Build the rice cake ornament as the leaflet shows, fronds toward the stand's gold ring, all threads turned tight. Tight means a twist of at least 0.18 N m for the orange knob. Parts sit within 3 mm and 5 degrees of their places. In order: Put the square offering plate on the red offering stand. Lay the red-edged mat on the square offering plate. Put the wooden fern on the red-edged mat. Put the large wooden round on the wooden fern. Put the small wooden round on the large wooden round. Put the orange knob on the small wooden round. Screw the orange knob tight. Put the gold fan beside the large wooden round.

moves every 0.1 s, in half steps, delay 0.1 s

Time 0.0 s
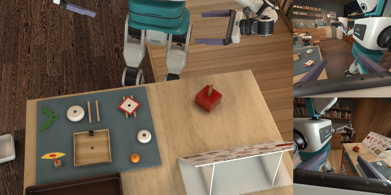C555 R446734532593535491488505401128e379760595 L553748511410531530525482595128e638761554

hold
B501500503
B502500511
B504500523
B506500534
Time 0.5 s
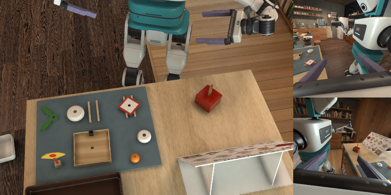C555 R448734530593535493490505401128e379760592 L555748512409531528523482596128e638761555

R502500499 L502500499 B508500544
B509501553
R502500499 B510501561
B512501567
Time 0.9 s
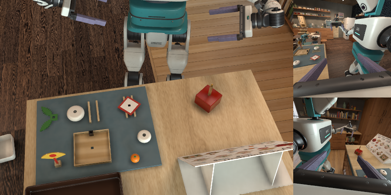C555 R457734518593535507505505400128e380760572 L566748515406531514509482598128e642761569

L501500502 B513501572
B513501575
L501500502500500500500 B513501577
B513501576
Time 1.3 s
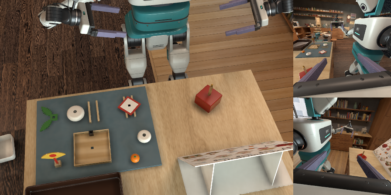C555 R478734500589535530530505405128e391759529 L584748525406531490483482597128e643761599

B513501574
B512500571
B511500566
B510501559
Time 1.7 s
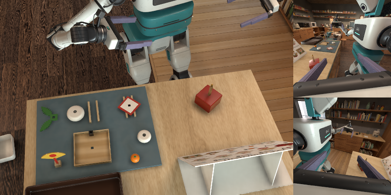C555 R497734490581535547548505413128e403759505 L595748536409531471465482592128e640761617

B509501550
B507500541
L499500498 B505500531
R497500499 B504500521
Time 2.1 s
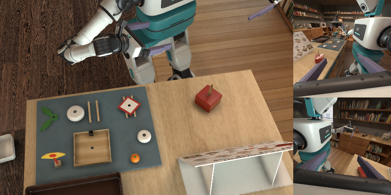C555 R512734485573535559561505421128e420759482 L603748545415531458451482585128e633761635

B502500509
L499500498
hold
R498500501
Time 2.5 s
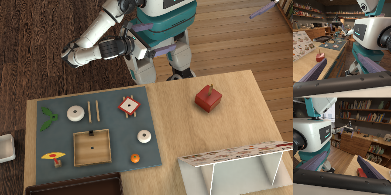C555 R514734485572535560562505422128e422760480 L603748546416531456450482584128e632761637

hold
R500500500
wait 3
R502502499
R504502495502502504500
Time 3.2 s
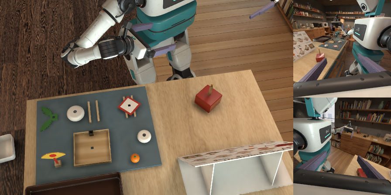C555 R514734485572535560562505422128e422760481 L603748546416531456450482584128e632761637

R506504490503504505500e508500494
R508506485504504507500e513506491
R511510483507506510500e514504488
R514512479509508513500e515502485
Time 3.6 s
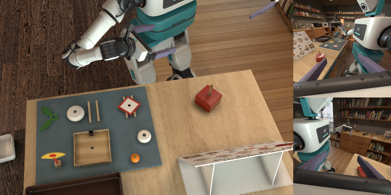C555 R515735482572537559560510421128e423760479 L603748546416531456450482584128e632761637

R518514475507508514500e520500483
R522516473508510516500e524498481
R524518469510512519500e525494478
R526520468510514524500e527492474
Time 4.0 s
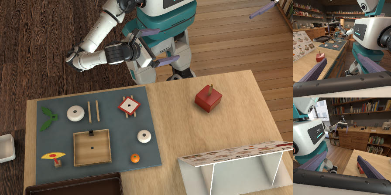C555 R520739476571542557551525418128e429759474 L603748546416531456450482584128e632761637

R529520465509516527500e529488473
R531522461510516528500e531486473
R533524460509518529500e533482472
R534524457508522532500e534476471
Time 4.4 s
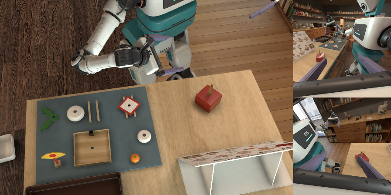C555 R526744468567552553536539416128e434757469 L603748546416531456450482584128e632761637

R532522454507524535500e534470471
R531522452505526536500e534464471
R529522448502530538500e535460472
R525520444498534539500e536456474
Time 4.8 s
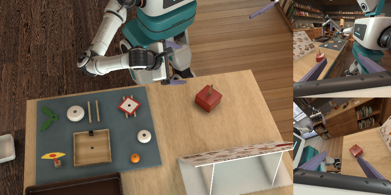C555 R534749457559569543503550414128e445748461 L603748546416531456450482584128e632761637

R519516441496538540500e533448476
R514510436495542539500e530444480
R507506431491546539500e527438483
R496502423488550538500e529438487
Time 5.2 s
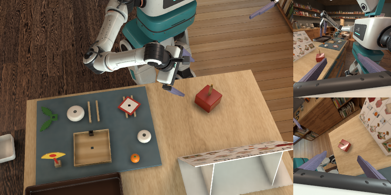C555 R537752444547584527467545417128e451740457 L603748546416531456450482584128e632761637

R483496412486558539500e525436491 Le496494502
R469496401486568537500e522430495
R450502393484578538500e516440501
R429506386483586536500e513450502
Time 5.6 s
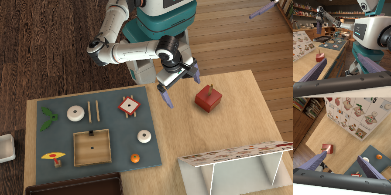C555 R532752424525597500422521441128e457725455 L603749546416531456450482584128e632761637

R408512386484592533500e513458502
R387516388481596533500e511466503
R369514397477598534500e511476503
R359508412474596532500e510482502
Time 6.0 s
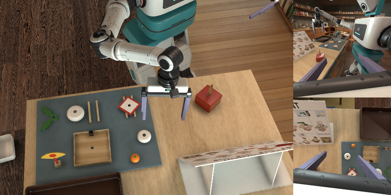C555 R510754399491598481401493507128e460715455 L603748546416531456450482584128e632761637

R354500428471590531500e506484503
R354488446468584530500e507484501
R362478462467576531500e507490501
R373472474467568528500e507492501
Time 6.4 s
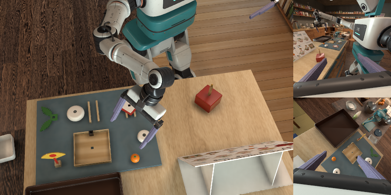C555 R474751384451585480437482576128e463711456 L603748546416531456450482584128e632761637

R389468482468558526500e505492502
R405466491472548524500
R422468498476538519500
R439472500479530516500
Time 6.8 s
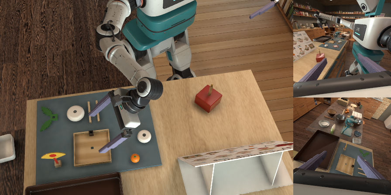C555 R455745382433572486471492595128e464709456 L603748546416531456450482584128e632761637

R455478501484522513500
R474486502491514509500
R489494501
hold
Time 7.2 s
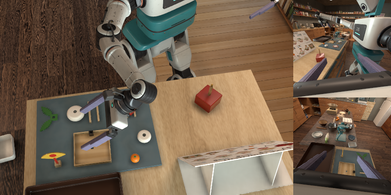C555 R446740382425565489486500599128e464709456 L603748546416531456450482584128e632761637

hold
R500504500500500500460
R500518500500500500460
R500538500500500500460
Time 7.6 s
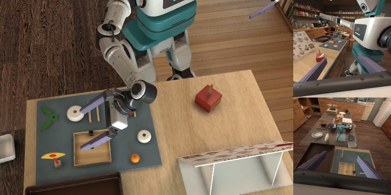C555 R446742382425565489486500599128e464710456 L603748546416531456450482584128e632761637

R500562500
R500582500500500500460
R500592500500500500460
R499596498500500500460
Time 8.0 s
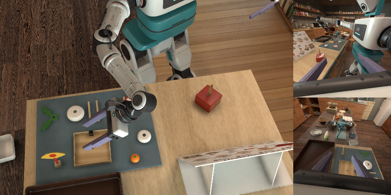C555 R446758382425565489485500599059e460717455 L603748546416531456450482584128e632761637

R500598500499500498465
R500600500
R500598500
R500596500e510538497
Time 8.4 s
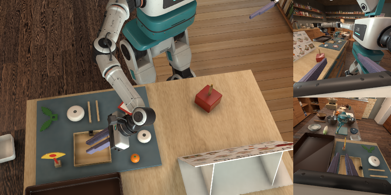C555 R446780382425565489486500599024e459727454 L603748546416531456450482584128e632761637

R502584499e514530497
R500568500
R500550500
R500538500
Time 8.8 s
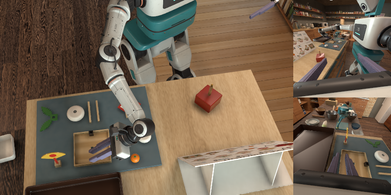C555 R446796382425565489486500599024e462733454 L603748546416531456450482584128e632761637

R502524499
R502514499
R500508500
hold
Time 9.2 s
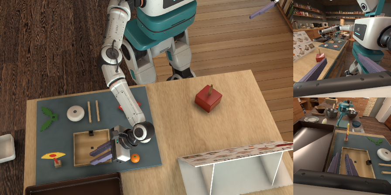C555 R446800382425565489486500599024e463735454 L603748546416531456450482584128e632761637

R500500500
hold
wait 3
R495518498
R487536498
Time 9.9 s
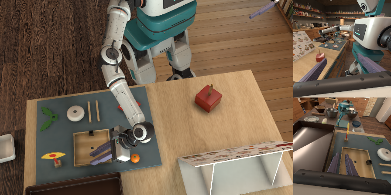C555 R446801382425565489485501599024e463735454 L603748546416531456450482584128e632761637

R489540497501498502500
R494534497
R497520499
R500506500
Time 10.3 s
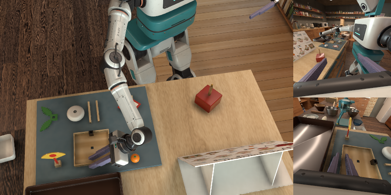C555 R444809381425565489485500599024e465740454 L603748546416531456450482584128e632761637

hold
R500500500502500499476
hold
R500500500500500500500
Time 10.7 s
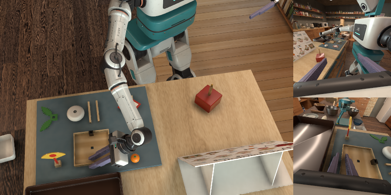C555 R444809381425565489485499599024e466740454 L603748546416531456450482584128e632761637

R500500500
hold
hold
hold
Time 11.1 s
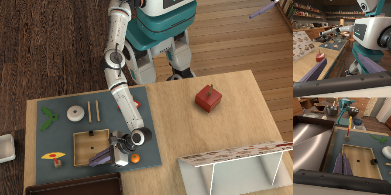C555 R444809381425565489485500599003e466740454 L603748546416531456450482584128e632761637

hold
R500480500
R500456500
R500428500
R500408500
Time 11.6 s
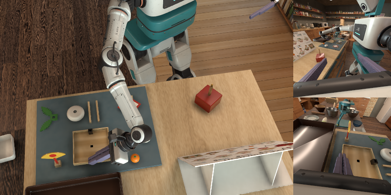C555 R444802381425565488485500599003e464737454 L603748546416531456450482584128e632761637

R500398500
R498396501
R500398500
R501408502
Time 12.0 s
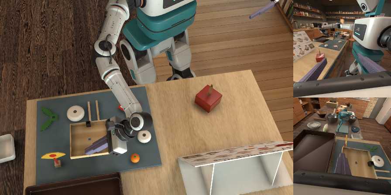C555 R444780381425565488485500599000e458727454 L603748546416531456450482584128e632761637

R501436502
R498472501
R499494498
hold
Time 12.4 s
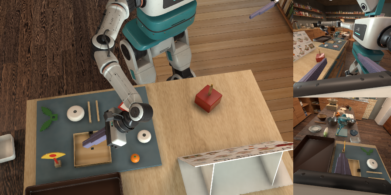C555 R444768381425565489485500599000e458721455 L603748546416531456450482584128e632761637

hold
R503520501500500500524
R504546500
R506574499
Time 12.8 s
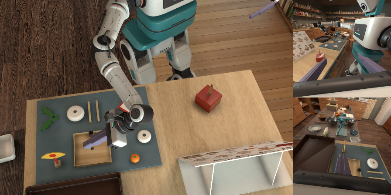C555 R444771381425565489485500599000e458722455 L603748546416531456450482584128e632761637

R506592499
R506592499
R506580499
R506560499
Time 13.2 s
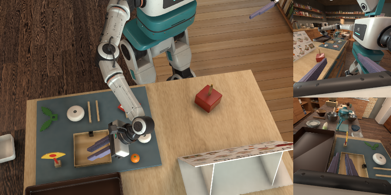C555 R445790381425565489485499599024e461730454 L603748546416531456450482584128e632761637

R504544500
R503528501
R500518500
R502510499
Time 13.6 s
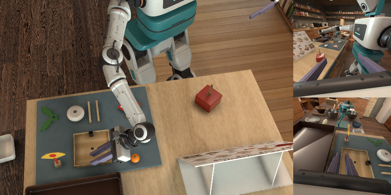C555 R446799381425565489485499599024e464735454 L603748546416531456450482584128e632761637

hold
hold
hold
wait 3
R493518499
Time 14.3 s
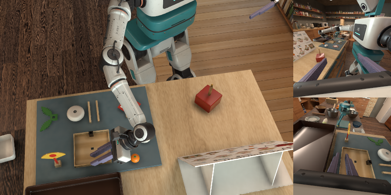C555 R446800381425565489485500599024e464736454 L603748546416531456450482584128e632761637

R486536498
R487542498
R495536498
R497520499
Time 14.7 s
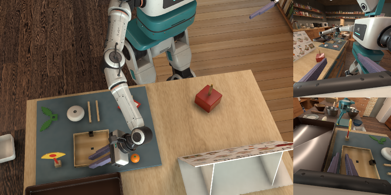C555 R444807381425565489485499599024e466739454 L603748546416531456450482584128e632761637

hold
R500500500
R502500499498498501476
hold
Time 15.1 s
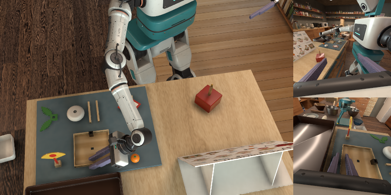C555 R444809381425565488484500599024e466741454 L603748546416531456450482584128e632761637

R500500500500500500500
hold
R500500500
hold
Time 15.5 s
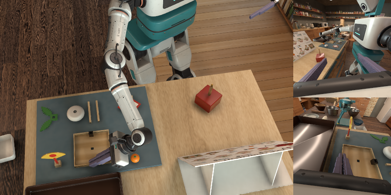C555 R444809381425565488484500599003e466741454 L603748546416531456450482584128e632761637

hold
hold
R500478500
R500454500
R498428501
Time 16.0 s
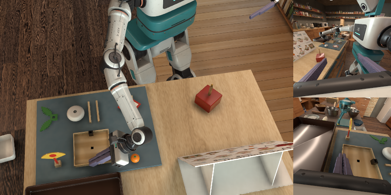C555 R444804381425565488484500599003e464738454 L603748546416531456450482584128e632761637

R500410500
R500398500
R498396501
R498400501
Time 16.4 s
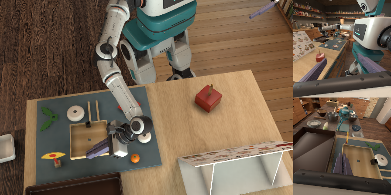C555 R444782381425565488484500599003e458727454 L603748546416531456450482584128e632761637

R499408503
R501430502
R500456500
R500480500
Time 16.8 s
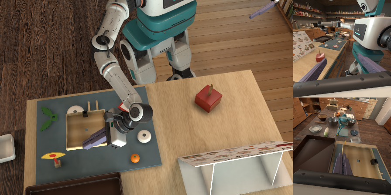C555 R444767381425565488484500599003e458721455 L603748546416531456450482584128e632761637

R500494500
hold
hold
B500500499
B500500490
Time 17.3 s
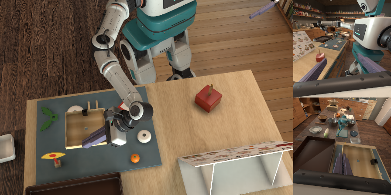C555 R444766381425565488484500599003e458721455 L603748546416531456450482584128e632761637

B500500473
R496500500 L499500498 B500500456
R494502501 B500500445
B500500441
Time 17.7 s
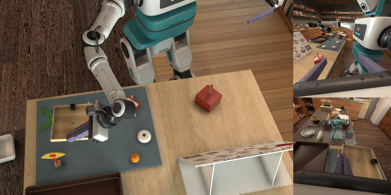C555 R420766391424565497496500600003e443721463 L599748536411531467460482590128e639761622

B500500445
L500500500 B500500456
B500500473
R504498500 B500500490
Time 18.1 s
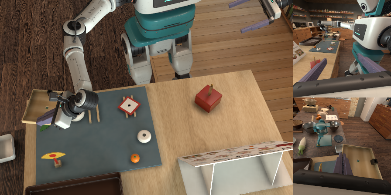C555 R397766405424565507509500600003e430721472 L593748525407531479472482594128e644761607

R505498497 L504500503
R504498498
L500500500
hold
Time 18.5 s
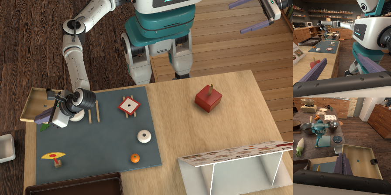C555 R397766406424565508510500600003e430721473 L593748525407531479473482594128e644761605

hold
hold
R510500502500492500500
R521500505500484500500
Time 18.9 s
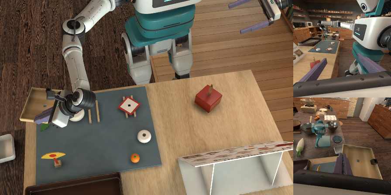C555 R397766406424565507509500600003e429721474 L593748525407531479473482594128e644761605

R530500509500476500500
R540502511502468499500
R546502514502464499500
R549502515502464499500
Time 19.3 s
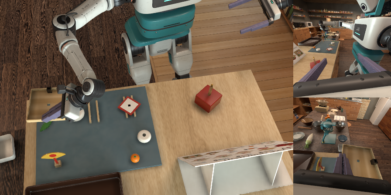C555 R406767408425565487484500599003e418720481 L593748525407531479473482595128e644761605

R549504512502464499500
R551504512502464499500
R552502513502464499500
R550502514500462500500
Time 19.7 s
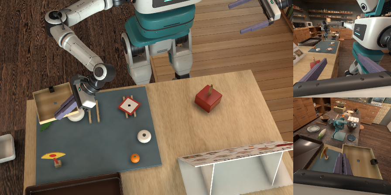C555 R416767411430565469460500592003e412720485 L593748525407531479473482595128e644761605

R550502514500462500500
R552502513502464499500
R552502513502464499500
R553502515501462502500
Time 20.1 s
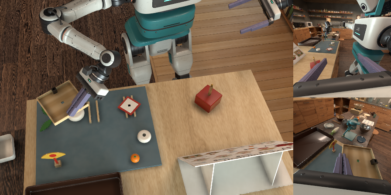C555 R427768414442565451435500576003e406722491 L593748525407531479473482595128e644761605

R553504515501462502500
R553504515502462499500
R554502517502462499500
R554502517500464500500
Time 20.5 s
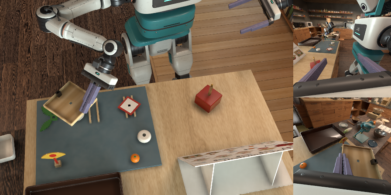C555 R441768418461565435414500551003e401724497 L593748525407531479473482595128e644761605

R554502517500464500500
R554502517500462500500
R555502519500462500500
R558504519500462500500
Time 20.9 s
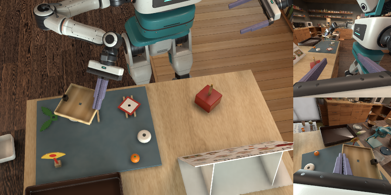C555 R451769421479565427404500528003e398725501 L593748525407531479473482595128e644761605

R556504520502462499500
R556502520502462499500
R556502520500462500500
R556502520500462500500
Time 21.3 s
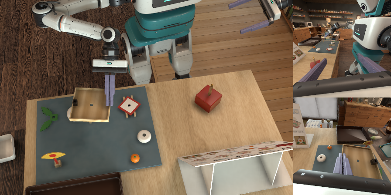C555 R466770426504565424400500495003e394727507 L593748525407531479473482595128e644761605

R554502521500462500500
R555502523500462500500
R556502525500462500500
R556502525500462500500
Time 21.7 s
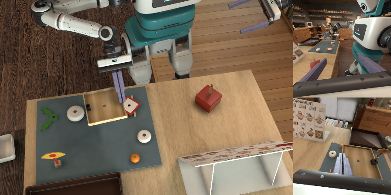C555 R478770431525565428406500467003e393728510 L593748525407531479473482595128e644761605

R555502523500462500500
R553502524500462500500
R554502526500462500500
R555502528500462500500
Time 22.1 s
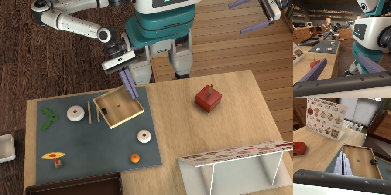C555 R489771436543565437417500444003e392729511 L593748525407531479473482595128e644761605

R555502528500462500500
R552502527500462500500
R551502528500462500500e509488482 Le500500500
R552502527500462500500
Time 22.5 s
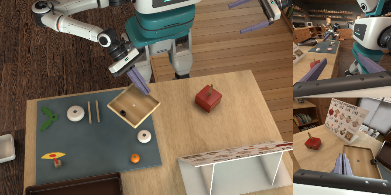C555 R501771442559565453437500422003e394728508 L593748525407531479473482595128e644761605

R552502527500462500500
R550504530500462500500
R550502530497462499500
R550502530498462501500
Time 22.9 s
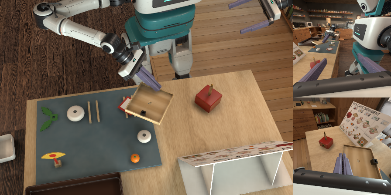C555 R512772448570565472462500407003e397725502 L593748525407531479473482595128e644761605

R549502529500462500500
R549502529500462500500
R549502529499462498500
R547502529497464499500
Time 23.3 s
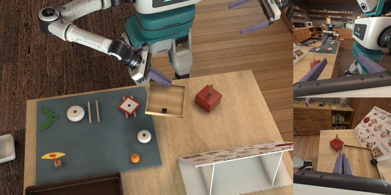C555 R523772455576565493491501400003e404724493 L593748525407531479473482595128e644761605

R547502529498464501500
R545502530500462500500e551498455
R545502530499462498500e555498458
R544502529497462499500
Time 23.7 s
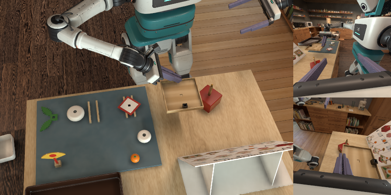C555 R534773461575565515520500402003e414724483 L593748525407531479473482595128e644761605

R544502529498464501500
R544502529500464500500
R543504527500462500500
R542502528499464498500
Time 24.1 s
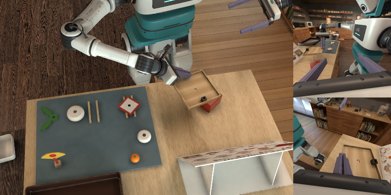C555 R544774468567565536547500412003e428725474 L593748525407531479473482595128e645761605

R538502525499468498500
R531502520500474500500
R524502515500480500500
R517500511497486499500
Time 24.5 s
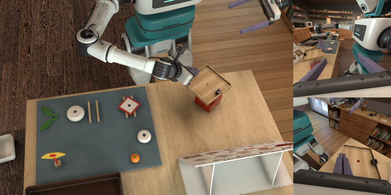C555 R552774473557565551566500425003e443727468 L593748525407531479473482595128e645761605

R510500506497490499500
R506500503500494500500
hold
R500500500500498500500
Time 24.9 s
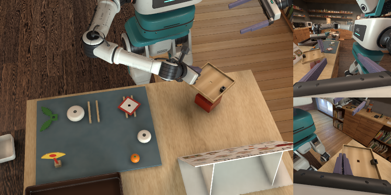C555 R554774474553565554571500430003e448728467 L593748525407531479473482595128e644761605

R500500500
hold
hold
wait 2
R507506501
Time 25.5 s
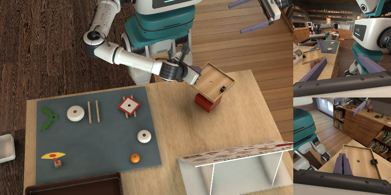C555 R554774474553565555572500431003e449728467 L593748525407531479473482595128e644761605

R513514500499500498500
R511522499
R504524500
R500520500
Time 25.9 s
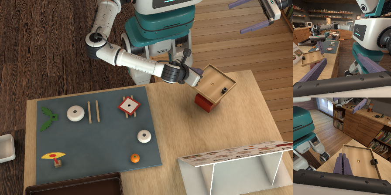C555 R556778474553565555572499431003e451729466 L593748525407531479473482595128e644761605

R500518500
R500520500
R500524500
R500532500e501510502
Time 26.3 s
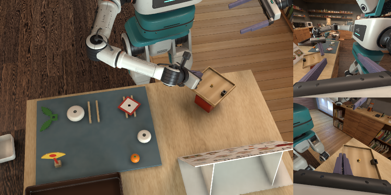C555 R556782474553565555572499431003e451732466 L593748525407531479473482595128e644761605

R500542500e504512500
R500546500
R500546500
R499534498
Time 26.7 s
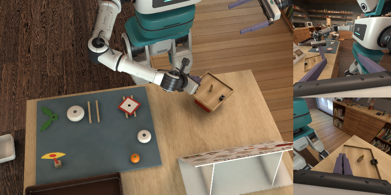C555 R556792474553565555572499431003e452735466 L593748525407531479473482594128e644761605

R500524500
R500512500
hold
hold
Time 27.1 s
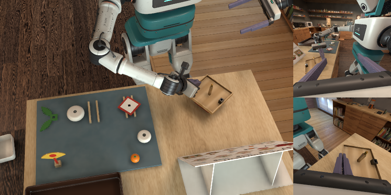C555 R556796474553565554572499431003e452738467 L593748525407531479473482595128e644761605

R500500500500500500514
hold
hold
hold
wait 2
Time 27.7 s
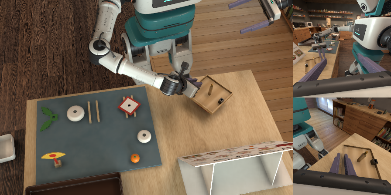C555 R556796474553565554572499431017e452738467 L593748525407531479473482595128e644761605

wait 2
R498480501500502500500
R493460499500504500500
R473460492500516500500
R451472485500526500500
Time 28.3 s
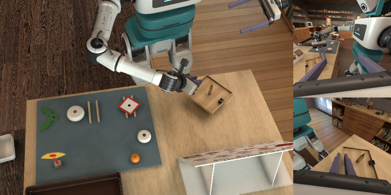C555 R555791474555565553570499428017e450736467 L593748525407531479473482595128e644761605

R438488481500532500500
R435502480501536502500
R435508480501536502500e409484541
R435508480500536500500
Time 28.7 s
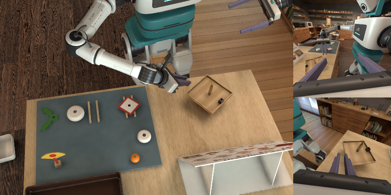C555 R539789469567565534546499411017e426732475 L593748525407531479473482595128e644761605

R432506479501536502500
R431508480501536502500
R432508479499536503500
R432508479499536503500
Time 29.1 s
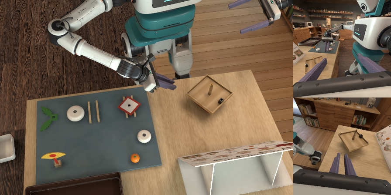C555 R524791464574566514519499402017e408730488 L593748525407531479473482595128e644761605

R430508478501536502500
R430508478501534502500
R430506478501534502500
R430506478501536502540
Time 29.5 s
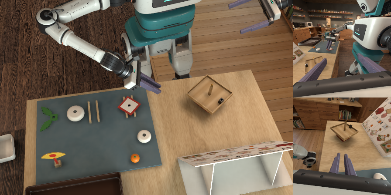C555 R509792460574567493491500400017e396730503 L593748525407531479473482595128e644761605

R428508479501536502540
R429508481500536500540
R429508481501536502540
R428508479501536502540
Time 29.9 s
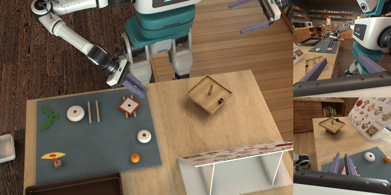C555 R495794456570567476467500406032e390731515 L593748525407531479473482595128e644761605

R436508482501532502540
R447508485501526502535e490504546
R462514488501518502500e494510532
R477518494500512500500e497504515
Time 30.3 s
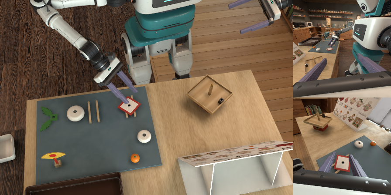C555 R481796452562568461447500415063e387731528 L593748525407531479473482595128e644761605

R486516496
R495514498500502500500
R497508499
hold
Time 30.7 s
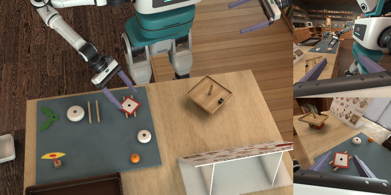C555 R479799451561568459444500417092e386731530 L593748525407531479473482595128e644761605

hold
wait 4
R506518495
R513536491
R512542493501502502500
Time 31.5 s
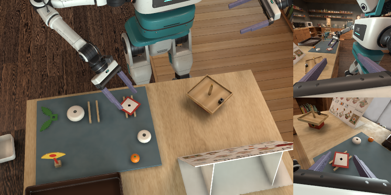C555 R479801451561568458444500417092e387731528 L593748525407531479473482595128e644761605

R507536496
R502520499500500500500
hold
hold
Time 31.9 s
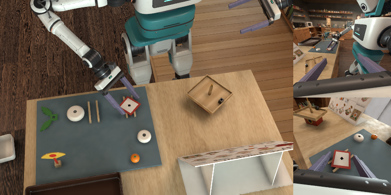C555 R481808450560568458443500418092e388731523 L593748525407531479473482595128e644761605

R500500500500500500471
hold
hold
hold
hold
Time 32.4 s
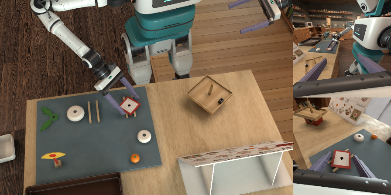C555 R481808450560568458443500418074e388731523 L593748525407531479473482595128e644761605

hold
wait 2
R500480500
R504460500
R533452503500494500500
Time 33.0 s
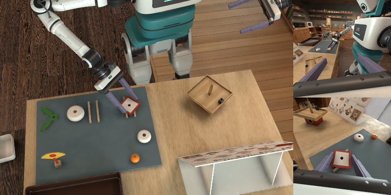C555 R481806450560568458443500418073e388731523 L593748525407531479473482595128e644761605

R565454507500488500500
R587460511500482500500
R597466512500480500500
R601468512500480500500
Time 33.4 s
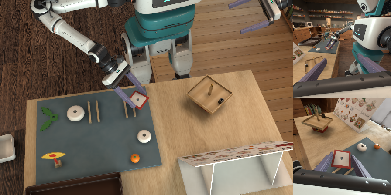C555 R496796452564568465452500412073e392731511 L593748525407531479473482595128e644761605

R603470511500480500500e548486411 Le500498500
R601470512499480498500
R600468511499480498500
R600468513500478500500
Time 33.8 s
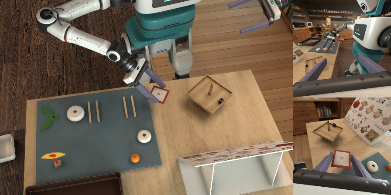C555 R516790454568568474464500407073e401729497 L593748525407531479473482595128e644761605

R601468512500478500500
R601468512499480498500e579478436
R599468511499480498500e581474444
R599468511499480498500
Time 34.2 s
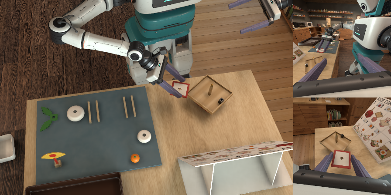C555 R541782457572569487482500402073e422723477 L593748525407531479473482595128e644761605

R597468512499480498500
R585474512500484500500
R570478508500486500500
R550488505499490498500
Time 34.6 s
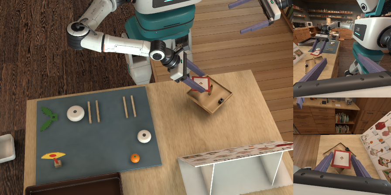C555 R561776460572569497496500400073e440722469 L593748525407531479473482595128e644761605

R531498504499494498500
R520504503499496498500
R511506503
R504504500
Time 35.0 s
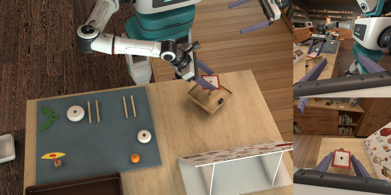C555 R568775460573568500501500400073e444723468 L593748525407531479473482595128e644761605

R502502499
hold
hold
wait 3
R504508498
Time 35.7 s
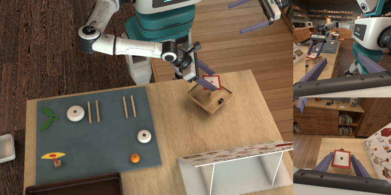C555 R569776460573568500501500400073e445723468 L593748525407531479473482595128e644761605

R508518498
R506524499
R503524501
R500520500
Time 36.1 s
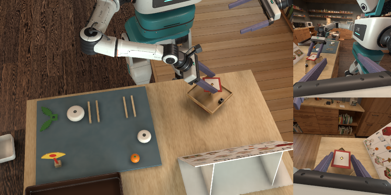C555 R570780460573568500501500400073e446724467 L593748525407531479473482595128e644761605

R500518500
R500518500
R500520500
R500530500e502510499
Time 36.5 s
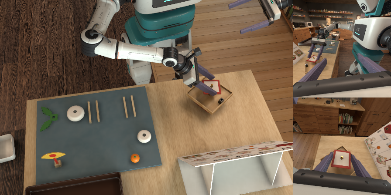C555 R570784460573568500501500400073e446726467 L593748525407531479473482595128e644761605

R500540500e502510499
R500544500
R500542500
R499532498
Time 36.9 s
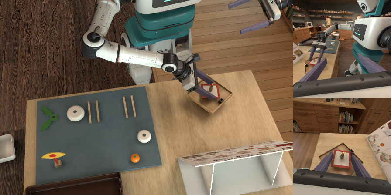C555 R570794460573568500501500400073e447730467 L593748525407531479473482595128e644761605

R500522500
R500510500
R500502500
hold
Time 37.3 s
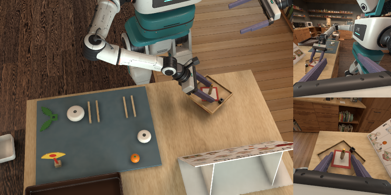C555 R570797460573568500501500400073e448732467 L593748525407531479473482595128e644761605

hold
R500500500500500500514
hold
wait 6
R484486499
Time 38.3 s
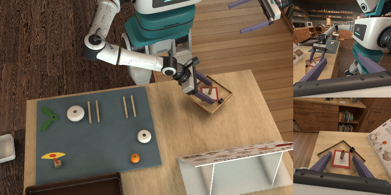C555 R570797460573568500501500400087e448732467 L593748525407531479473482595128e644761605

R465472498
R438464494501500502500
R415466493502498504500
R400480489500496504500
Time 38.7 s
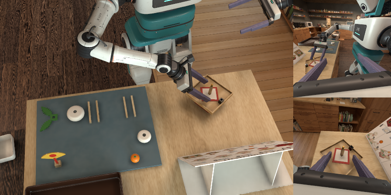C555 R562792460573569500500500400087e440730469 L593748525407531479473482595128e644761605

R393496486500496504500
R393506486501498506500e419502545
R392508484501498506500e424500549
R390508483501496506500e429504553
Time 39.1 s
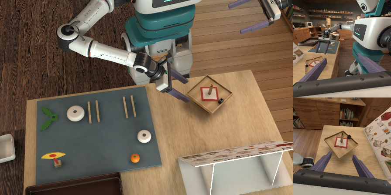C555 R536789456570571501502500400087e417729481 L593748525407531479473482595128e644761605

R390510483501496506500e436504554
R391510485499496507500
R391508485499496507500
R390508483501498506500
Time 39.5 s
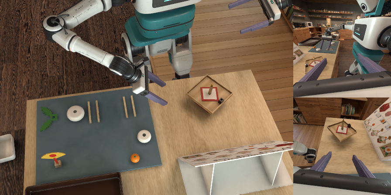C555 R515791453567574503505500400087e406730490 L593748525407531479473482595128e644761605

R391510482501498506500
R391510482501496506500
R391508482499496507500
R391508485499498507500
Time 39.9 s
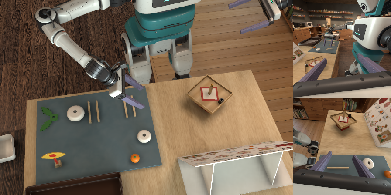C555 R491793450564576504507500400087e397730502 L593748525407531479473482595128e644761605

R392508484501498506500
R391508482501498506500
R391508482499498507500
R392508484499496507500
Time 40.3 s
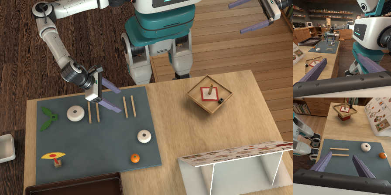C555 R463794446560579505509500400087e392730511 L593748525407531479473482595128e644761605

R392508484499496507461
R391508482499498507500
R391508482499498507500
R392508484500498509500
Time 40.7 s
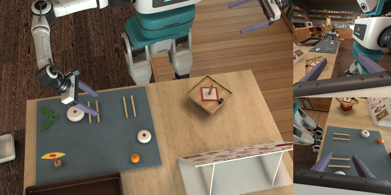C555 R439796442557582506511499401066e392730512 L593748525407531479473482595128e644761605

R391508482500498509500
R391508482499498507500
R396510482499498507500
R406510484501498506500e525500453
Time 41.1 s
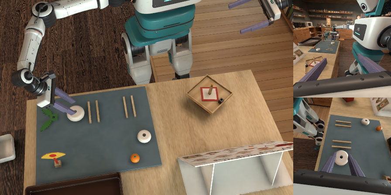C555 R415797439553585506513500401048e395731506 L593748525407531479473482595128e644761605

R423510486501498506500e529500451
R444514489498498505500e526504459
R465518494
R483516493
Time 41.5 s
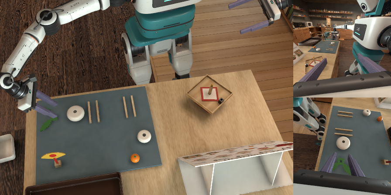C555 R400799437551586507514500401048e399732499 L593748525407531479473482594128e644761605

R491514496
R496510497
R497504499501500502500
hold
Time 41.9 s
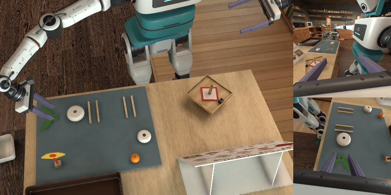C555 R398802436550586507514500401048e402733495 L593748525407531479473482595128e644761605

R500500500
hold
hold
hold
R508518503
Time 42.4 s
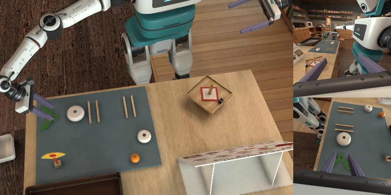C555 R398802436550586507514500401048e402733495 L593748525407531479473482595128e644761605

R514536504
R511540503
R507534501
R504520500
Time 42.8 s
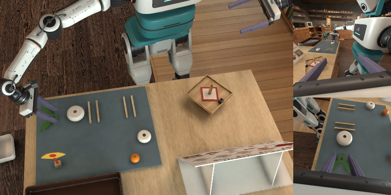C555 R400810437550586508514500401048e401735496 L593748525407531479473482595128e644761605

hold
hold
R498500501498500501473
hold
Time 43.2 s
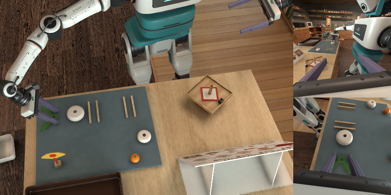C555 R400811437550587507514500401048e401735496 L593748525407531479473482595128e644761605

R500500500500500500500
hold
hold
hold
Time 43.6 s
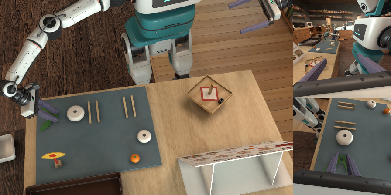C555 R400811437550587507514500401031e401735497 L593748525407531479473482595128e644761605

hold
hold
R500480500
R503456501
R514432504500502500500
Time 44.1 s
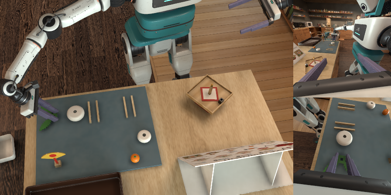C555 R400808437549587507514500401031e401735497 L593748525407531479473482595128e644761605

R531422504500504500500
R561442509500510500500
R590470512502514499500
R604484513501516497500
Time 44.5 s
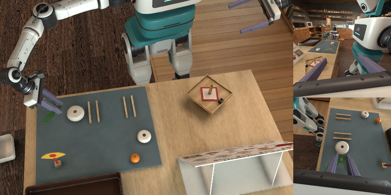C555 R413794438549587504507500400031e393730510 L593748525407531479473482595128e644761605

R609486513501516497500
R608486516501516497500
R607486514501516497500
R609486513499516498500
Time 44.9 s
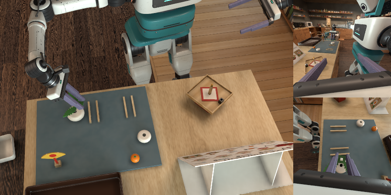C555 R437791441549587497495500400031e390729517 L593748525407531479473482595128e644761605

R609486513499516498500
R609488513501516497500
R609488513501516497500
R607488514501516497500
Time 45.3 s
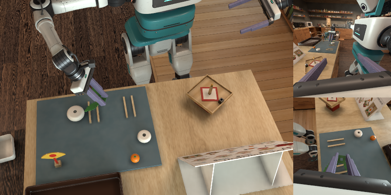C555 R461788444549587491482500402031e390729515 L593748525407531479473482595128e644761605

R607486514499516498500
R607486514500516500500
R607486514502518499500e527492448 Le500498500
R606486512501518497500
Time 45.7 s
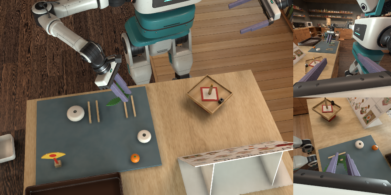C555 R482786447547587486472500404031e393729509 L593748525407531479473482595128e644761605

R604484513499516498500
R605488515500516500500
R607486514500516500500
R607484514499518498500e572482426
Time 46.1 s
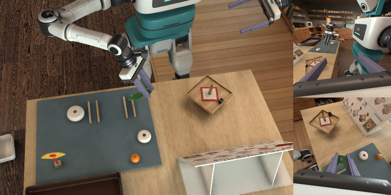C555 R505783450545587480460500408031e403727494 L593748525407531479473482595128e644761605

R604484513499518498500e581476430
R604486513499516498500e596478434
R604488513502516499500e606480440
R605486515501518497500
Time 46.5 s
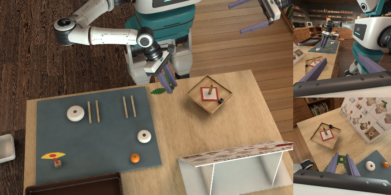C555 R531779453542587474447500415031e428721474 L593748525407531479473482595128e644761605

R605484515499516498500
R607484514499516498500
R604486513499516498500
R592488512500514500500
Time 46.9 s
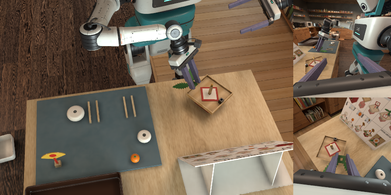C555 R552776456539587469438500422031e448718468 L593748525407531479473482595128e644761605

R578490511500512500500e590482500
R557496509499510498500
R537504506499506498500
R522508502499502498500
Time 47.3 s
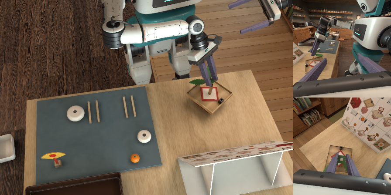C555 R568775458536587466431500428031e470715467 L593748525407531479473482595128e644761605

R512508501
R505504502
R503502501500500500500
hold
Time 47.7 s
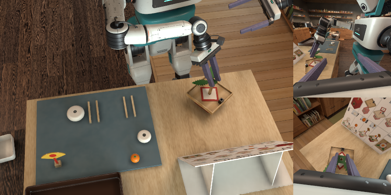C555 R570776458536587466431500428031e472716467 L593748525407531479473482595128e644761605

hold
R500500500
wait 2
R501510497
R500520496500502500500
R500522496
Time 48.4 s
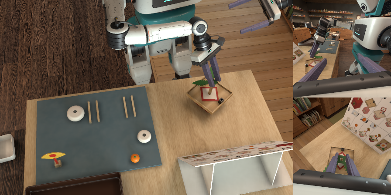C555 R570777458536587466431500428031e472717467 L593748525407531479473482595128e644761605

R500522500500500500500
R500520500
R500518500
R500516500
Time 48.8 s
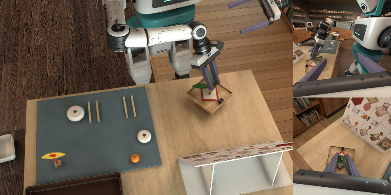C555 R570782458536587465430500428031e472719467 L593748525407531479473482595128e644761605

R500518500
R500528500
R500538500
R500542500
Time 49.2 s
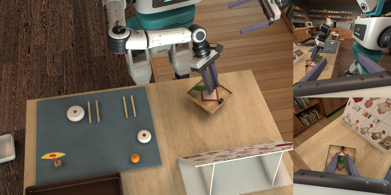C555 R570787458536587465430500428031e472722466 L593748525407531479473482595128e644761605

R500540500
R500530500
R500520500
R500510500
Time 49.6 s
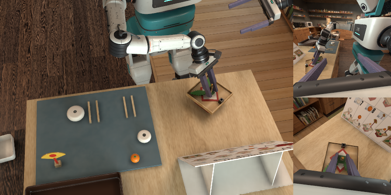C555 R570795458536587465430500428031e473726466 L593748525407531479473482595128e644761605

hold
hold
R498500501500500500514
hold
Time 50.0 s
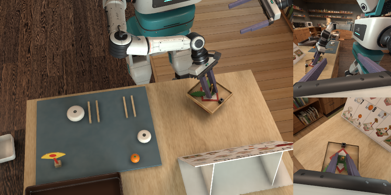C555 R570796458536587465430500428031e473727466 L593748525407531479473482595128e644761605

R499500498
hold
hold
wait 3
R500482500
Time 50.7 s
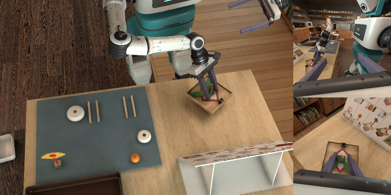C555 R570796458536587465430500428045e473727466 L593748525407531479473482595128e644761605

R500458500
R496432497500502500500e492458502
R488418495500504500500e488448504
R463420486497512499500
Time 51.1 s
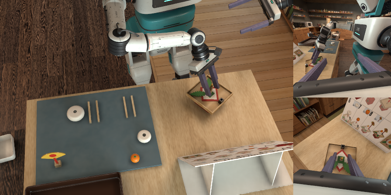C555 R570788457536586465430500429045e472722466 L593748525407531479473482595128e644761605

R435438475496520497500
R416468465495526496500
R405496462495530496500
R402512459495530498500
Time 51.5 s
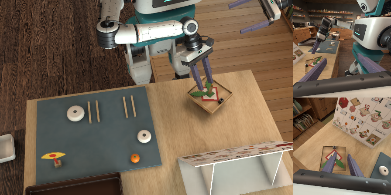C555 R554774451532584457419500441045e457715467 L593748525407531479473482595128e644761605

R402518459495530498500
R401518462495532498500e431508511
R399518463495532498500e431504516
R398518465493530499500
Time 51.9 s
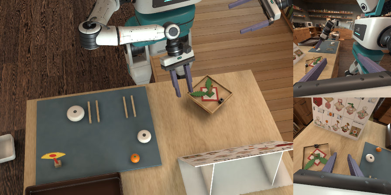C555 R532778443522582447408500462045e441718470 L593748525407531479473482595128e644761605

R397518468493532499500
R397518473493532499500
R396518478493532499500
R393518482494532501500e443510530
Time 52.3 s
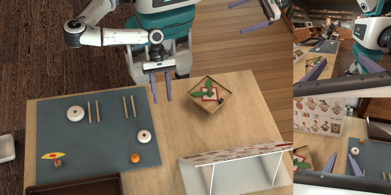C555 R512781437511579439402500482045e430721473 L593748525407531479473482595128e644761605

R393516486494532501500e447506532
R393516490492532502500
R391518494492532502500
R393518498494530501500
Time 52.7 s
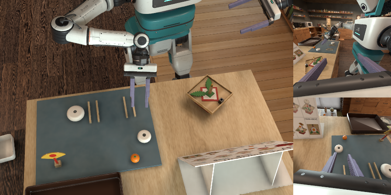C555 R488785433496575434400500506045e417724481 L593748525407531479473482595128e644761605

R393518502494530501540
R393518507493532504540
R392516509493532504540
R394516513493532504540
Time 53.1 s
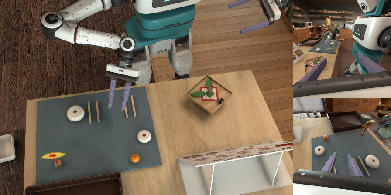C555 R464789434480572433404500529053e405728492 L593748525407531479473482595128e644761605

R391516516493532504521
R393516516496530505500
R395516515496530505500
R407516513496526505500
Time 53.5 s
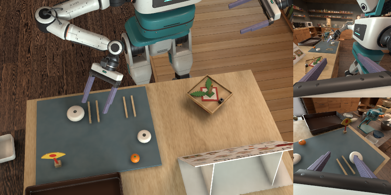C555 R440793437463568437414500551096e396731504 L593748525407531479473482595128e644761605

R424516510496522505500
R450518508496516502500
R469518505498510501500
R483516502
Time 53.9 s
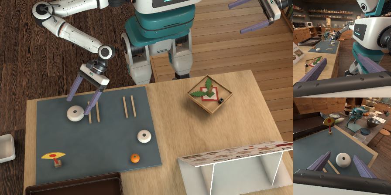C555 R424796440451565442424500565096e392731511 L593748525407531479473482595128e644761605

R494512501
R498508501
hold
hold
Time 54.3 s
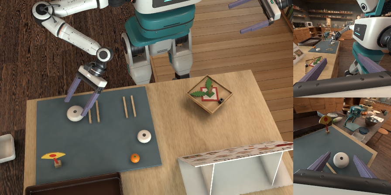C555 R421799440450565443425500566096e392731512 L593748525407531479473482595128e644761605

R500500500500502500500
hold
hold
hold
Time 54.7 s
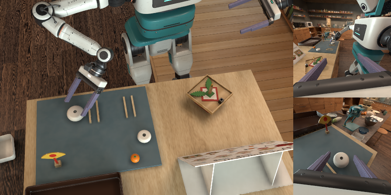C555 R421799440449565443425500567096e392732511 L593748525407531479473482595128e644761605

R498512496
R495526494
R494536492
R495538494500498500500
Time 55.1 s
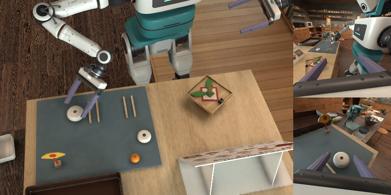C555 R420803439449564443425500567096e393732509 L593748525407531479473482595128e644761605

R495532496
R499524498
R500514500
hold
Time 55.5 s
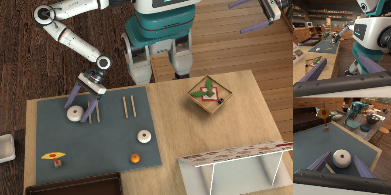C555 R420809438449564443425500566096e394733508 L593748525407531479473482595128e644761605

hold
R500500500500500500469
hold
hold
hold
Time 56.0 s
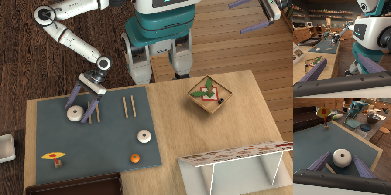C555 R420810438449564443425500566076e394733508 L593748525407531479473482595128e644761605

hold
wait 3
R500478500
R506458499500498500500
R538452496500488500500
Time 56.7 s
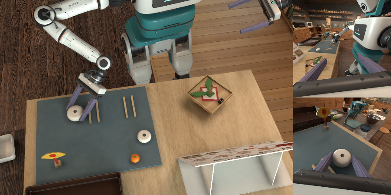C555 R420808438449564443425500566075e393733509 L593748525407531479473482595128e644761605

R573456489500478500500e511494474
R596462486500472500500e522492457
R605468485498470501500
R609474488500468500500
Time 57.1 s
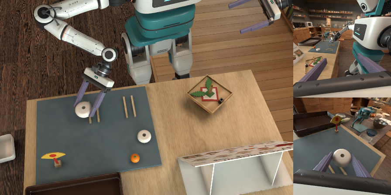C555 R437797436460564435415500552075e397731502 L593748525407531479473482595128e644761605

R611474487500468500500
R612472486500468500500
R612472489500466500500
R612472493499466498500e542484455 Le500500500
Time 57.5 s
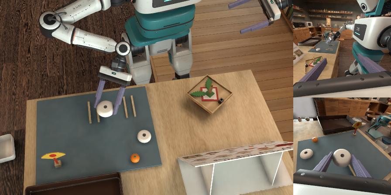C555 R461792433477564427405499530075e406730491 L593748525407531479473482595128e644761605

R612472498499466498500
R612470502500466500500
R611472505502468499500
R611472509500468500500e552480461
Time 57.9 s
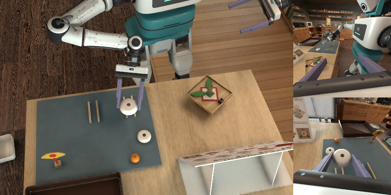C555 R486785433496564423400499504075e417727481 L593748525407531479473482595128e644761605

R611472514500466500500e550478467
R610472521499466498500e550482471
R609470526501466497500e552482475
R608470529500466500500e555480476
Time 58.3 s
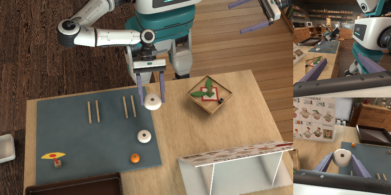C555 R508780436513564425402499482075e426723475 L593748525407531479473482595128e644761605

R605472533500466500500e552484479
R605472537499466498500e554484483
R605472540501468497500e552482484
R604472543502468499500e556480486
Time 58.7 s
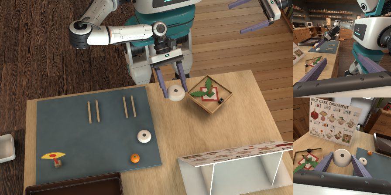C555 R534773444534564431411499455075e442718469 L593748525407531479473482595128e644761605

R602472544500468500500e560484489
R602472544499468498500e559488492
R599478543499468498500e555492494
R579504535500472500500e545504495
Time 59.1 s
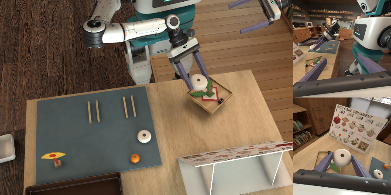C555 R557767454549565442424500435075e455715467 L593748525407531479473482595128e644761605

R556530525500480500500e533520494
R533538516501488497500e520524496
R518534509501494497500
R506524503
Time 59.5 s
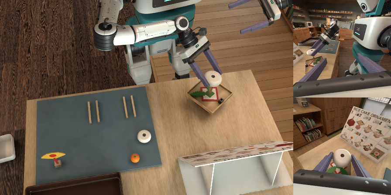C555 R569773459557564449433500426075e461719466 L593748525407531479473482595128e644761605

R501516502
R500510500
hold
R500502500
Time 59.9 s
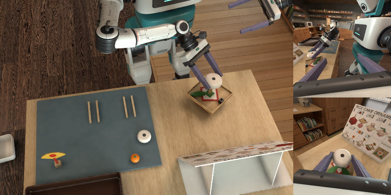C555 R569776459557564449433500425075e461721466 L593748525407531479473482595128e644761605

hold
hold
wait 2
R498510501
R498520501
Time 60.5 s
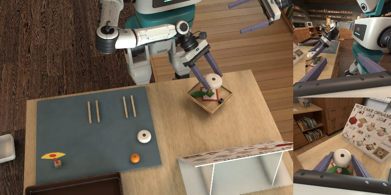C555 R569776459557564449433500425075e461721466 L593748525407531479473482595128e644761605

R500524500
R500522500
R500518500
R500516500
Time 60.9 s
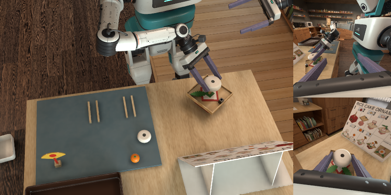C555 R569781459557564449433500425075e462724466 L593748525407531479473482595128e644761605

R500524500
R500534500e504514500
R500540500
R500540500
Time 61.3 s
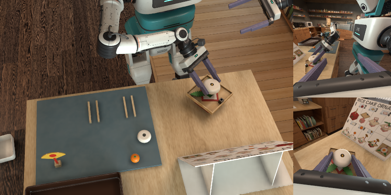C555 R569788459557564449433500425075e463729465 L593748525407531479473482594128e645761605

R500532500
R498524501
R498512501
hold
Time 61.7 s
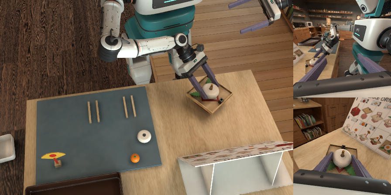C555 R569794459557564449433500425075e463732465 L593748525407531479473482595128e645761605

hold
R500500500501500502514
hold
R499500498500500500500
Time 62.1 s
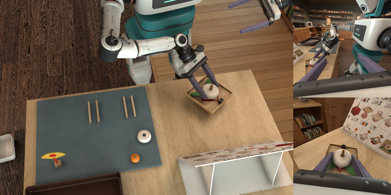C555 R569794459557565449434500425075e463732465 L593748525407531479473482595128e645761605

hold
hold
hold
hold
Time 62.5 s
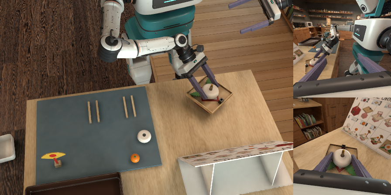C555 R569794459557564449434500425075e463732465 L593748525407531479473482595128e645761605

hold
hold
R501500502
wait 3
R489488508
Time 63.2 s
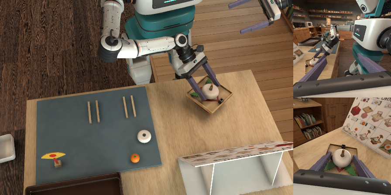C555 R569794459557565449433500425089e463732465 L593748525407531479473482595128e645761605

R473474514
R452466507
R431468493e425476508
R422484471e404480514
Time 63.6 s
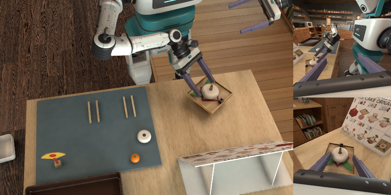C555 R559787460557564449433500425089e452728466 L593748525407531479473482595128e645762605

R419504450e399492523
R420514438e399500531
R420514438e404500537
R420514438e411502542
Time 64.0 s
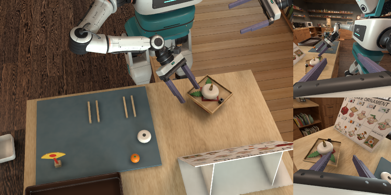C555 R541789448557564449434500425089e430727473 L593748525407531479473482594128e645761605

R422514437e421500544
R422516437e435498543
R423514439e439494543
R420514438e447492541
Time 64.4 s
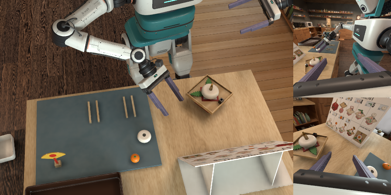C555 R526792436557564449434500425089e417727480 L593748525407531479473482595128e645762605

R420514438498500501489
R420516438
R423516439
R434514447e482502521
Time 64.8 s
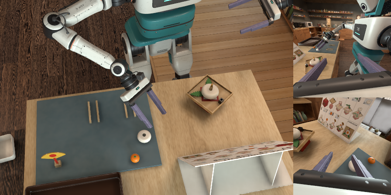C555 R506796420557564449434500425078e406726490 L593748525407531479473482595128e644761605

R445512456e489512513
R464514469e491512509
R477518483e500508500
R487518493
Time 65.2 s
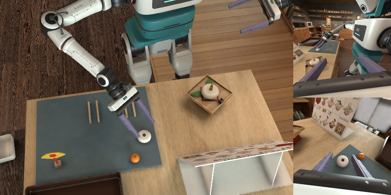C555 R497799414557564449434500425078e404727492 L593748525407531479473482595128e645761605

R494512497
R497508499
hold
hold
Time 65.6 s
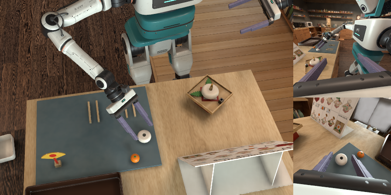C555 R496801413557564449434499425078e404728492 L593748525407531479473482595128e645761605

hold
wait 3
R506520495
R511538490
R509540491502500499500
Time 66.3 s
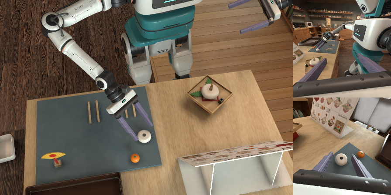C555 R497804412557564449434499425078e407730490 L593748525407531479473482595128e645761605

R504534495
R502520499
hold
hold
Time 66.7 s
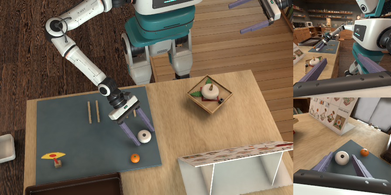C555 R498810411557564450434500425078e408732488 L593748525407531479473482595128e645761605

R500500500500500500469
hold
hold
hold
hold
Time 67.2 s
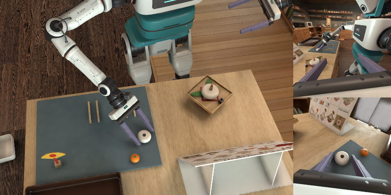C555 R498810411558564449434500425063e408732488 L593748525407531479473482595128e645761605

hold
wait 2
R500482500
R504462503
R522450516500498500500
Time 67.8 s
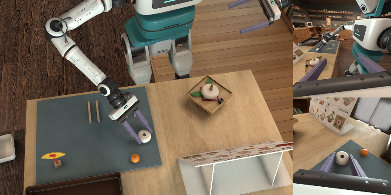C555 R498809411558564449434500425055e408731488 L593748525407531479473482595128e645761605

R545446530500494500500
R565450543500492500500e512484489
R576454550500492500500
R577458552500492500500
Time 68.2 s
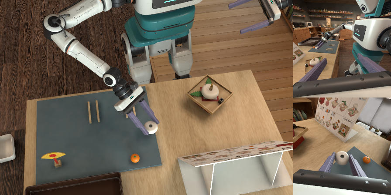C555 R507797417559564451437500423055e408728489 L593748525407531479473482595128e645761605

R577460552500492500500
R578460554500492500500e531486473
R578458554502490499500e537480472
R577458552502490499500e543480471
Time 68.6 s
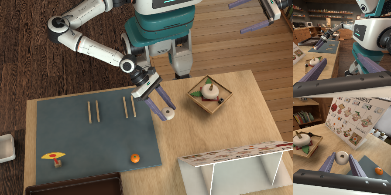C555 R526787431562564455442500419055e416725482 L593748525407531479473482595128e645761605

R577460552500492500500e551482469
R579458551499492498500e556480468
R578458554499490498500e559478471
R577458552500490500500e560478473
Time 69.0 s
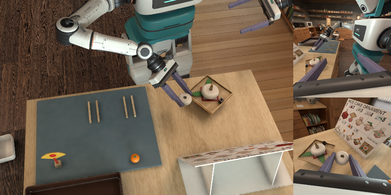C555 R542779440565564459446500416055e424721476 L593748525407531479473482595128e645761605

R577458552500492500500e568474475
R577460552500492500500e570470479
R574466551500492500500e572476482
R560494541501494497500e561494486
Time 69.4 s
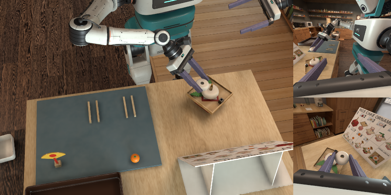C555 R559770452567565463452500412055e439715471 L593748525407531479473482595128e645761605

R543524530499494498500e545516487
R524534517e527522491
R514530509
R505522504
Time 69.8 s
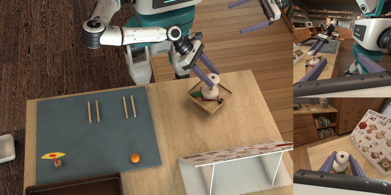C555 R569773459568564466456500410055e451718468 L593748525407531479473482595128e645761605

R501514502
R498508501
hold
R500502500
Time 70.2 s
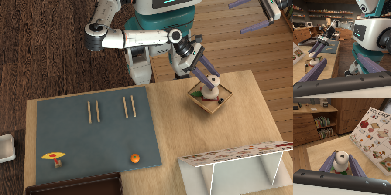C555 R570776460569564466456500410055e451719467 L593748525407531479473482595128e645761605

hold
hold
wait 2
R499508498
R500518496
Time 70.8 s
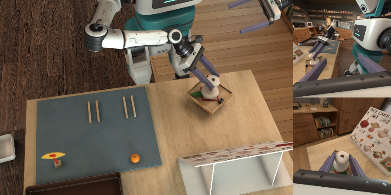C555 R570776460569564466456500410055e451719467 L593748525407531479473482595128e645761605

R501522497
R500522500
R500518500
R500516500
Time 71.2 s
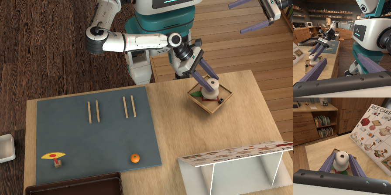C555 R570781459569564466456500410055e451723467 L593748525407531479473482595128e645761605

R500518500
R500520500
R500518500
R500516500e502506499
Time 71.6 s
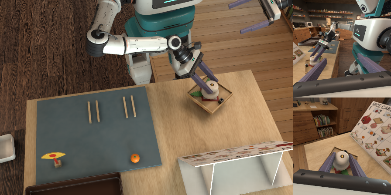C555 R570786459569564466456500410055e451726466 L593748525407531479473482595128e645761605

R500510500e504500500
hold
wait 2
R500500500500500500516
hold
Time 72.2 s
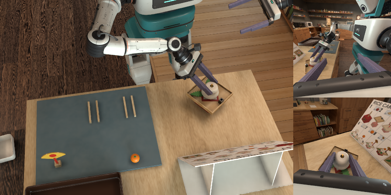C555 R570787459569564466456500410055e452726466 L593748525407531479473482595128e645761605

hold
hold
hold
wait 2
R485486506
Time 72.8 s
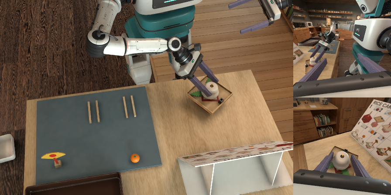C555 R570787459569564466456500410071e452726466 L593748525407531479473482595128e645761605

R467472506500502500500
R444466493500508500500
R425470474500512500500e427478520
R418488448500518500500e429488524
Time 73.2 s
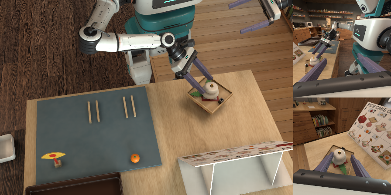C555 R558780457567564462451500413071e440722469 L593748525407531479473482595128e645761605

R422508428500522500500e435504523
R424520420501524502500e441512522
R425520417501524502500e450512522
R423520418500524500500e457512522
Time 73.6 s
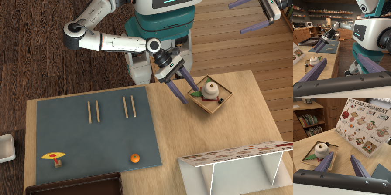C555 R543783443560564453438500421071e430724473 L593748525407531479473482595128e645761605

R423518418500524500500e457510522
R423518418500524500500e466510520
R424518420500524500500e469508519
R424520420500524500500e474510516
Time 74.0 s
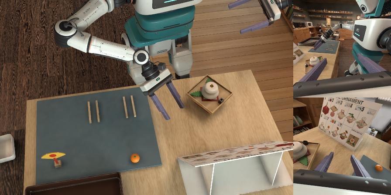C555 R524787422550564442424500435071e419726479 L593748525407531479473482594128e645761605

R423518418498524501487e480508513
R421518419498524501500
R422518421500524500500
R424518420500524500500
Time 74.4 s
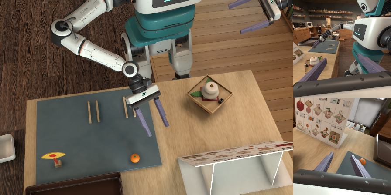C555 R509791407540564434414500448069e416728481 L593748525407531479473482595128e644761605

R425518422500524500500e502502499 Le502500499
R432516432500522500500
R446514445498518501500
R462518461498512501500
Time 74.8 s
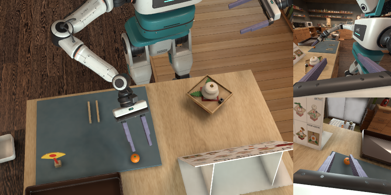C555 R492795389527564428406500465058e416730481 L593748525407531479473482595128e644761605

R476518476500508500500
R487516489
R495512494
R496508497
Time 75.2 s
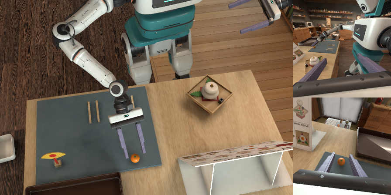C555 R488799386525564428405500468058e417731481 L593748525407531479473482595128e644761605

R500504500
R500502500
hold
hold
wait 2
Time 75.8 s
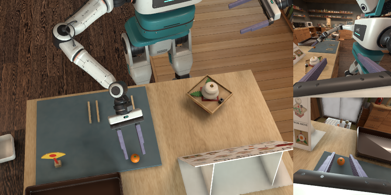C555 R488799386525564428405500468058e417732481 L593748525407531479473482595128e644761605

R501512502
R501526502
R500536500
R500538500
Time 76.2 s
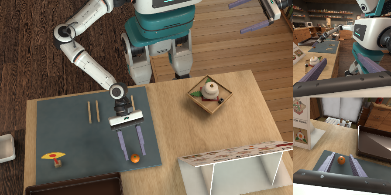C555 R488803386525564428405500468058e417733480 L593748525407531479473482595128e644761605

R500532500
R500522500e510506493
R500512500
hold
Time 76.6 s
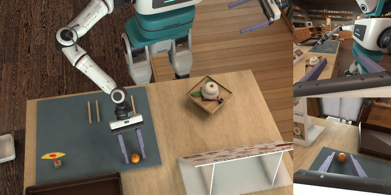C555 R488810386525564428405500468058e419736479 L593748525407531479473482594128e645761605

hold
R498502501501502502466
hold
R503500501500500500500
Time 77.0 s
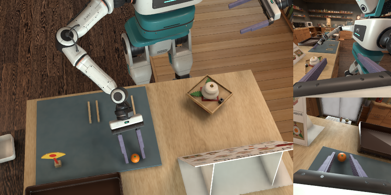C555 R488810386524565428405500469058e419736479 L593748525407531479473482595128e645761605

hold
hold
hold
hold
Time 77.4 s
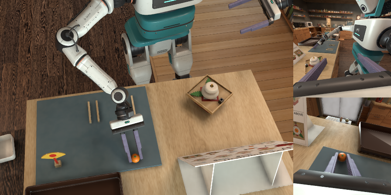C555 R488810386524565428405500469034e419736479 L593748525407531479473482595128e645761605

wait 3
R500480500
R502462504
R522454520500498500500
R546456541500496500500
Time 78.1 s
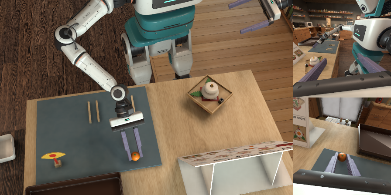C555 R489805387524565428405500468034e418734480 L593748525407531479473482595128e645761605

R563462555500494500500e508484494
R571472562500492500500
R573476566500492500500
R574476567500494500500
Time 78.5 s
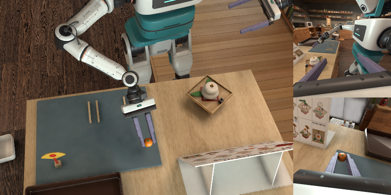C555 R503797399528564429407500464034e419731479 L593748525407531479473482595128e645761605

R574474567500494500500e530492480
R576474566500492500500e534488480
R576474566500492500500e543488478
R574474567500492500500e549486477
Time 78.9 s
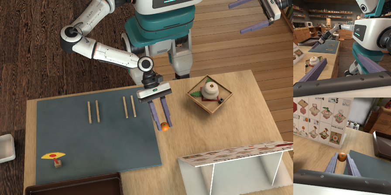C555 R520791414531564430409500459034e425730475 L593748525407531479473482595128e645761605

R574474567500492500500
R576474566502494499500
R573476566502494499500
R573474566500492500500e569486482
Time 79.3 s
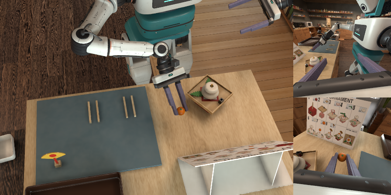C555 R538784431535564432411500454034e441728469 L593748525407531479473482595128e644761605

R574474567500492500500e573480484
R574474567500492500500
R574474567500492500500
R573474566500492500500
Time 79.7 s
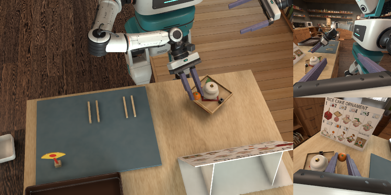C555 R552779444539564434414500449034e453725466 L593748525407531479473482595128e645761605

R564478557500494500500e575484501
R552482547500496500500
R537492532499496498500
R525502521
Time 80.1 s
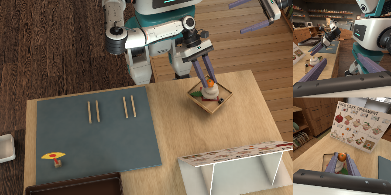C555 R566775456541564435416499446034e470722466 L593748525407531479473482595128e645761605

R514506513
R508504507
R504504503
hold
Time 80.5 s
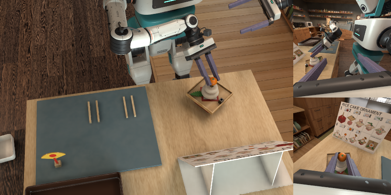C555 R568776459542564435416500445034e474723467 L593748525407531479473482595128e645761605

hold
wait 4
R503506501
R503512501501498502500
R500514500
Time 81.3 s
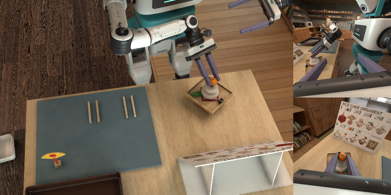C555 R569777459542564436416500445034e475723467 L593748525407531479473482595128e645761605

R500512500
R500508500
R500506500
hold
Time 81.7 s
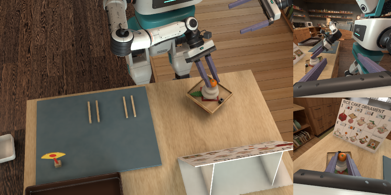C555 R569779459542565436417499444034e475725467 L593748525407531479473482595128e645761605

hold
R500502500500500500514
hold
hold
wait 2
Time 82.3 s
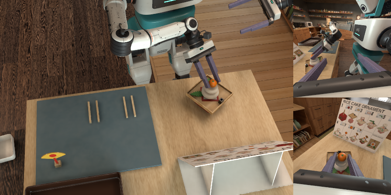C555 R569780459542564436417499444048e475725467 L593748525407531479473482595128e645761605

hold
R500498500503500501500
R500500500509500504500
R500502500515502510500
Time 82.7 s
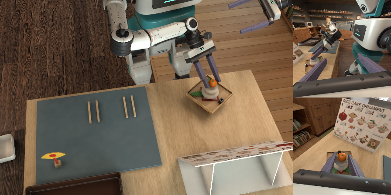C555 R569780459542566437417500444048e475725466 L593748525407531479473482595128e645761605

R500502500521500514500
R501500502526500516500
R498502501528500519500
R499502503529500521500e516482505
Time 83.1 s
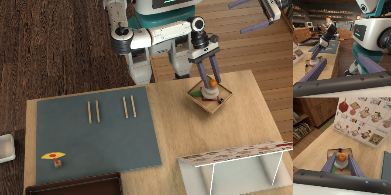C555 R569780459532582452417500445048e476722467 L593748525407531479473482595128e645761605

R498502501528500519500
R499500503528500519500
R497502504530500518500
R497502504530500518500
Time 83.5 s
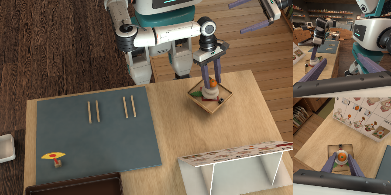C555 R568780459520593469417499445048e480720468 L593748525407531479473482595128e645761605

R496502502528500519500
R499500503525500518500
R500500504524500515500
R499500503517500511500
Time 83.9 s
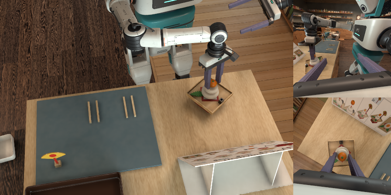C555 R568780460507599490417500445048e488721470 L593748525407531479473482595128e645761605

R498500501512500510500
R498498501508500507500
R500498500504500503500
R500500500503500501500
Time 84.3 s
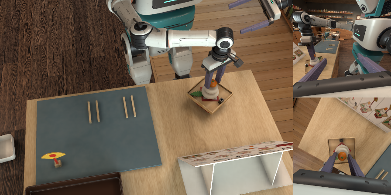C555 R568780460500600499417500445048e493721472 L593748525407531479473482595128e645761605

hold
hold
hold
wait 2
R502500499500458500500
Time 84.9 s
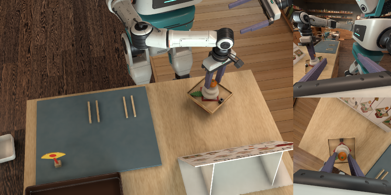C555 R568780460500600500417500444048e494722472 L593748525407531479473482595128e645761605

R502500499500416500500
R500500500500402500500
R499500498500402500500
R499500498500402500500
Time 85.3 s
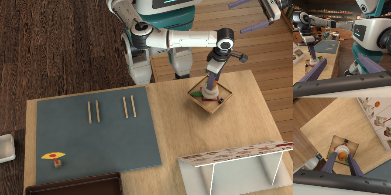C555 R568780460500600500454500411048e494722472 L593748525407531479473482595128e645761605

R500500500500402500500
R500500500500402500500
R500500500500402500500
R500500500500402500500
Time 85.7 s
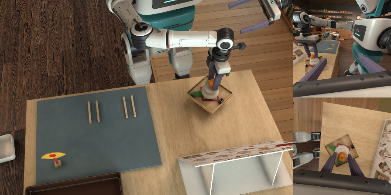C555 R568780460500600500536500407048e494722472 L593748525407531479473482595128e645761605

R500500500500402500500
R500500500500402500500
R499502498501402502500
R499502498501402502500
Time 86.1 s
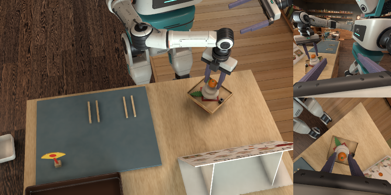C555 R568780460500600500586500448048e494723472 L593748525407531479473482595128e645761605

R500500500500402500500
R501498502500402500500
R500500500500402500500
R502500499500402500500
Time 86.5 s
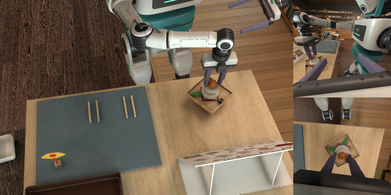C555 R568780460500600500598500521048e494723472 L593748525407531479473482595128e645761605

R502500499502402499500
R500500500500402500500
R500500500500408500500
R500500500500444500500
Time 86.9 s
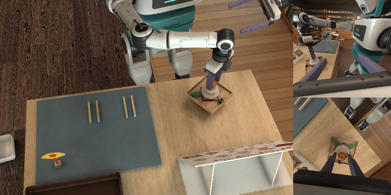C555 R568780460500600500557500582048e494723472 L593748525407531479473482595128e645761605

R501500502500480500500
hold
R500500500500502500476
R500500500500502500500
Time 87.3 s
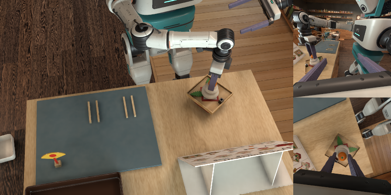C555 R568780460500600500534500594048e495723473 L593748525407531479473482595128e645761605

hold
hold
hold
hold
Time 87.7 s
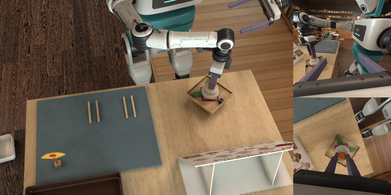C555 R568780460500600500534500594034e495723473 L593748525407531479473482595128e645761605

R500500500500506500500
R500500500500542500500
R500502500500582500500
R500502500500598500500
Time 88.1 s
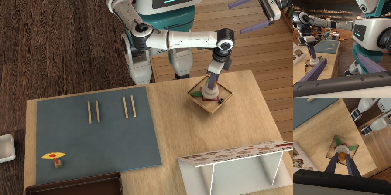C555 R568780460500600500562500578034e494723473 L593748525407531479473482595128e645761605

R500504500500600500500
R500504500500600500500
R500504500500600500500
R500506500500602500500
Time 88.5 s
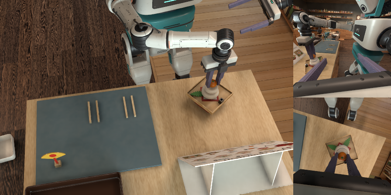C555 R568780460500600500597500522034e494723472 L593748525407531479473482595128e645761605

R500506500500602500500
R501506502500600500500
R501506502500600500500
R501506502500600500500
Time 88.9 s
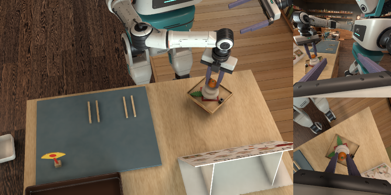C555 R568780460500600500585500448034e494722472 L593748525407531479473482595128e645761605

R501506502500600500500
R503506501500600500500
R503506501500602500500
R503506501500602500500
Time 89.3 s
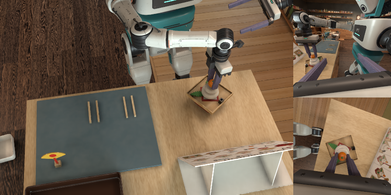C555 R567780460500600500515500401034e494722472 L593748525407531479473482595128e645761605

R503506501500600500500
R503506501500600500500
R502506499500600500500
R502506499500600500500
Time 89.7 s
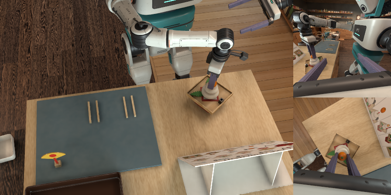C555 R567781460500600500450500413034e494721473 L593748525407531479473482595128e645761605

R504506498500602500500
R504506498500602500500
R502506499500600500500
R502506499500600500500e502504499
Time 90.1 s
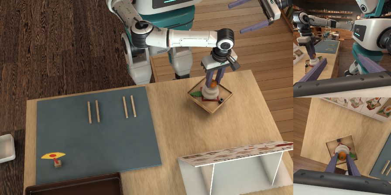C555 R568781460500600500402500482034e494721473 L593748525407531479473482595128e645761605

R502506499500602500500
R501504497500602500500
R501504497500600500500
R501502497498600501500
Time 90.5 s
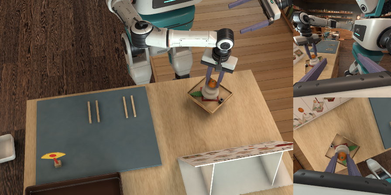C555 R568781460500600500417500556034e494721473 L593748525407531479473482595128e645761605

R501502497500600500500
R501500497500602500500
R499500498500594500512
R499500498501558502500
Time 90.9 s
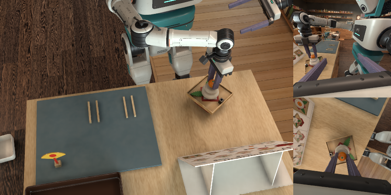C555 R568781460500600500478500597034e494720473 L593748525407531479473482595128e645761605

R499500498501520502500
hold
hold
hold
R500500500500454500500
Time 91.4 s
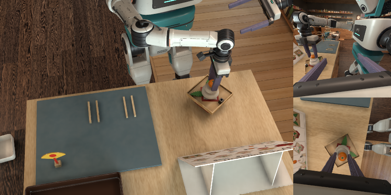C555 R568781460500600501486499599046e494720473 L593748525407531479473482595128e645761605

R500500500500410500500
R498500501500396500500
R497500499500396500500
R499500498500394500500
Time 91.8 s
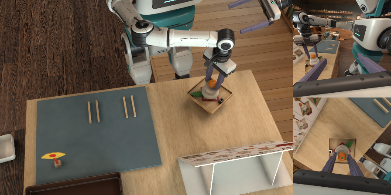C555 R568781460499600500430499571046e494720473 L593748525407531479473482595128e645761605

R500500500500394500500
R501500502502396499500
R500500500502396499500
R500500500499394498500
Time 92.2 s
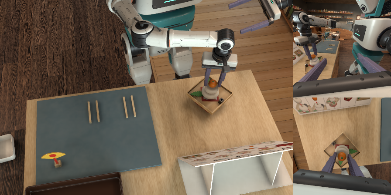C555 R568780460499600501400499499046e494721473 L593748525407531479473482595128e645761605

R500500500499394498500
R500500500500394500500
R500500500500396500500
R500500500500396500500
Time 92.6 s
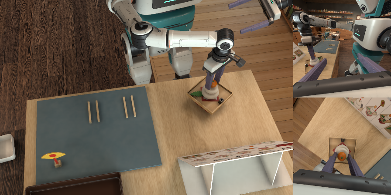C555 R568781460500600500439500420046e494721472 L593748525407531479473482595128e645761605

R499500498500394500500
R500500500500394500500
R500500500500396500500
R500500500500396500500
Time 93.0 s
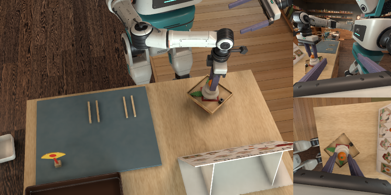C555 R567781460500600500516500401046e494722472 L593748525407531479473482595128e645761605

R500500500500394500500
R500500500500394500500
R500500500501394502500
R500502500501394502500
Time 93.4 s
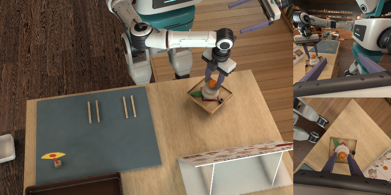C555 R567780460500600500576500435046e494722472 L593748525407531479473482595128e645761605

R500502500500396500500
R499500498500396500500
R499500498500394500500
R500500500500394500500
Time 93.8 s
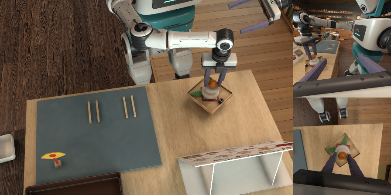C555 R567781460500600500599500510046e494723472 L593748525407531479473482595128e645761605

R500500500500396500500
R500500500500396500500
R500500500500402500500
R500500500500440500500
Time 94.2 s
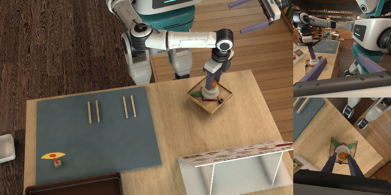C555 R567781460500600500555500583046e494723472 L593748525407531479473482595128e645761605

R500500500500480500500
hold
R500500500500500500478
hold
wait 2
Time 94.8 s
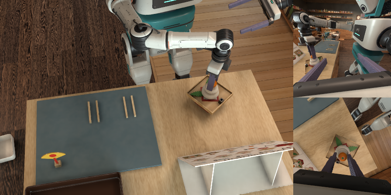C555 R567781460500600500547500588046e494723472 L593748525407531479473482595128e645761605

hold
hold
R500500500500508500500
R500500500500544500500
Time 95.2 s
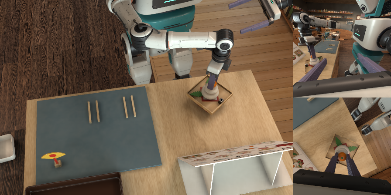C555 R567781460500600500547500588034e494723472 L593748525407531479473482595128e645761605

R500500500500584500500
R500502500500602500500
R500502500500606500500
R500504500502606499500
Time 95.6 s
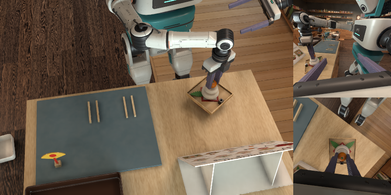C555 R568781460500600500586500552034e494723472 L593748525407531479473482595128e645761605

R498504501502606499500
R498504501500606500500
R498504501500604500500
R498504501500604500500
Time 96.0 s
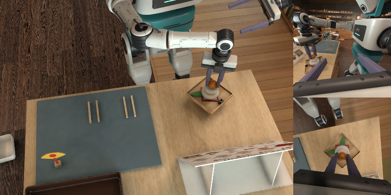C555 R568781460500600500596500473034e494722472 L593748525407531479473482595128e645761605

R498504501500606500500
R498504501500606500500
R498504501500604500500
R498504501500604500500e499508498
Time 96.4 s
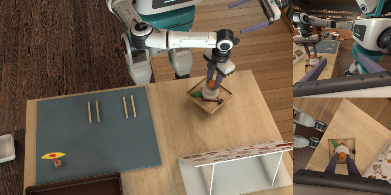C555 R568781460500600500539500408034e494722472 L593748525407531479473482595128e645761605

R498504501501606502500
R498504501501606502500
R498504501499606503500
R498504501498604501500
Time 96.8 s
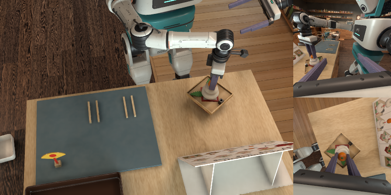C555 R568781460500600500460500408034e494722472 L593748525407531479473482595128e645761605

R498504501500604500500
R498504501501606502500
R498504501501606502500
R498504501500606500500
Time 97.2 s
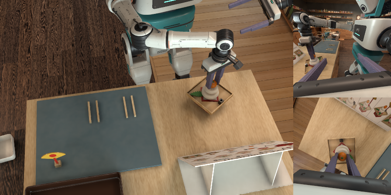C555 R568781460500600500410500456034e494722472 L593748525407531479473482595128e645761605

R498504501501606502500
R500504500501604502500
R500502500501604502500
R500502500501606502500
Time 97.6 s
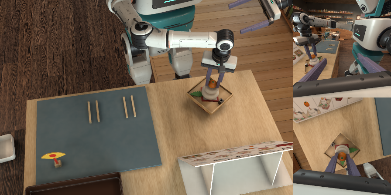C555 R568781460500600500406500535034e494722472 L593748525407531479473482595128e645761605

R500500500500606500500
R498500501500604500500
R500498500501598502512
R500498500501562502500
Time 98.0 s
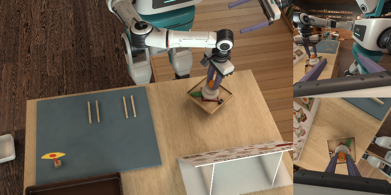C555 R568781460500600500460500592034e494721472 L593748525407531479473482595128e645761605

hold
R498500501500502500500
hold
R500500500
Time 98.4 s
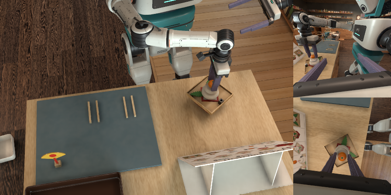C555 R568781460500600500487500599046e494720473 L593748525407531479473482595128e645761605

hold
hold
R500500500500456500500
R500500500500410500500
R500500500500396500500
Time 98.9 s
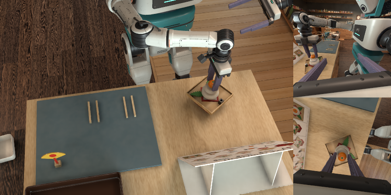C555 R567781460500600500464500593046e494720473 L593748525407531479473482595128e645761605

R500500500500394500500
R500500500500394500500
R500500500500394500500
R500500500500396500500
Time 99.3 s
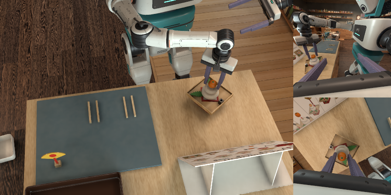C555 R567781460499600500408499538046e494721473 L593748525407531479473482595128e645761605

R500500500502396499500
R500500500502394499500
R500500500500394500500
R500500500499396498500
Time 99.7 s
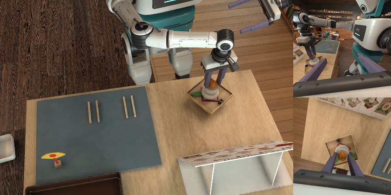C555 R567781460499600500409500459046e494722473 L593748525407531479473482595128e645761605

R500500500500396500500
R499500498500394500500
R500500500500394500500
R500500500502394499500
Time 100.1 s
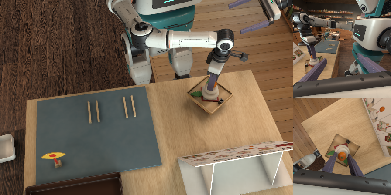C555 R567781460500600500476500403046e494722472 L593748525407531479473482595128e645761605

R500500500502394499500
R500502500500396500500
R500502500500396500500
R500500500500394500500
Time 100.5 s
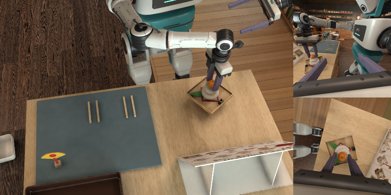C555 R567781460500600500553500415046e494723472 L593748525407531479473482595128e645761605

R500500500500394500500
R500500500500396500500
R500500500500396500500
R499500498500394500500
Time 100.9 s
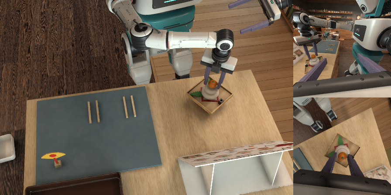C555 R567781460500600500598500480046e494723472 L593748525407531479473482595128e645761605

R499500498500394500500
R500500500500396500500
R500500500500396500500
R500500500500394500500
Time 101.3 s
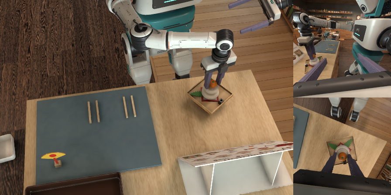C555 R567781460500600500588500548046e494723472 L593748525407531479473482595128e645761605

R500500500500402500500
R500500500500440500500
R500500500500480500500
hold
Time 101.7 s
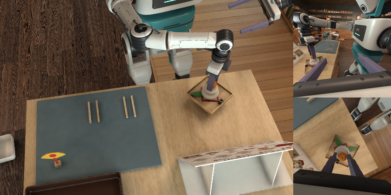C555 R567781459500600500547500588046e494723472 L593748525407531479473482595128e645761605

R500500500500500500478
hold
hold
hold
hold
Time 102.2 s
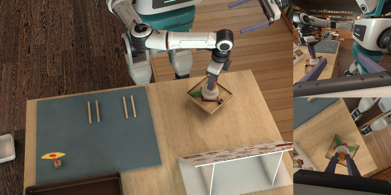C555 R567781460500600500547500588034e494723472 L593748525407531479473482595128e645761605

hold
R500500500500508500500
R500500500500544500500
R500500500500584500500
R500502500500602500500
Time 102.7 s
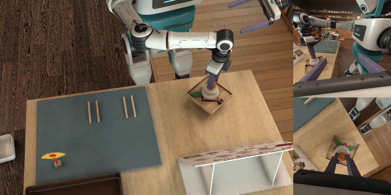C555 R567781460500600500566500575034e494723472 L593748525407531479473482595128e645761605

R499502498500606500500
R499504498500606500500
R499504498500606500500
R499504498500606500500
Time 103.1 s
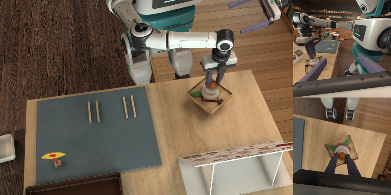C555 R568781460500600500600500504034e494723472 L593748525407531479473482595128e645761605

R497504499500606500500
R497504499500606500500
R497504499500604500500
R497504499501604502500
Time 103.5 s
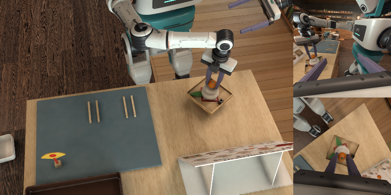C555 R568781460500600500572500430034e494723472 L593748525407531479473482595128e645761605

R497504499501606502500
R498504501499606503500
R498504501501606502500e500510500
R498504501500606500500
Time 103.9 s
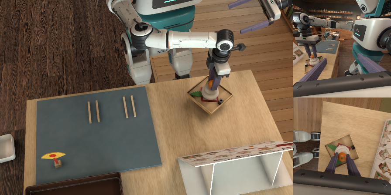C555 R568781460500600500509500400034e494722472 L593748525407531479473482595128e645761605

R498504501500604500500
R498504501501604502500
R499504503501606502500
R499504503500606500500
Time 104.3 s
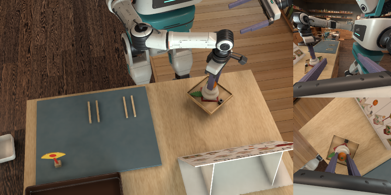C555 R568781459500600500435500424034e494723472 L593748525407531479473482595128e645761605

R499504503500604500500
R499504503501604502500
R499504503501606502500
R499504503501606502500
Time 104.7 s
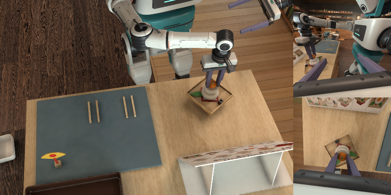C555 R568781459500600500400500495034e494723472 L593748525407531479473482595128e645761605

R501502502501604502500
R501502502500604500500
R501500502500606500500
R501500502500606500500
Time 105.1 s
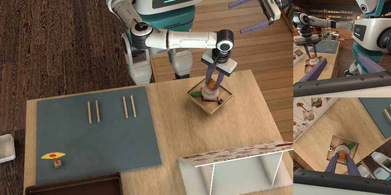C555 R567781459500600500435500576034e494722472 L593748525407531479473482595128e645761605

R501498502500598500512
R500498500500560500500
R500498500500520500500
hold
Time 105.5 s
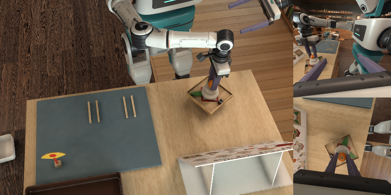C555 R567781460500600500486500599034e494721472 L593748525407531479473482595128e645761605

hold
hold
hold
hold
R500500500500456500500
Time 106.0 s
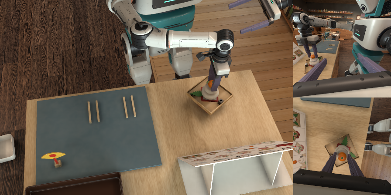C555 R567781460500600500486500599046e494721472 L593748525407531479473482595128e645761605

R500500500500410500500
R500500500500396500500
R500500500500396500500
R500500500500394500500
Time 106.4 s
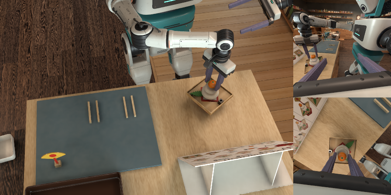C555 R567781460500600500430500572046e494722472 L593748525407531479473482595128e645761605

R501502502500394500500
R501502502502394499500
R500500500502394499500
R499500498500396500500
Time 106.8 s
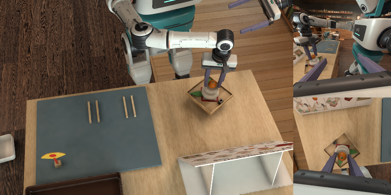C555 R568781460500600501400500498046e494722472 L593748525407531479473482595128e645761605

R500500500500396500500
R500500500500394500500
R500500500500394500500
R498500501500396500500
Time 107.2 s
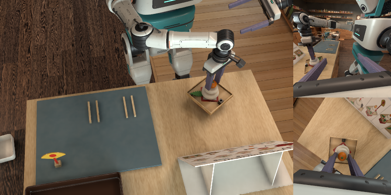C555 R568781460499600500440500420046e494723472 L593748525407531479473482595128e645761605

R498500501500396500500
R499500498500394500500
R499500498502394499500
R500500500502396499500
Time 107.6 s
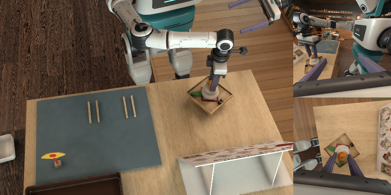C555 R567781460500600500516500401046e494723472 L593748525407531479473482595128e645761605

R500500500500396500500
R500500500500394500500
R500500500500394500500
R502500499500394500500
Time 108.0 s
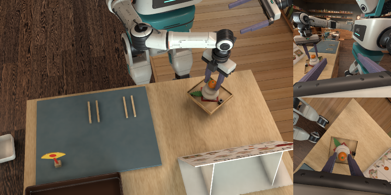C555 R567781460500600500576500435046e494723472 L593748525407531479473482595128e645761605

R502500499500394500500
R500500500502396499500
R500500500502396499500
R500500500500394500500
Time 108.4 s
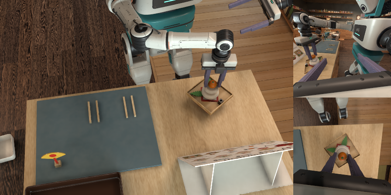C555 R567781459500600501599500510046e494723472 L593748525407531479473482595128e645761605

R500500500500394500500
R500500500500396500500
R500500500500402500500
R500500500500438500500
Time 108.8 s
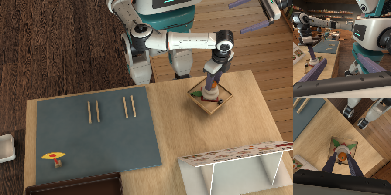C555 R567781459500600501562500578046e494724472 L593748525407531479473482595128e645761605

hold
hold
R500500500500500500478
hold
hold
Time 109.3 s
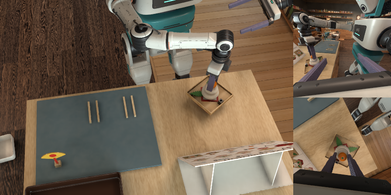C555 R567781459500600501547500588046e494724472 L593748525407531479473482595128e645761605

hold
hold
hold
R500500500500508500500
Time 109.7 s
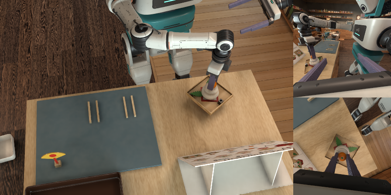C555 R567781460500600501547500588034e494724472 L593748525407531479473482595128e645761605

R500500500500546500500
R500502500500586500500
R499502498500602500500
R499502498500604500500
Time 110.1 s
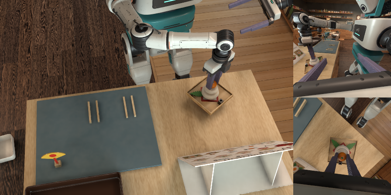C555 R568781460500600501580500560033e494723472 L593748525407531479473482595128e645761605

R499504498498606501500
R499504498498606501500
R497504499500606500500
R497506499500606500500
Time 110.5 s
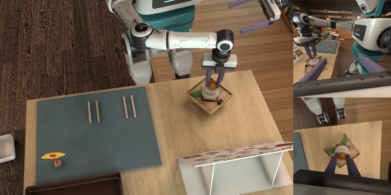C555 R568781460500600500596500474033e494723472 L593748525407531479473482595128e645761605

R497506499500604500500
R497506499500604500500
R497506499499606503500
R498506501499606503500
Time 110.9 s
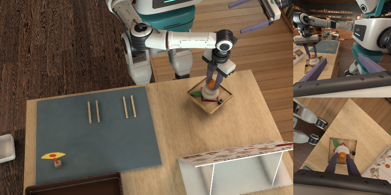C555 R568781460500600500557500418033e494723472 L593748525407531479473482595128e645761605

R498506501500606500500
R498506501500606500500
R498506501501604502500e500510500
R498506501501604502500
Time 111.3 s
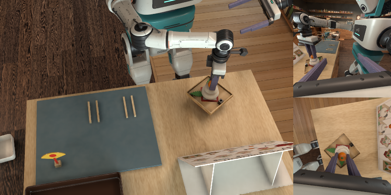C555 R568781460500600500479500402033e494722472 L593748525407531479473482595128e645761605

R498506501501606502500
R498506501501606502500
R498506501501606502500
R498506501500604500500
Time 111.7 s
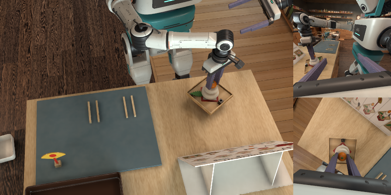C555 R568781460500600500415500448033e494723472 L593748525407531479473482595128e645761605

R498504501500604500500
R500504500501606502500
R500504500501606502500
R500504500501606502500
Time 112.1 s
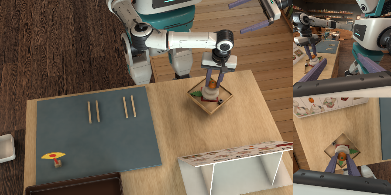C555 R568781460500600500406500535033e494723472 L593748525407531479473482595128e645761605

R500502500501606502500
R500502500501604502500
R500500500500604500500
R500500500500598500512
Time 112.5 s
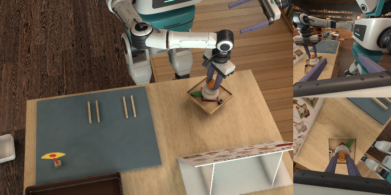C555 R568782460500600500460500592033e494722472 L593748525407531479473482595128e645761605

R500500500501562502500
hold
R500500500500502500500
hold
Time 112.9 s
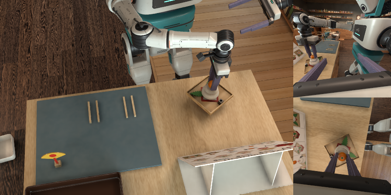C555 R568782459500600500487500599045e494722472 L593748525407531479473482595128e645761605

hold
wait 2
R500500500500456500500
R500500500500410500500
R500500500500396500500
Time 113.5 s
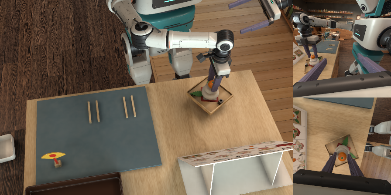C555 R568781459500600500473500596045e494722472 L593748525407531479473482595128e645761605

R500500500500396500500
R500500500500394500500
R500500500500394500500
R500500500500394500500
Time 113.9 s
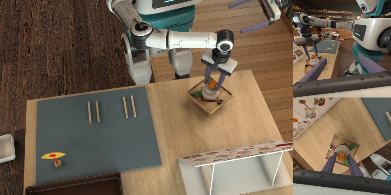C555 R568781459500600500412500547045e494722472 L593748525407531479473482595128e645761605

R500500500500394500500
R500500500502396499500
R500500500502396499500
R500500500500394500500
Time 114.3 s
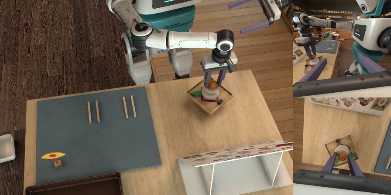C555 R568781459500600500405500469045e494722472 L593748525407531479473482595128e645761605

R498500501500394500500
R498500501500394500500
R499500498500396500500
R499500498500396500500
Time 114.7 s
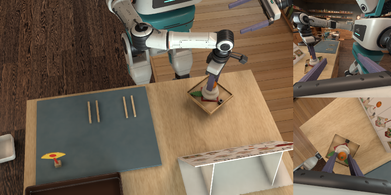C555 R567781460499600500457500410045e494723472 L593748525407531479473482595128e645761605

R500500500500394500500
R500500500502394499500
R500500500502396499500
R500500500500396500500
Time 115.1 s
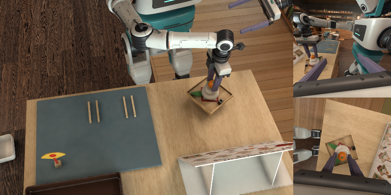C555 R567781459500600500545501410045e494723472 L593748525407531479473482595128e645761605

R500500500500394500500
R500500500500394500500
R500500500500394500500
R500500500502396499500
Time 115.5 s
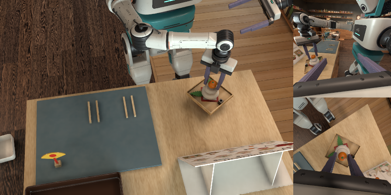C555 R567781459500600500596500470045e494723472 L593748525407531479473482595128e645761605

R502500499502396499500
R502500499500394500500
R500500500500394500500
R500500500500396500500
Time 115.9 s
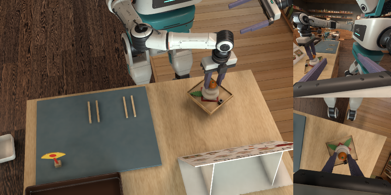C555 R568781459500600500592500539045e494723472 L593748525407531479473482595128e645761605

R500500500500402500500
R500500500500438500500
hold
hold
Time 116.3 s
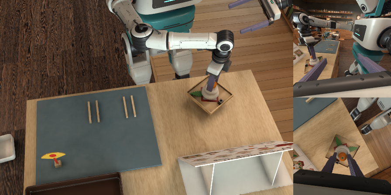C555 R567781459500600500547500588045e494724472 L593748525407531479473482595128e645761605

R500500500500500500478
hold
hold
hold
hold
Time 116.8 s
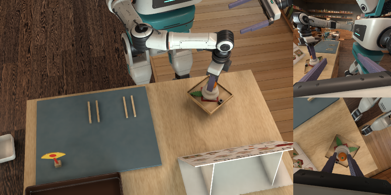C555 R567781459500600501547500588045e494724472 L593748525407531479473482595128e645761605

hold
R499500498500508500500
R499500498500544500500
R499502498500582500500
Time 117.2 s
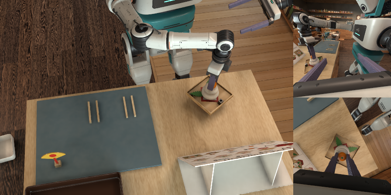C555 R568781459499600500549500587033e494723472 L593748525407531479473482595128e645761605

R499502498500600500500
R499504498498602501500
R499504498498602501500
R498504501500602500500
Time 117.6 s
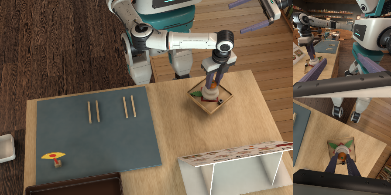C555 R568782459500600500593500536033e494723472 L593748525407531479473482595128e645761605

R498506501500602500500
R498506501500602500500
R498506501500602500500
R498508501500602500500
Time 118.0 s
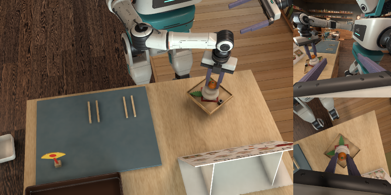C555 R568782459500600500591500459033e494723472 L593748525407531479473482595128e645761605

R498508501500602500500
R498510501498602501500e502510499
R498510501499602503500
R498512501501598502500
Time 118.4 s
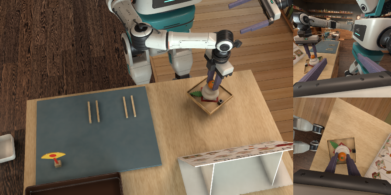C555 R568782459500600500536500407033e494723472 L593748525407531479473482595128e645761605

R498514501500576500500
R498518501500552500500
R498518501501540502500
R498518501501538502500
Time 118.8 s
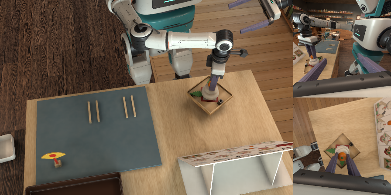C555 R568782459501600499476500403034e494724472 L593748525407531479473482595128e645761605

R498518501501540502500
R498518501503540501500
R498516501503540501500
R498516501501538502500
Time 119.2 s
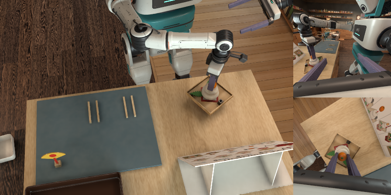C555 R568782459500600500453500412034e494724472 L593748525407531479473482595128e645761605

R500514500501524502500
hold
hold
R500506500
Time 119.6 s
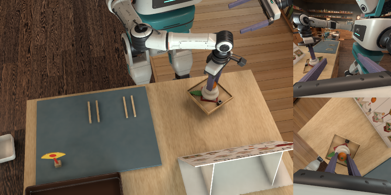C555 R568783459500600500438500421034e494724472 L593748525407531479473482595128e645761605

R500502500500502500516
R500500500
hold
hold
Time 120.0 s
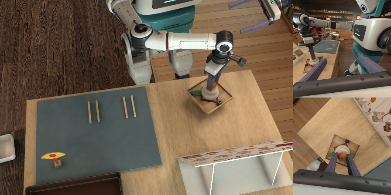C555 R568783459500600500438500422036e494724472 L593748525407531479473482595128e645761605

hold
hold
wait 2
R489486508
R472472515
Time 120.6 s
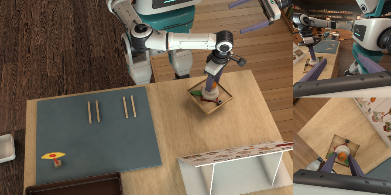C555 R567782460500600500438500422050e494724472 L593748525407531479473482595128e645761605

R447464512498504496500
R428464501495506496500
R416478481494508492500
R408494462493512490500
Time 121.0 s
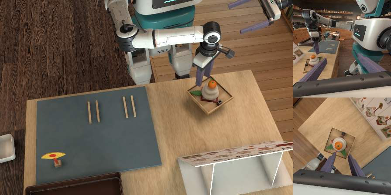C555 R552774460504600496434500424050e475721467 L593748525407531479473482595128e645761605

R407502452492514489500
R409504451490512489500
R410504453491512491500
R409504451489512492500
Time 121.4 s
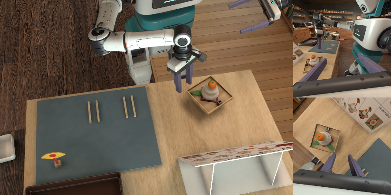C555 R534775451511599489428500430050e456723466 L593748525407531479473482595128e645761605

R408506449488514490500
R408504449488514490500
R409504451489512492500
R409504451489512492500
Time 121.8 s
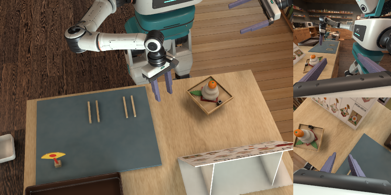C555 R514776440517596478422500438050e433726472 L593748525407531479473482595128e645761605

R408504449486512491500
R408504449486512491500
R408502449487514493500
R408504449487514493500
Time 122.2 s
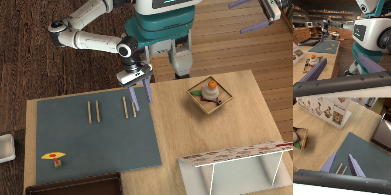C555 R493777428521592467416500446050e415729482 L593748525407531479473482595128e645761605

R409504451487512493500
R406502450487512493500
R406502450486514494500
R406504450486514494500
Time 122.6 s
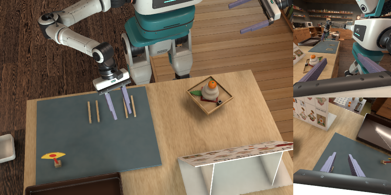C555 R472777417523587457411500454050e403731494 L593748525407531479473482595128e645761605

R408502449486512494500
R406502450486512494540
R406502450484514495540
R406500450484514495540
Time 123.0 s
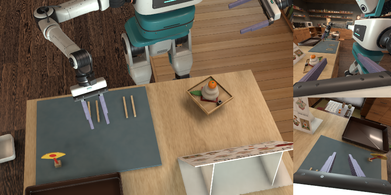C555 R451778406522581445407500463050e396731504 L593748525407531479473482595128e645761605

R404502451484514495540
R404502451484514495540
R406502450485512497540
R407502452485512497525
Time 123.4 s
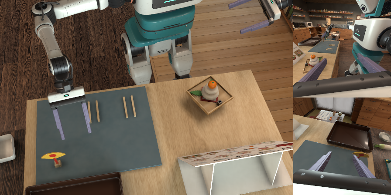C555 R430778395519573434404500473091e393731510 L593748525407531479473482595128e645761605

R417502458486512496500
R432504466487510498500
R453510475491506500500
R472514485496504500500
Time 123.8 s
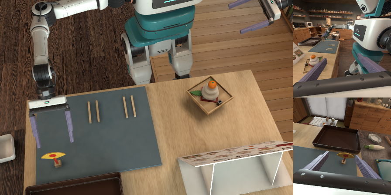C555 R413779387515566426402500480114e392731511 L593748525407531479473482595128e645761605

R486514491
R494512497
R497508499498502501500
R498504501
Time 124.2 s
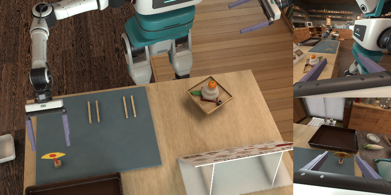C555 R411782385514565425402500481114e393732510 L593748525407531479473482595128e645761605

hold
R499500498
hold
hold
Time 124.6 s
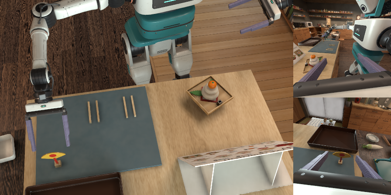C555 R410782385514564425402499482114e393732510 L593748525407531479473482595128e645761605

hold
R502508490
R505520479
R506530472
R503532471
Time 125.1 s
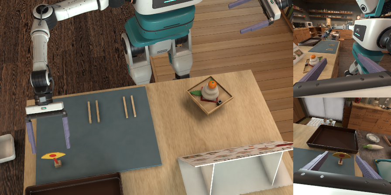C555 R411784382514564425402500482114e394733508 L593748525407531479473482595128e645761605

R503530480
R503524492500500500500
R499512498
R500504500
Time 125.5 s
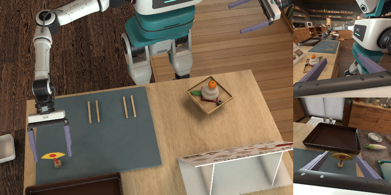C555 R411791378514565425402500482114e397736503 L593748525407531479473482595128e645761605

hold
R500500500500500500466
hold
hold
hold
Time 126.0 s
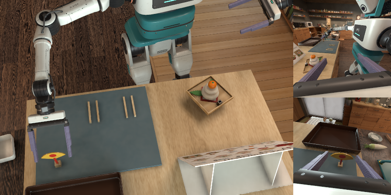C555 R411791378514565425402500482114e397736503 L593748525407531479473482595128e645761605

hold
hold
hold
hold
R500482500
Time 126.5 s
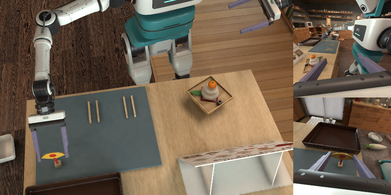C555 R411791378514565425402500482090e397736503 L593748525407531479473482595128e645761605

R500464500
R500452500
R508448503
R540458515500496500500
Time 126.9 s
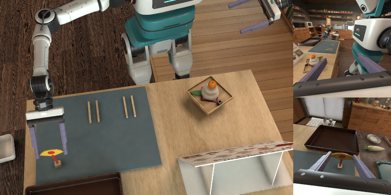C555 R412782378514565425402500482090e396734504 L593748525407531479473482595128e645761605

R573470527500494500500
R593484535500494500500
R598492541500492500500
R601494542499490498500
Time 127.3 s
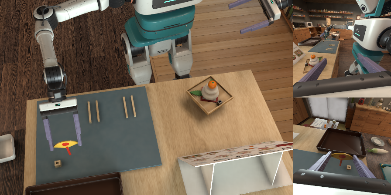C555 R431777386517564425403499477090e394733507 L593748525407531479473482595128e645761605

R600494540499490498500
R600494540502492499500
R602494539502492499500
R602496539500492500500
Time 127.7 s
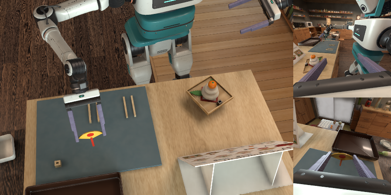C555 R450776394521564426404500472090e394733507 L593748525407531479473482595128e645761605

R600496540500490500500
R600494540500490500500e516502471
R600494540499492498500
R600492540499492498500
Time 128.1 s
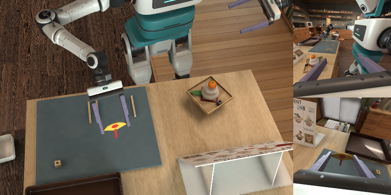C555 R473774402526564427406499466090e398734501 L593748525407531479473482595128e645761605

R601494542502492499500
R601494542500492500500
R600494540500492500500e546506449
R600494540500490500500
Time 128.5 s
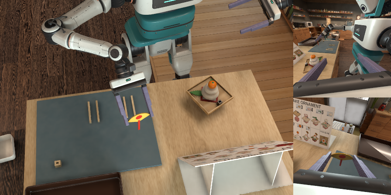C555 R498773413531564429409500460090e408737489 L593748525407531479473482595128e645762605

R600492540500490500500
R600492540499492498500
R600494540499492498500
R601494542500492500500
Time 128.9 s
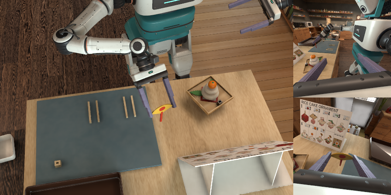C555 R517771420535563431411500454090e418738480 L593748525407531479473482595128e645762605

R600494540500492500500
R600494540499492498500e585502464
R598494541499492498500e588494470
R599492543500492500500e593496474
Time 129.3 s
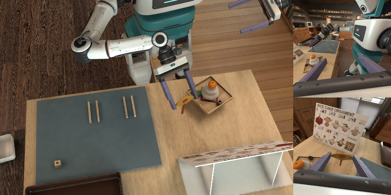C555 R540770429539563433414500449090e436740471 L593748525407531479473482595128e645761605

R600494540500490500500e599500482
R600494540499490498500e598498489
R597494542499492498500
R585492537499492498500
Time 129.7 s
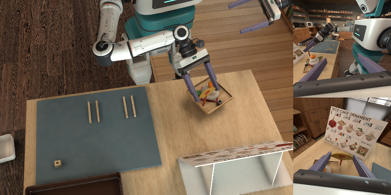C555 R562769438543563435417500444090e458739466 L593748525407531479473482595128e645761605

R572494530499494498500
R551502520499496498500
R534508514500496500500
R518510509
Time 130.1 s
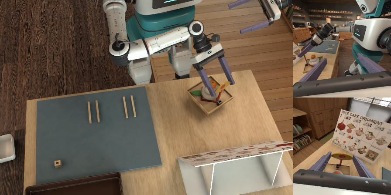C555 R576768444546562437419500441090e473739466 L593748525407531479473482595128e645761605

R510508506
R505506502
hold
hold
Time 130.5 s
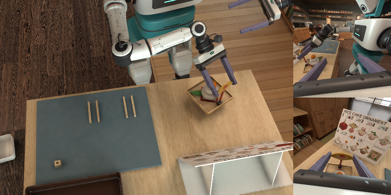C555 R578770445547562437420500440090e475740467 L593748525407531479473482595128e645761605

R500500500
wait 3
R500506500
R500510500
R500510500499500498500
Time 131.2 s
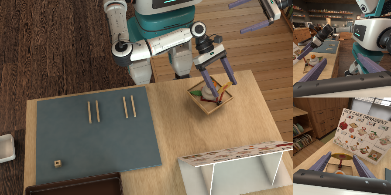C555 R578771445547562437420500440090e475741467 L593748525407531479473482595128e645761605

R500508500
R497506499
R497508499
hold
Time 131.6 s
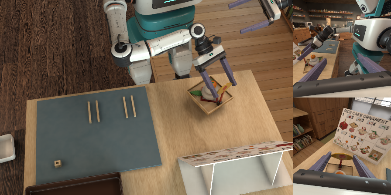C555 R578772445547561437420500440090e474742467 L593748525407531479473482595128e645761605

hold
hold
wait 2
R503510501
R503520501
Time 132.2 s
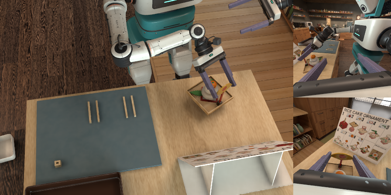C555 R578773445547562437420500440090e475742467 L593748525407531479473482595128e645761605

R502520499
R502514499
R500510500500502500500
hold
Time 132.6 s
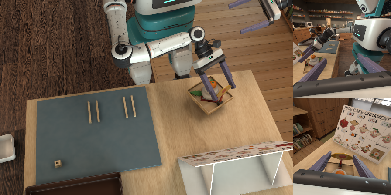C555 R578777445547562437420500440090e475744467 L593748525407531479473482595128e645761605

hold
hold
R500500500500500500514
hold
hold
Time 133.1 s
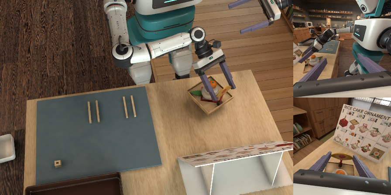C555 R578777445546562436419500441090e475744468 L593748525407531479473482595128e645761605

hold
hold
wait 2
R492486511
R482472525
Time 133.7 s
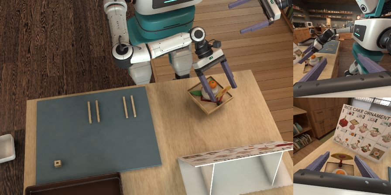C555 R578776446546562437419500441104e475744467 L593748525407531479473482595128e645761605

R469458541e488478495
R460450553e488472495
R453446561e491470496
R450446564500500500524e494470497
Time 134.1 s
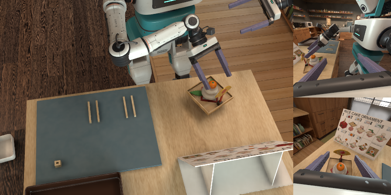C555 R569766457547561436419500441104e472738466 L593748525407531479473482595128e645761605

R456454559e499464498
R465462550e501446497
R472470537e496436500
R480480526e496448502
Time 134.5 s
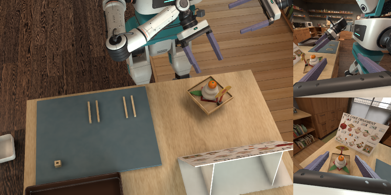C555 R562757468547561436420500440119e471731466 L593748525407531479473482595128e645761605

R487488518e502470504
R492492511
R497496506
hold
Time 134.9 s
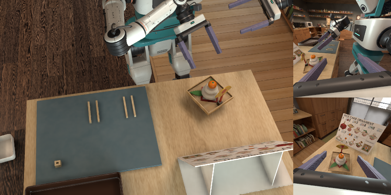C555 R559755471547561436420500441128e471724466 L593748525407531479473482595128e645761605

R500498500
hold
hold
hold
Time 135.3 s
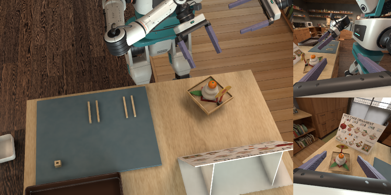C555 R559755471547562437419500441128e471724466 L593748525407531479473482595128e645761605

hold
hold
hold
hold
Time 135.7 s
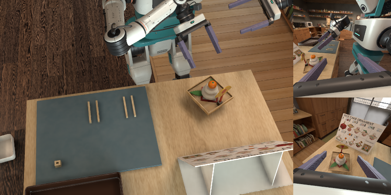C555 R559755471547562436419500441128e471724466 L593748525407531479473482595128e645761605

hold
hold
hold
hold
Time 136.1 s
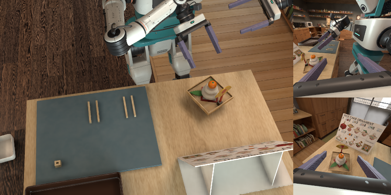C555 R559755471547562436419500441128e471724466 L593748525407531479473482595128e645761605

done
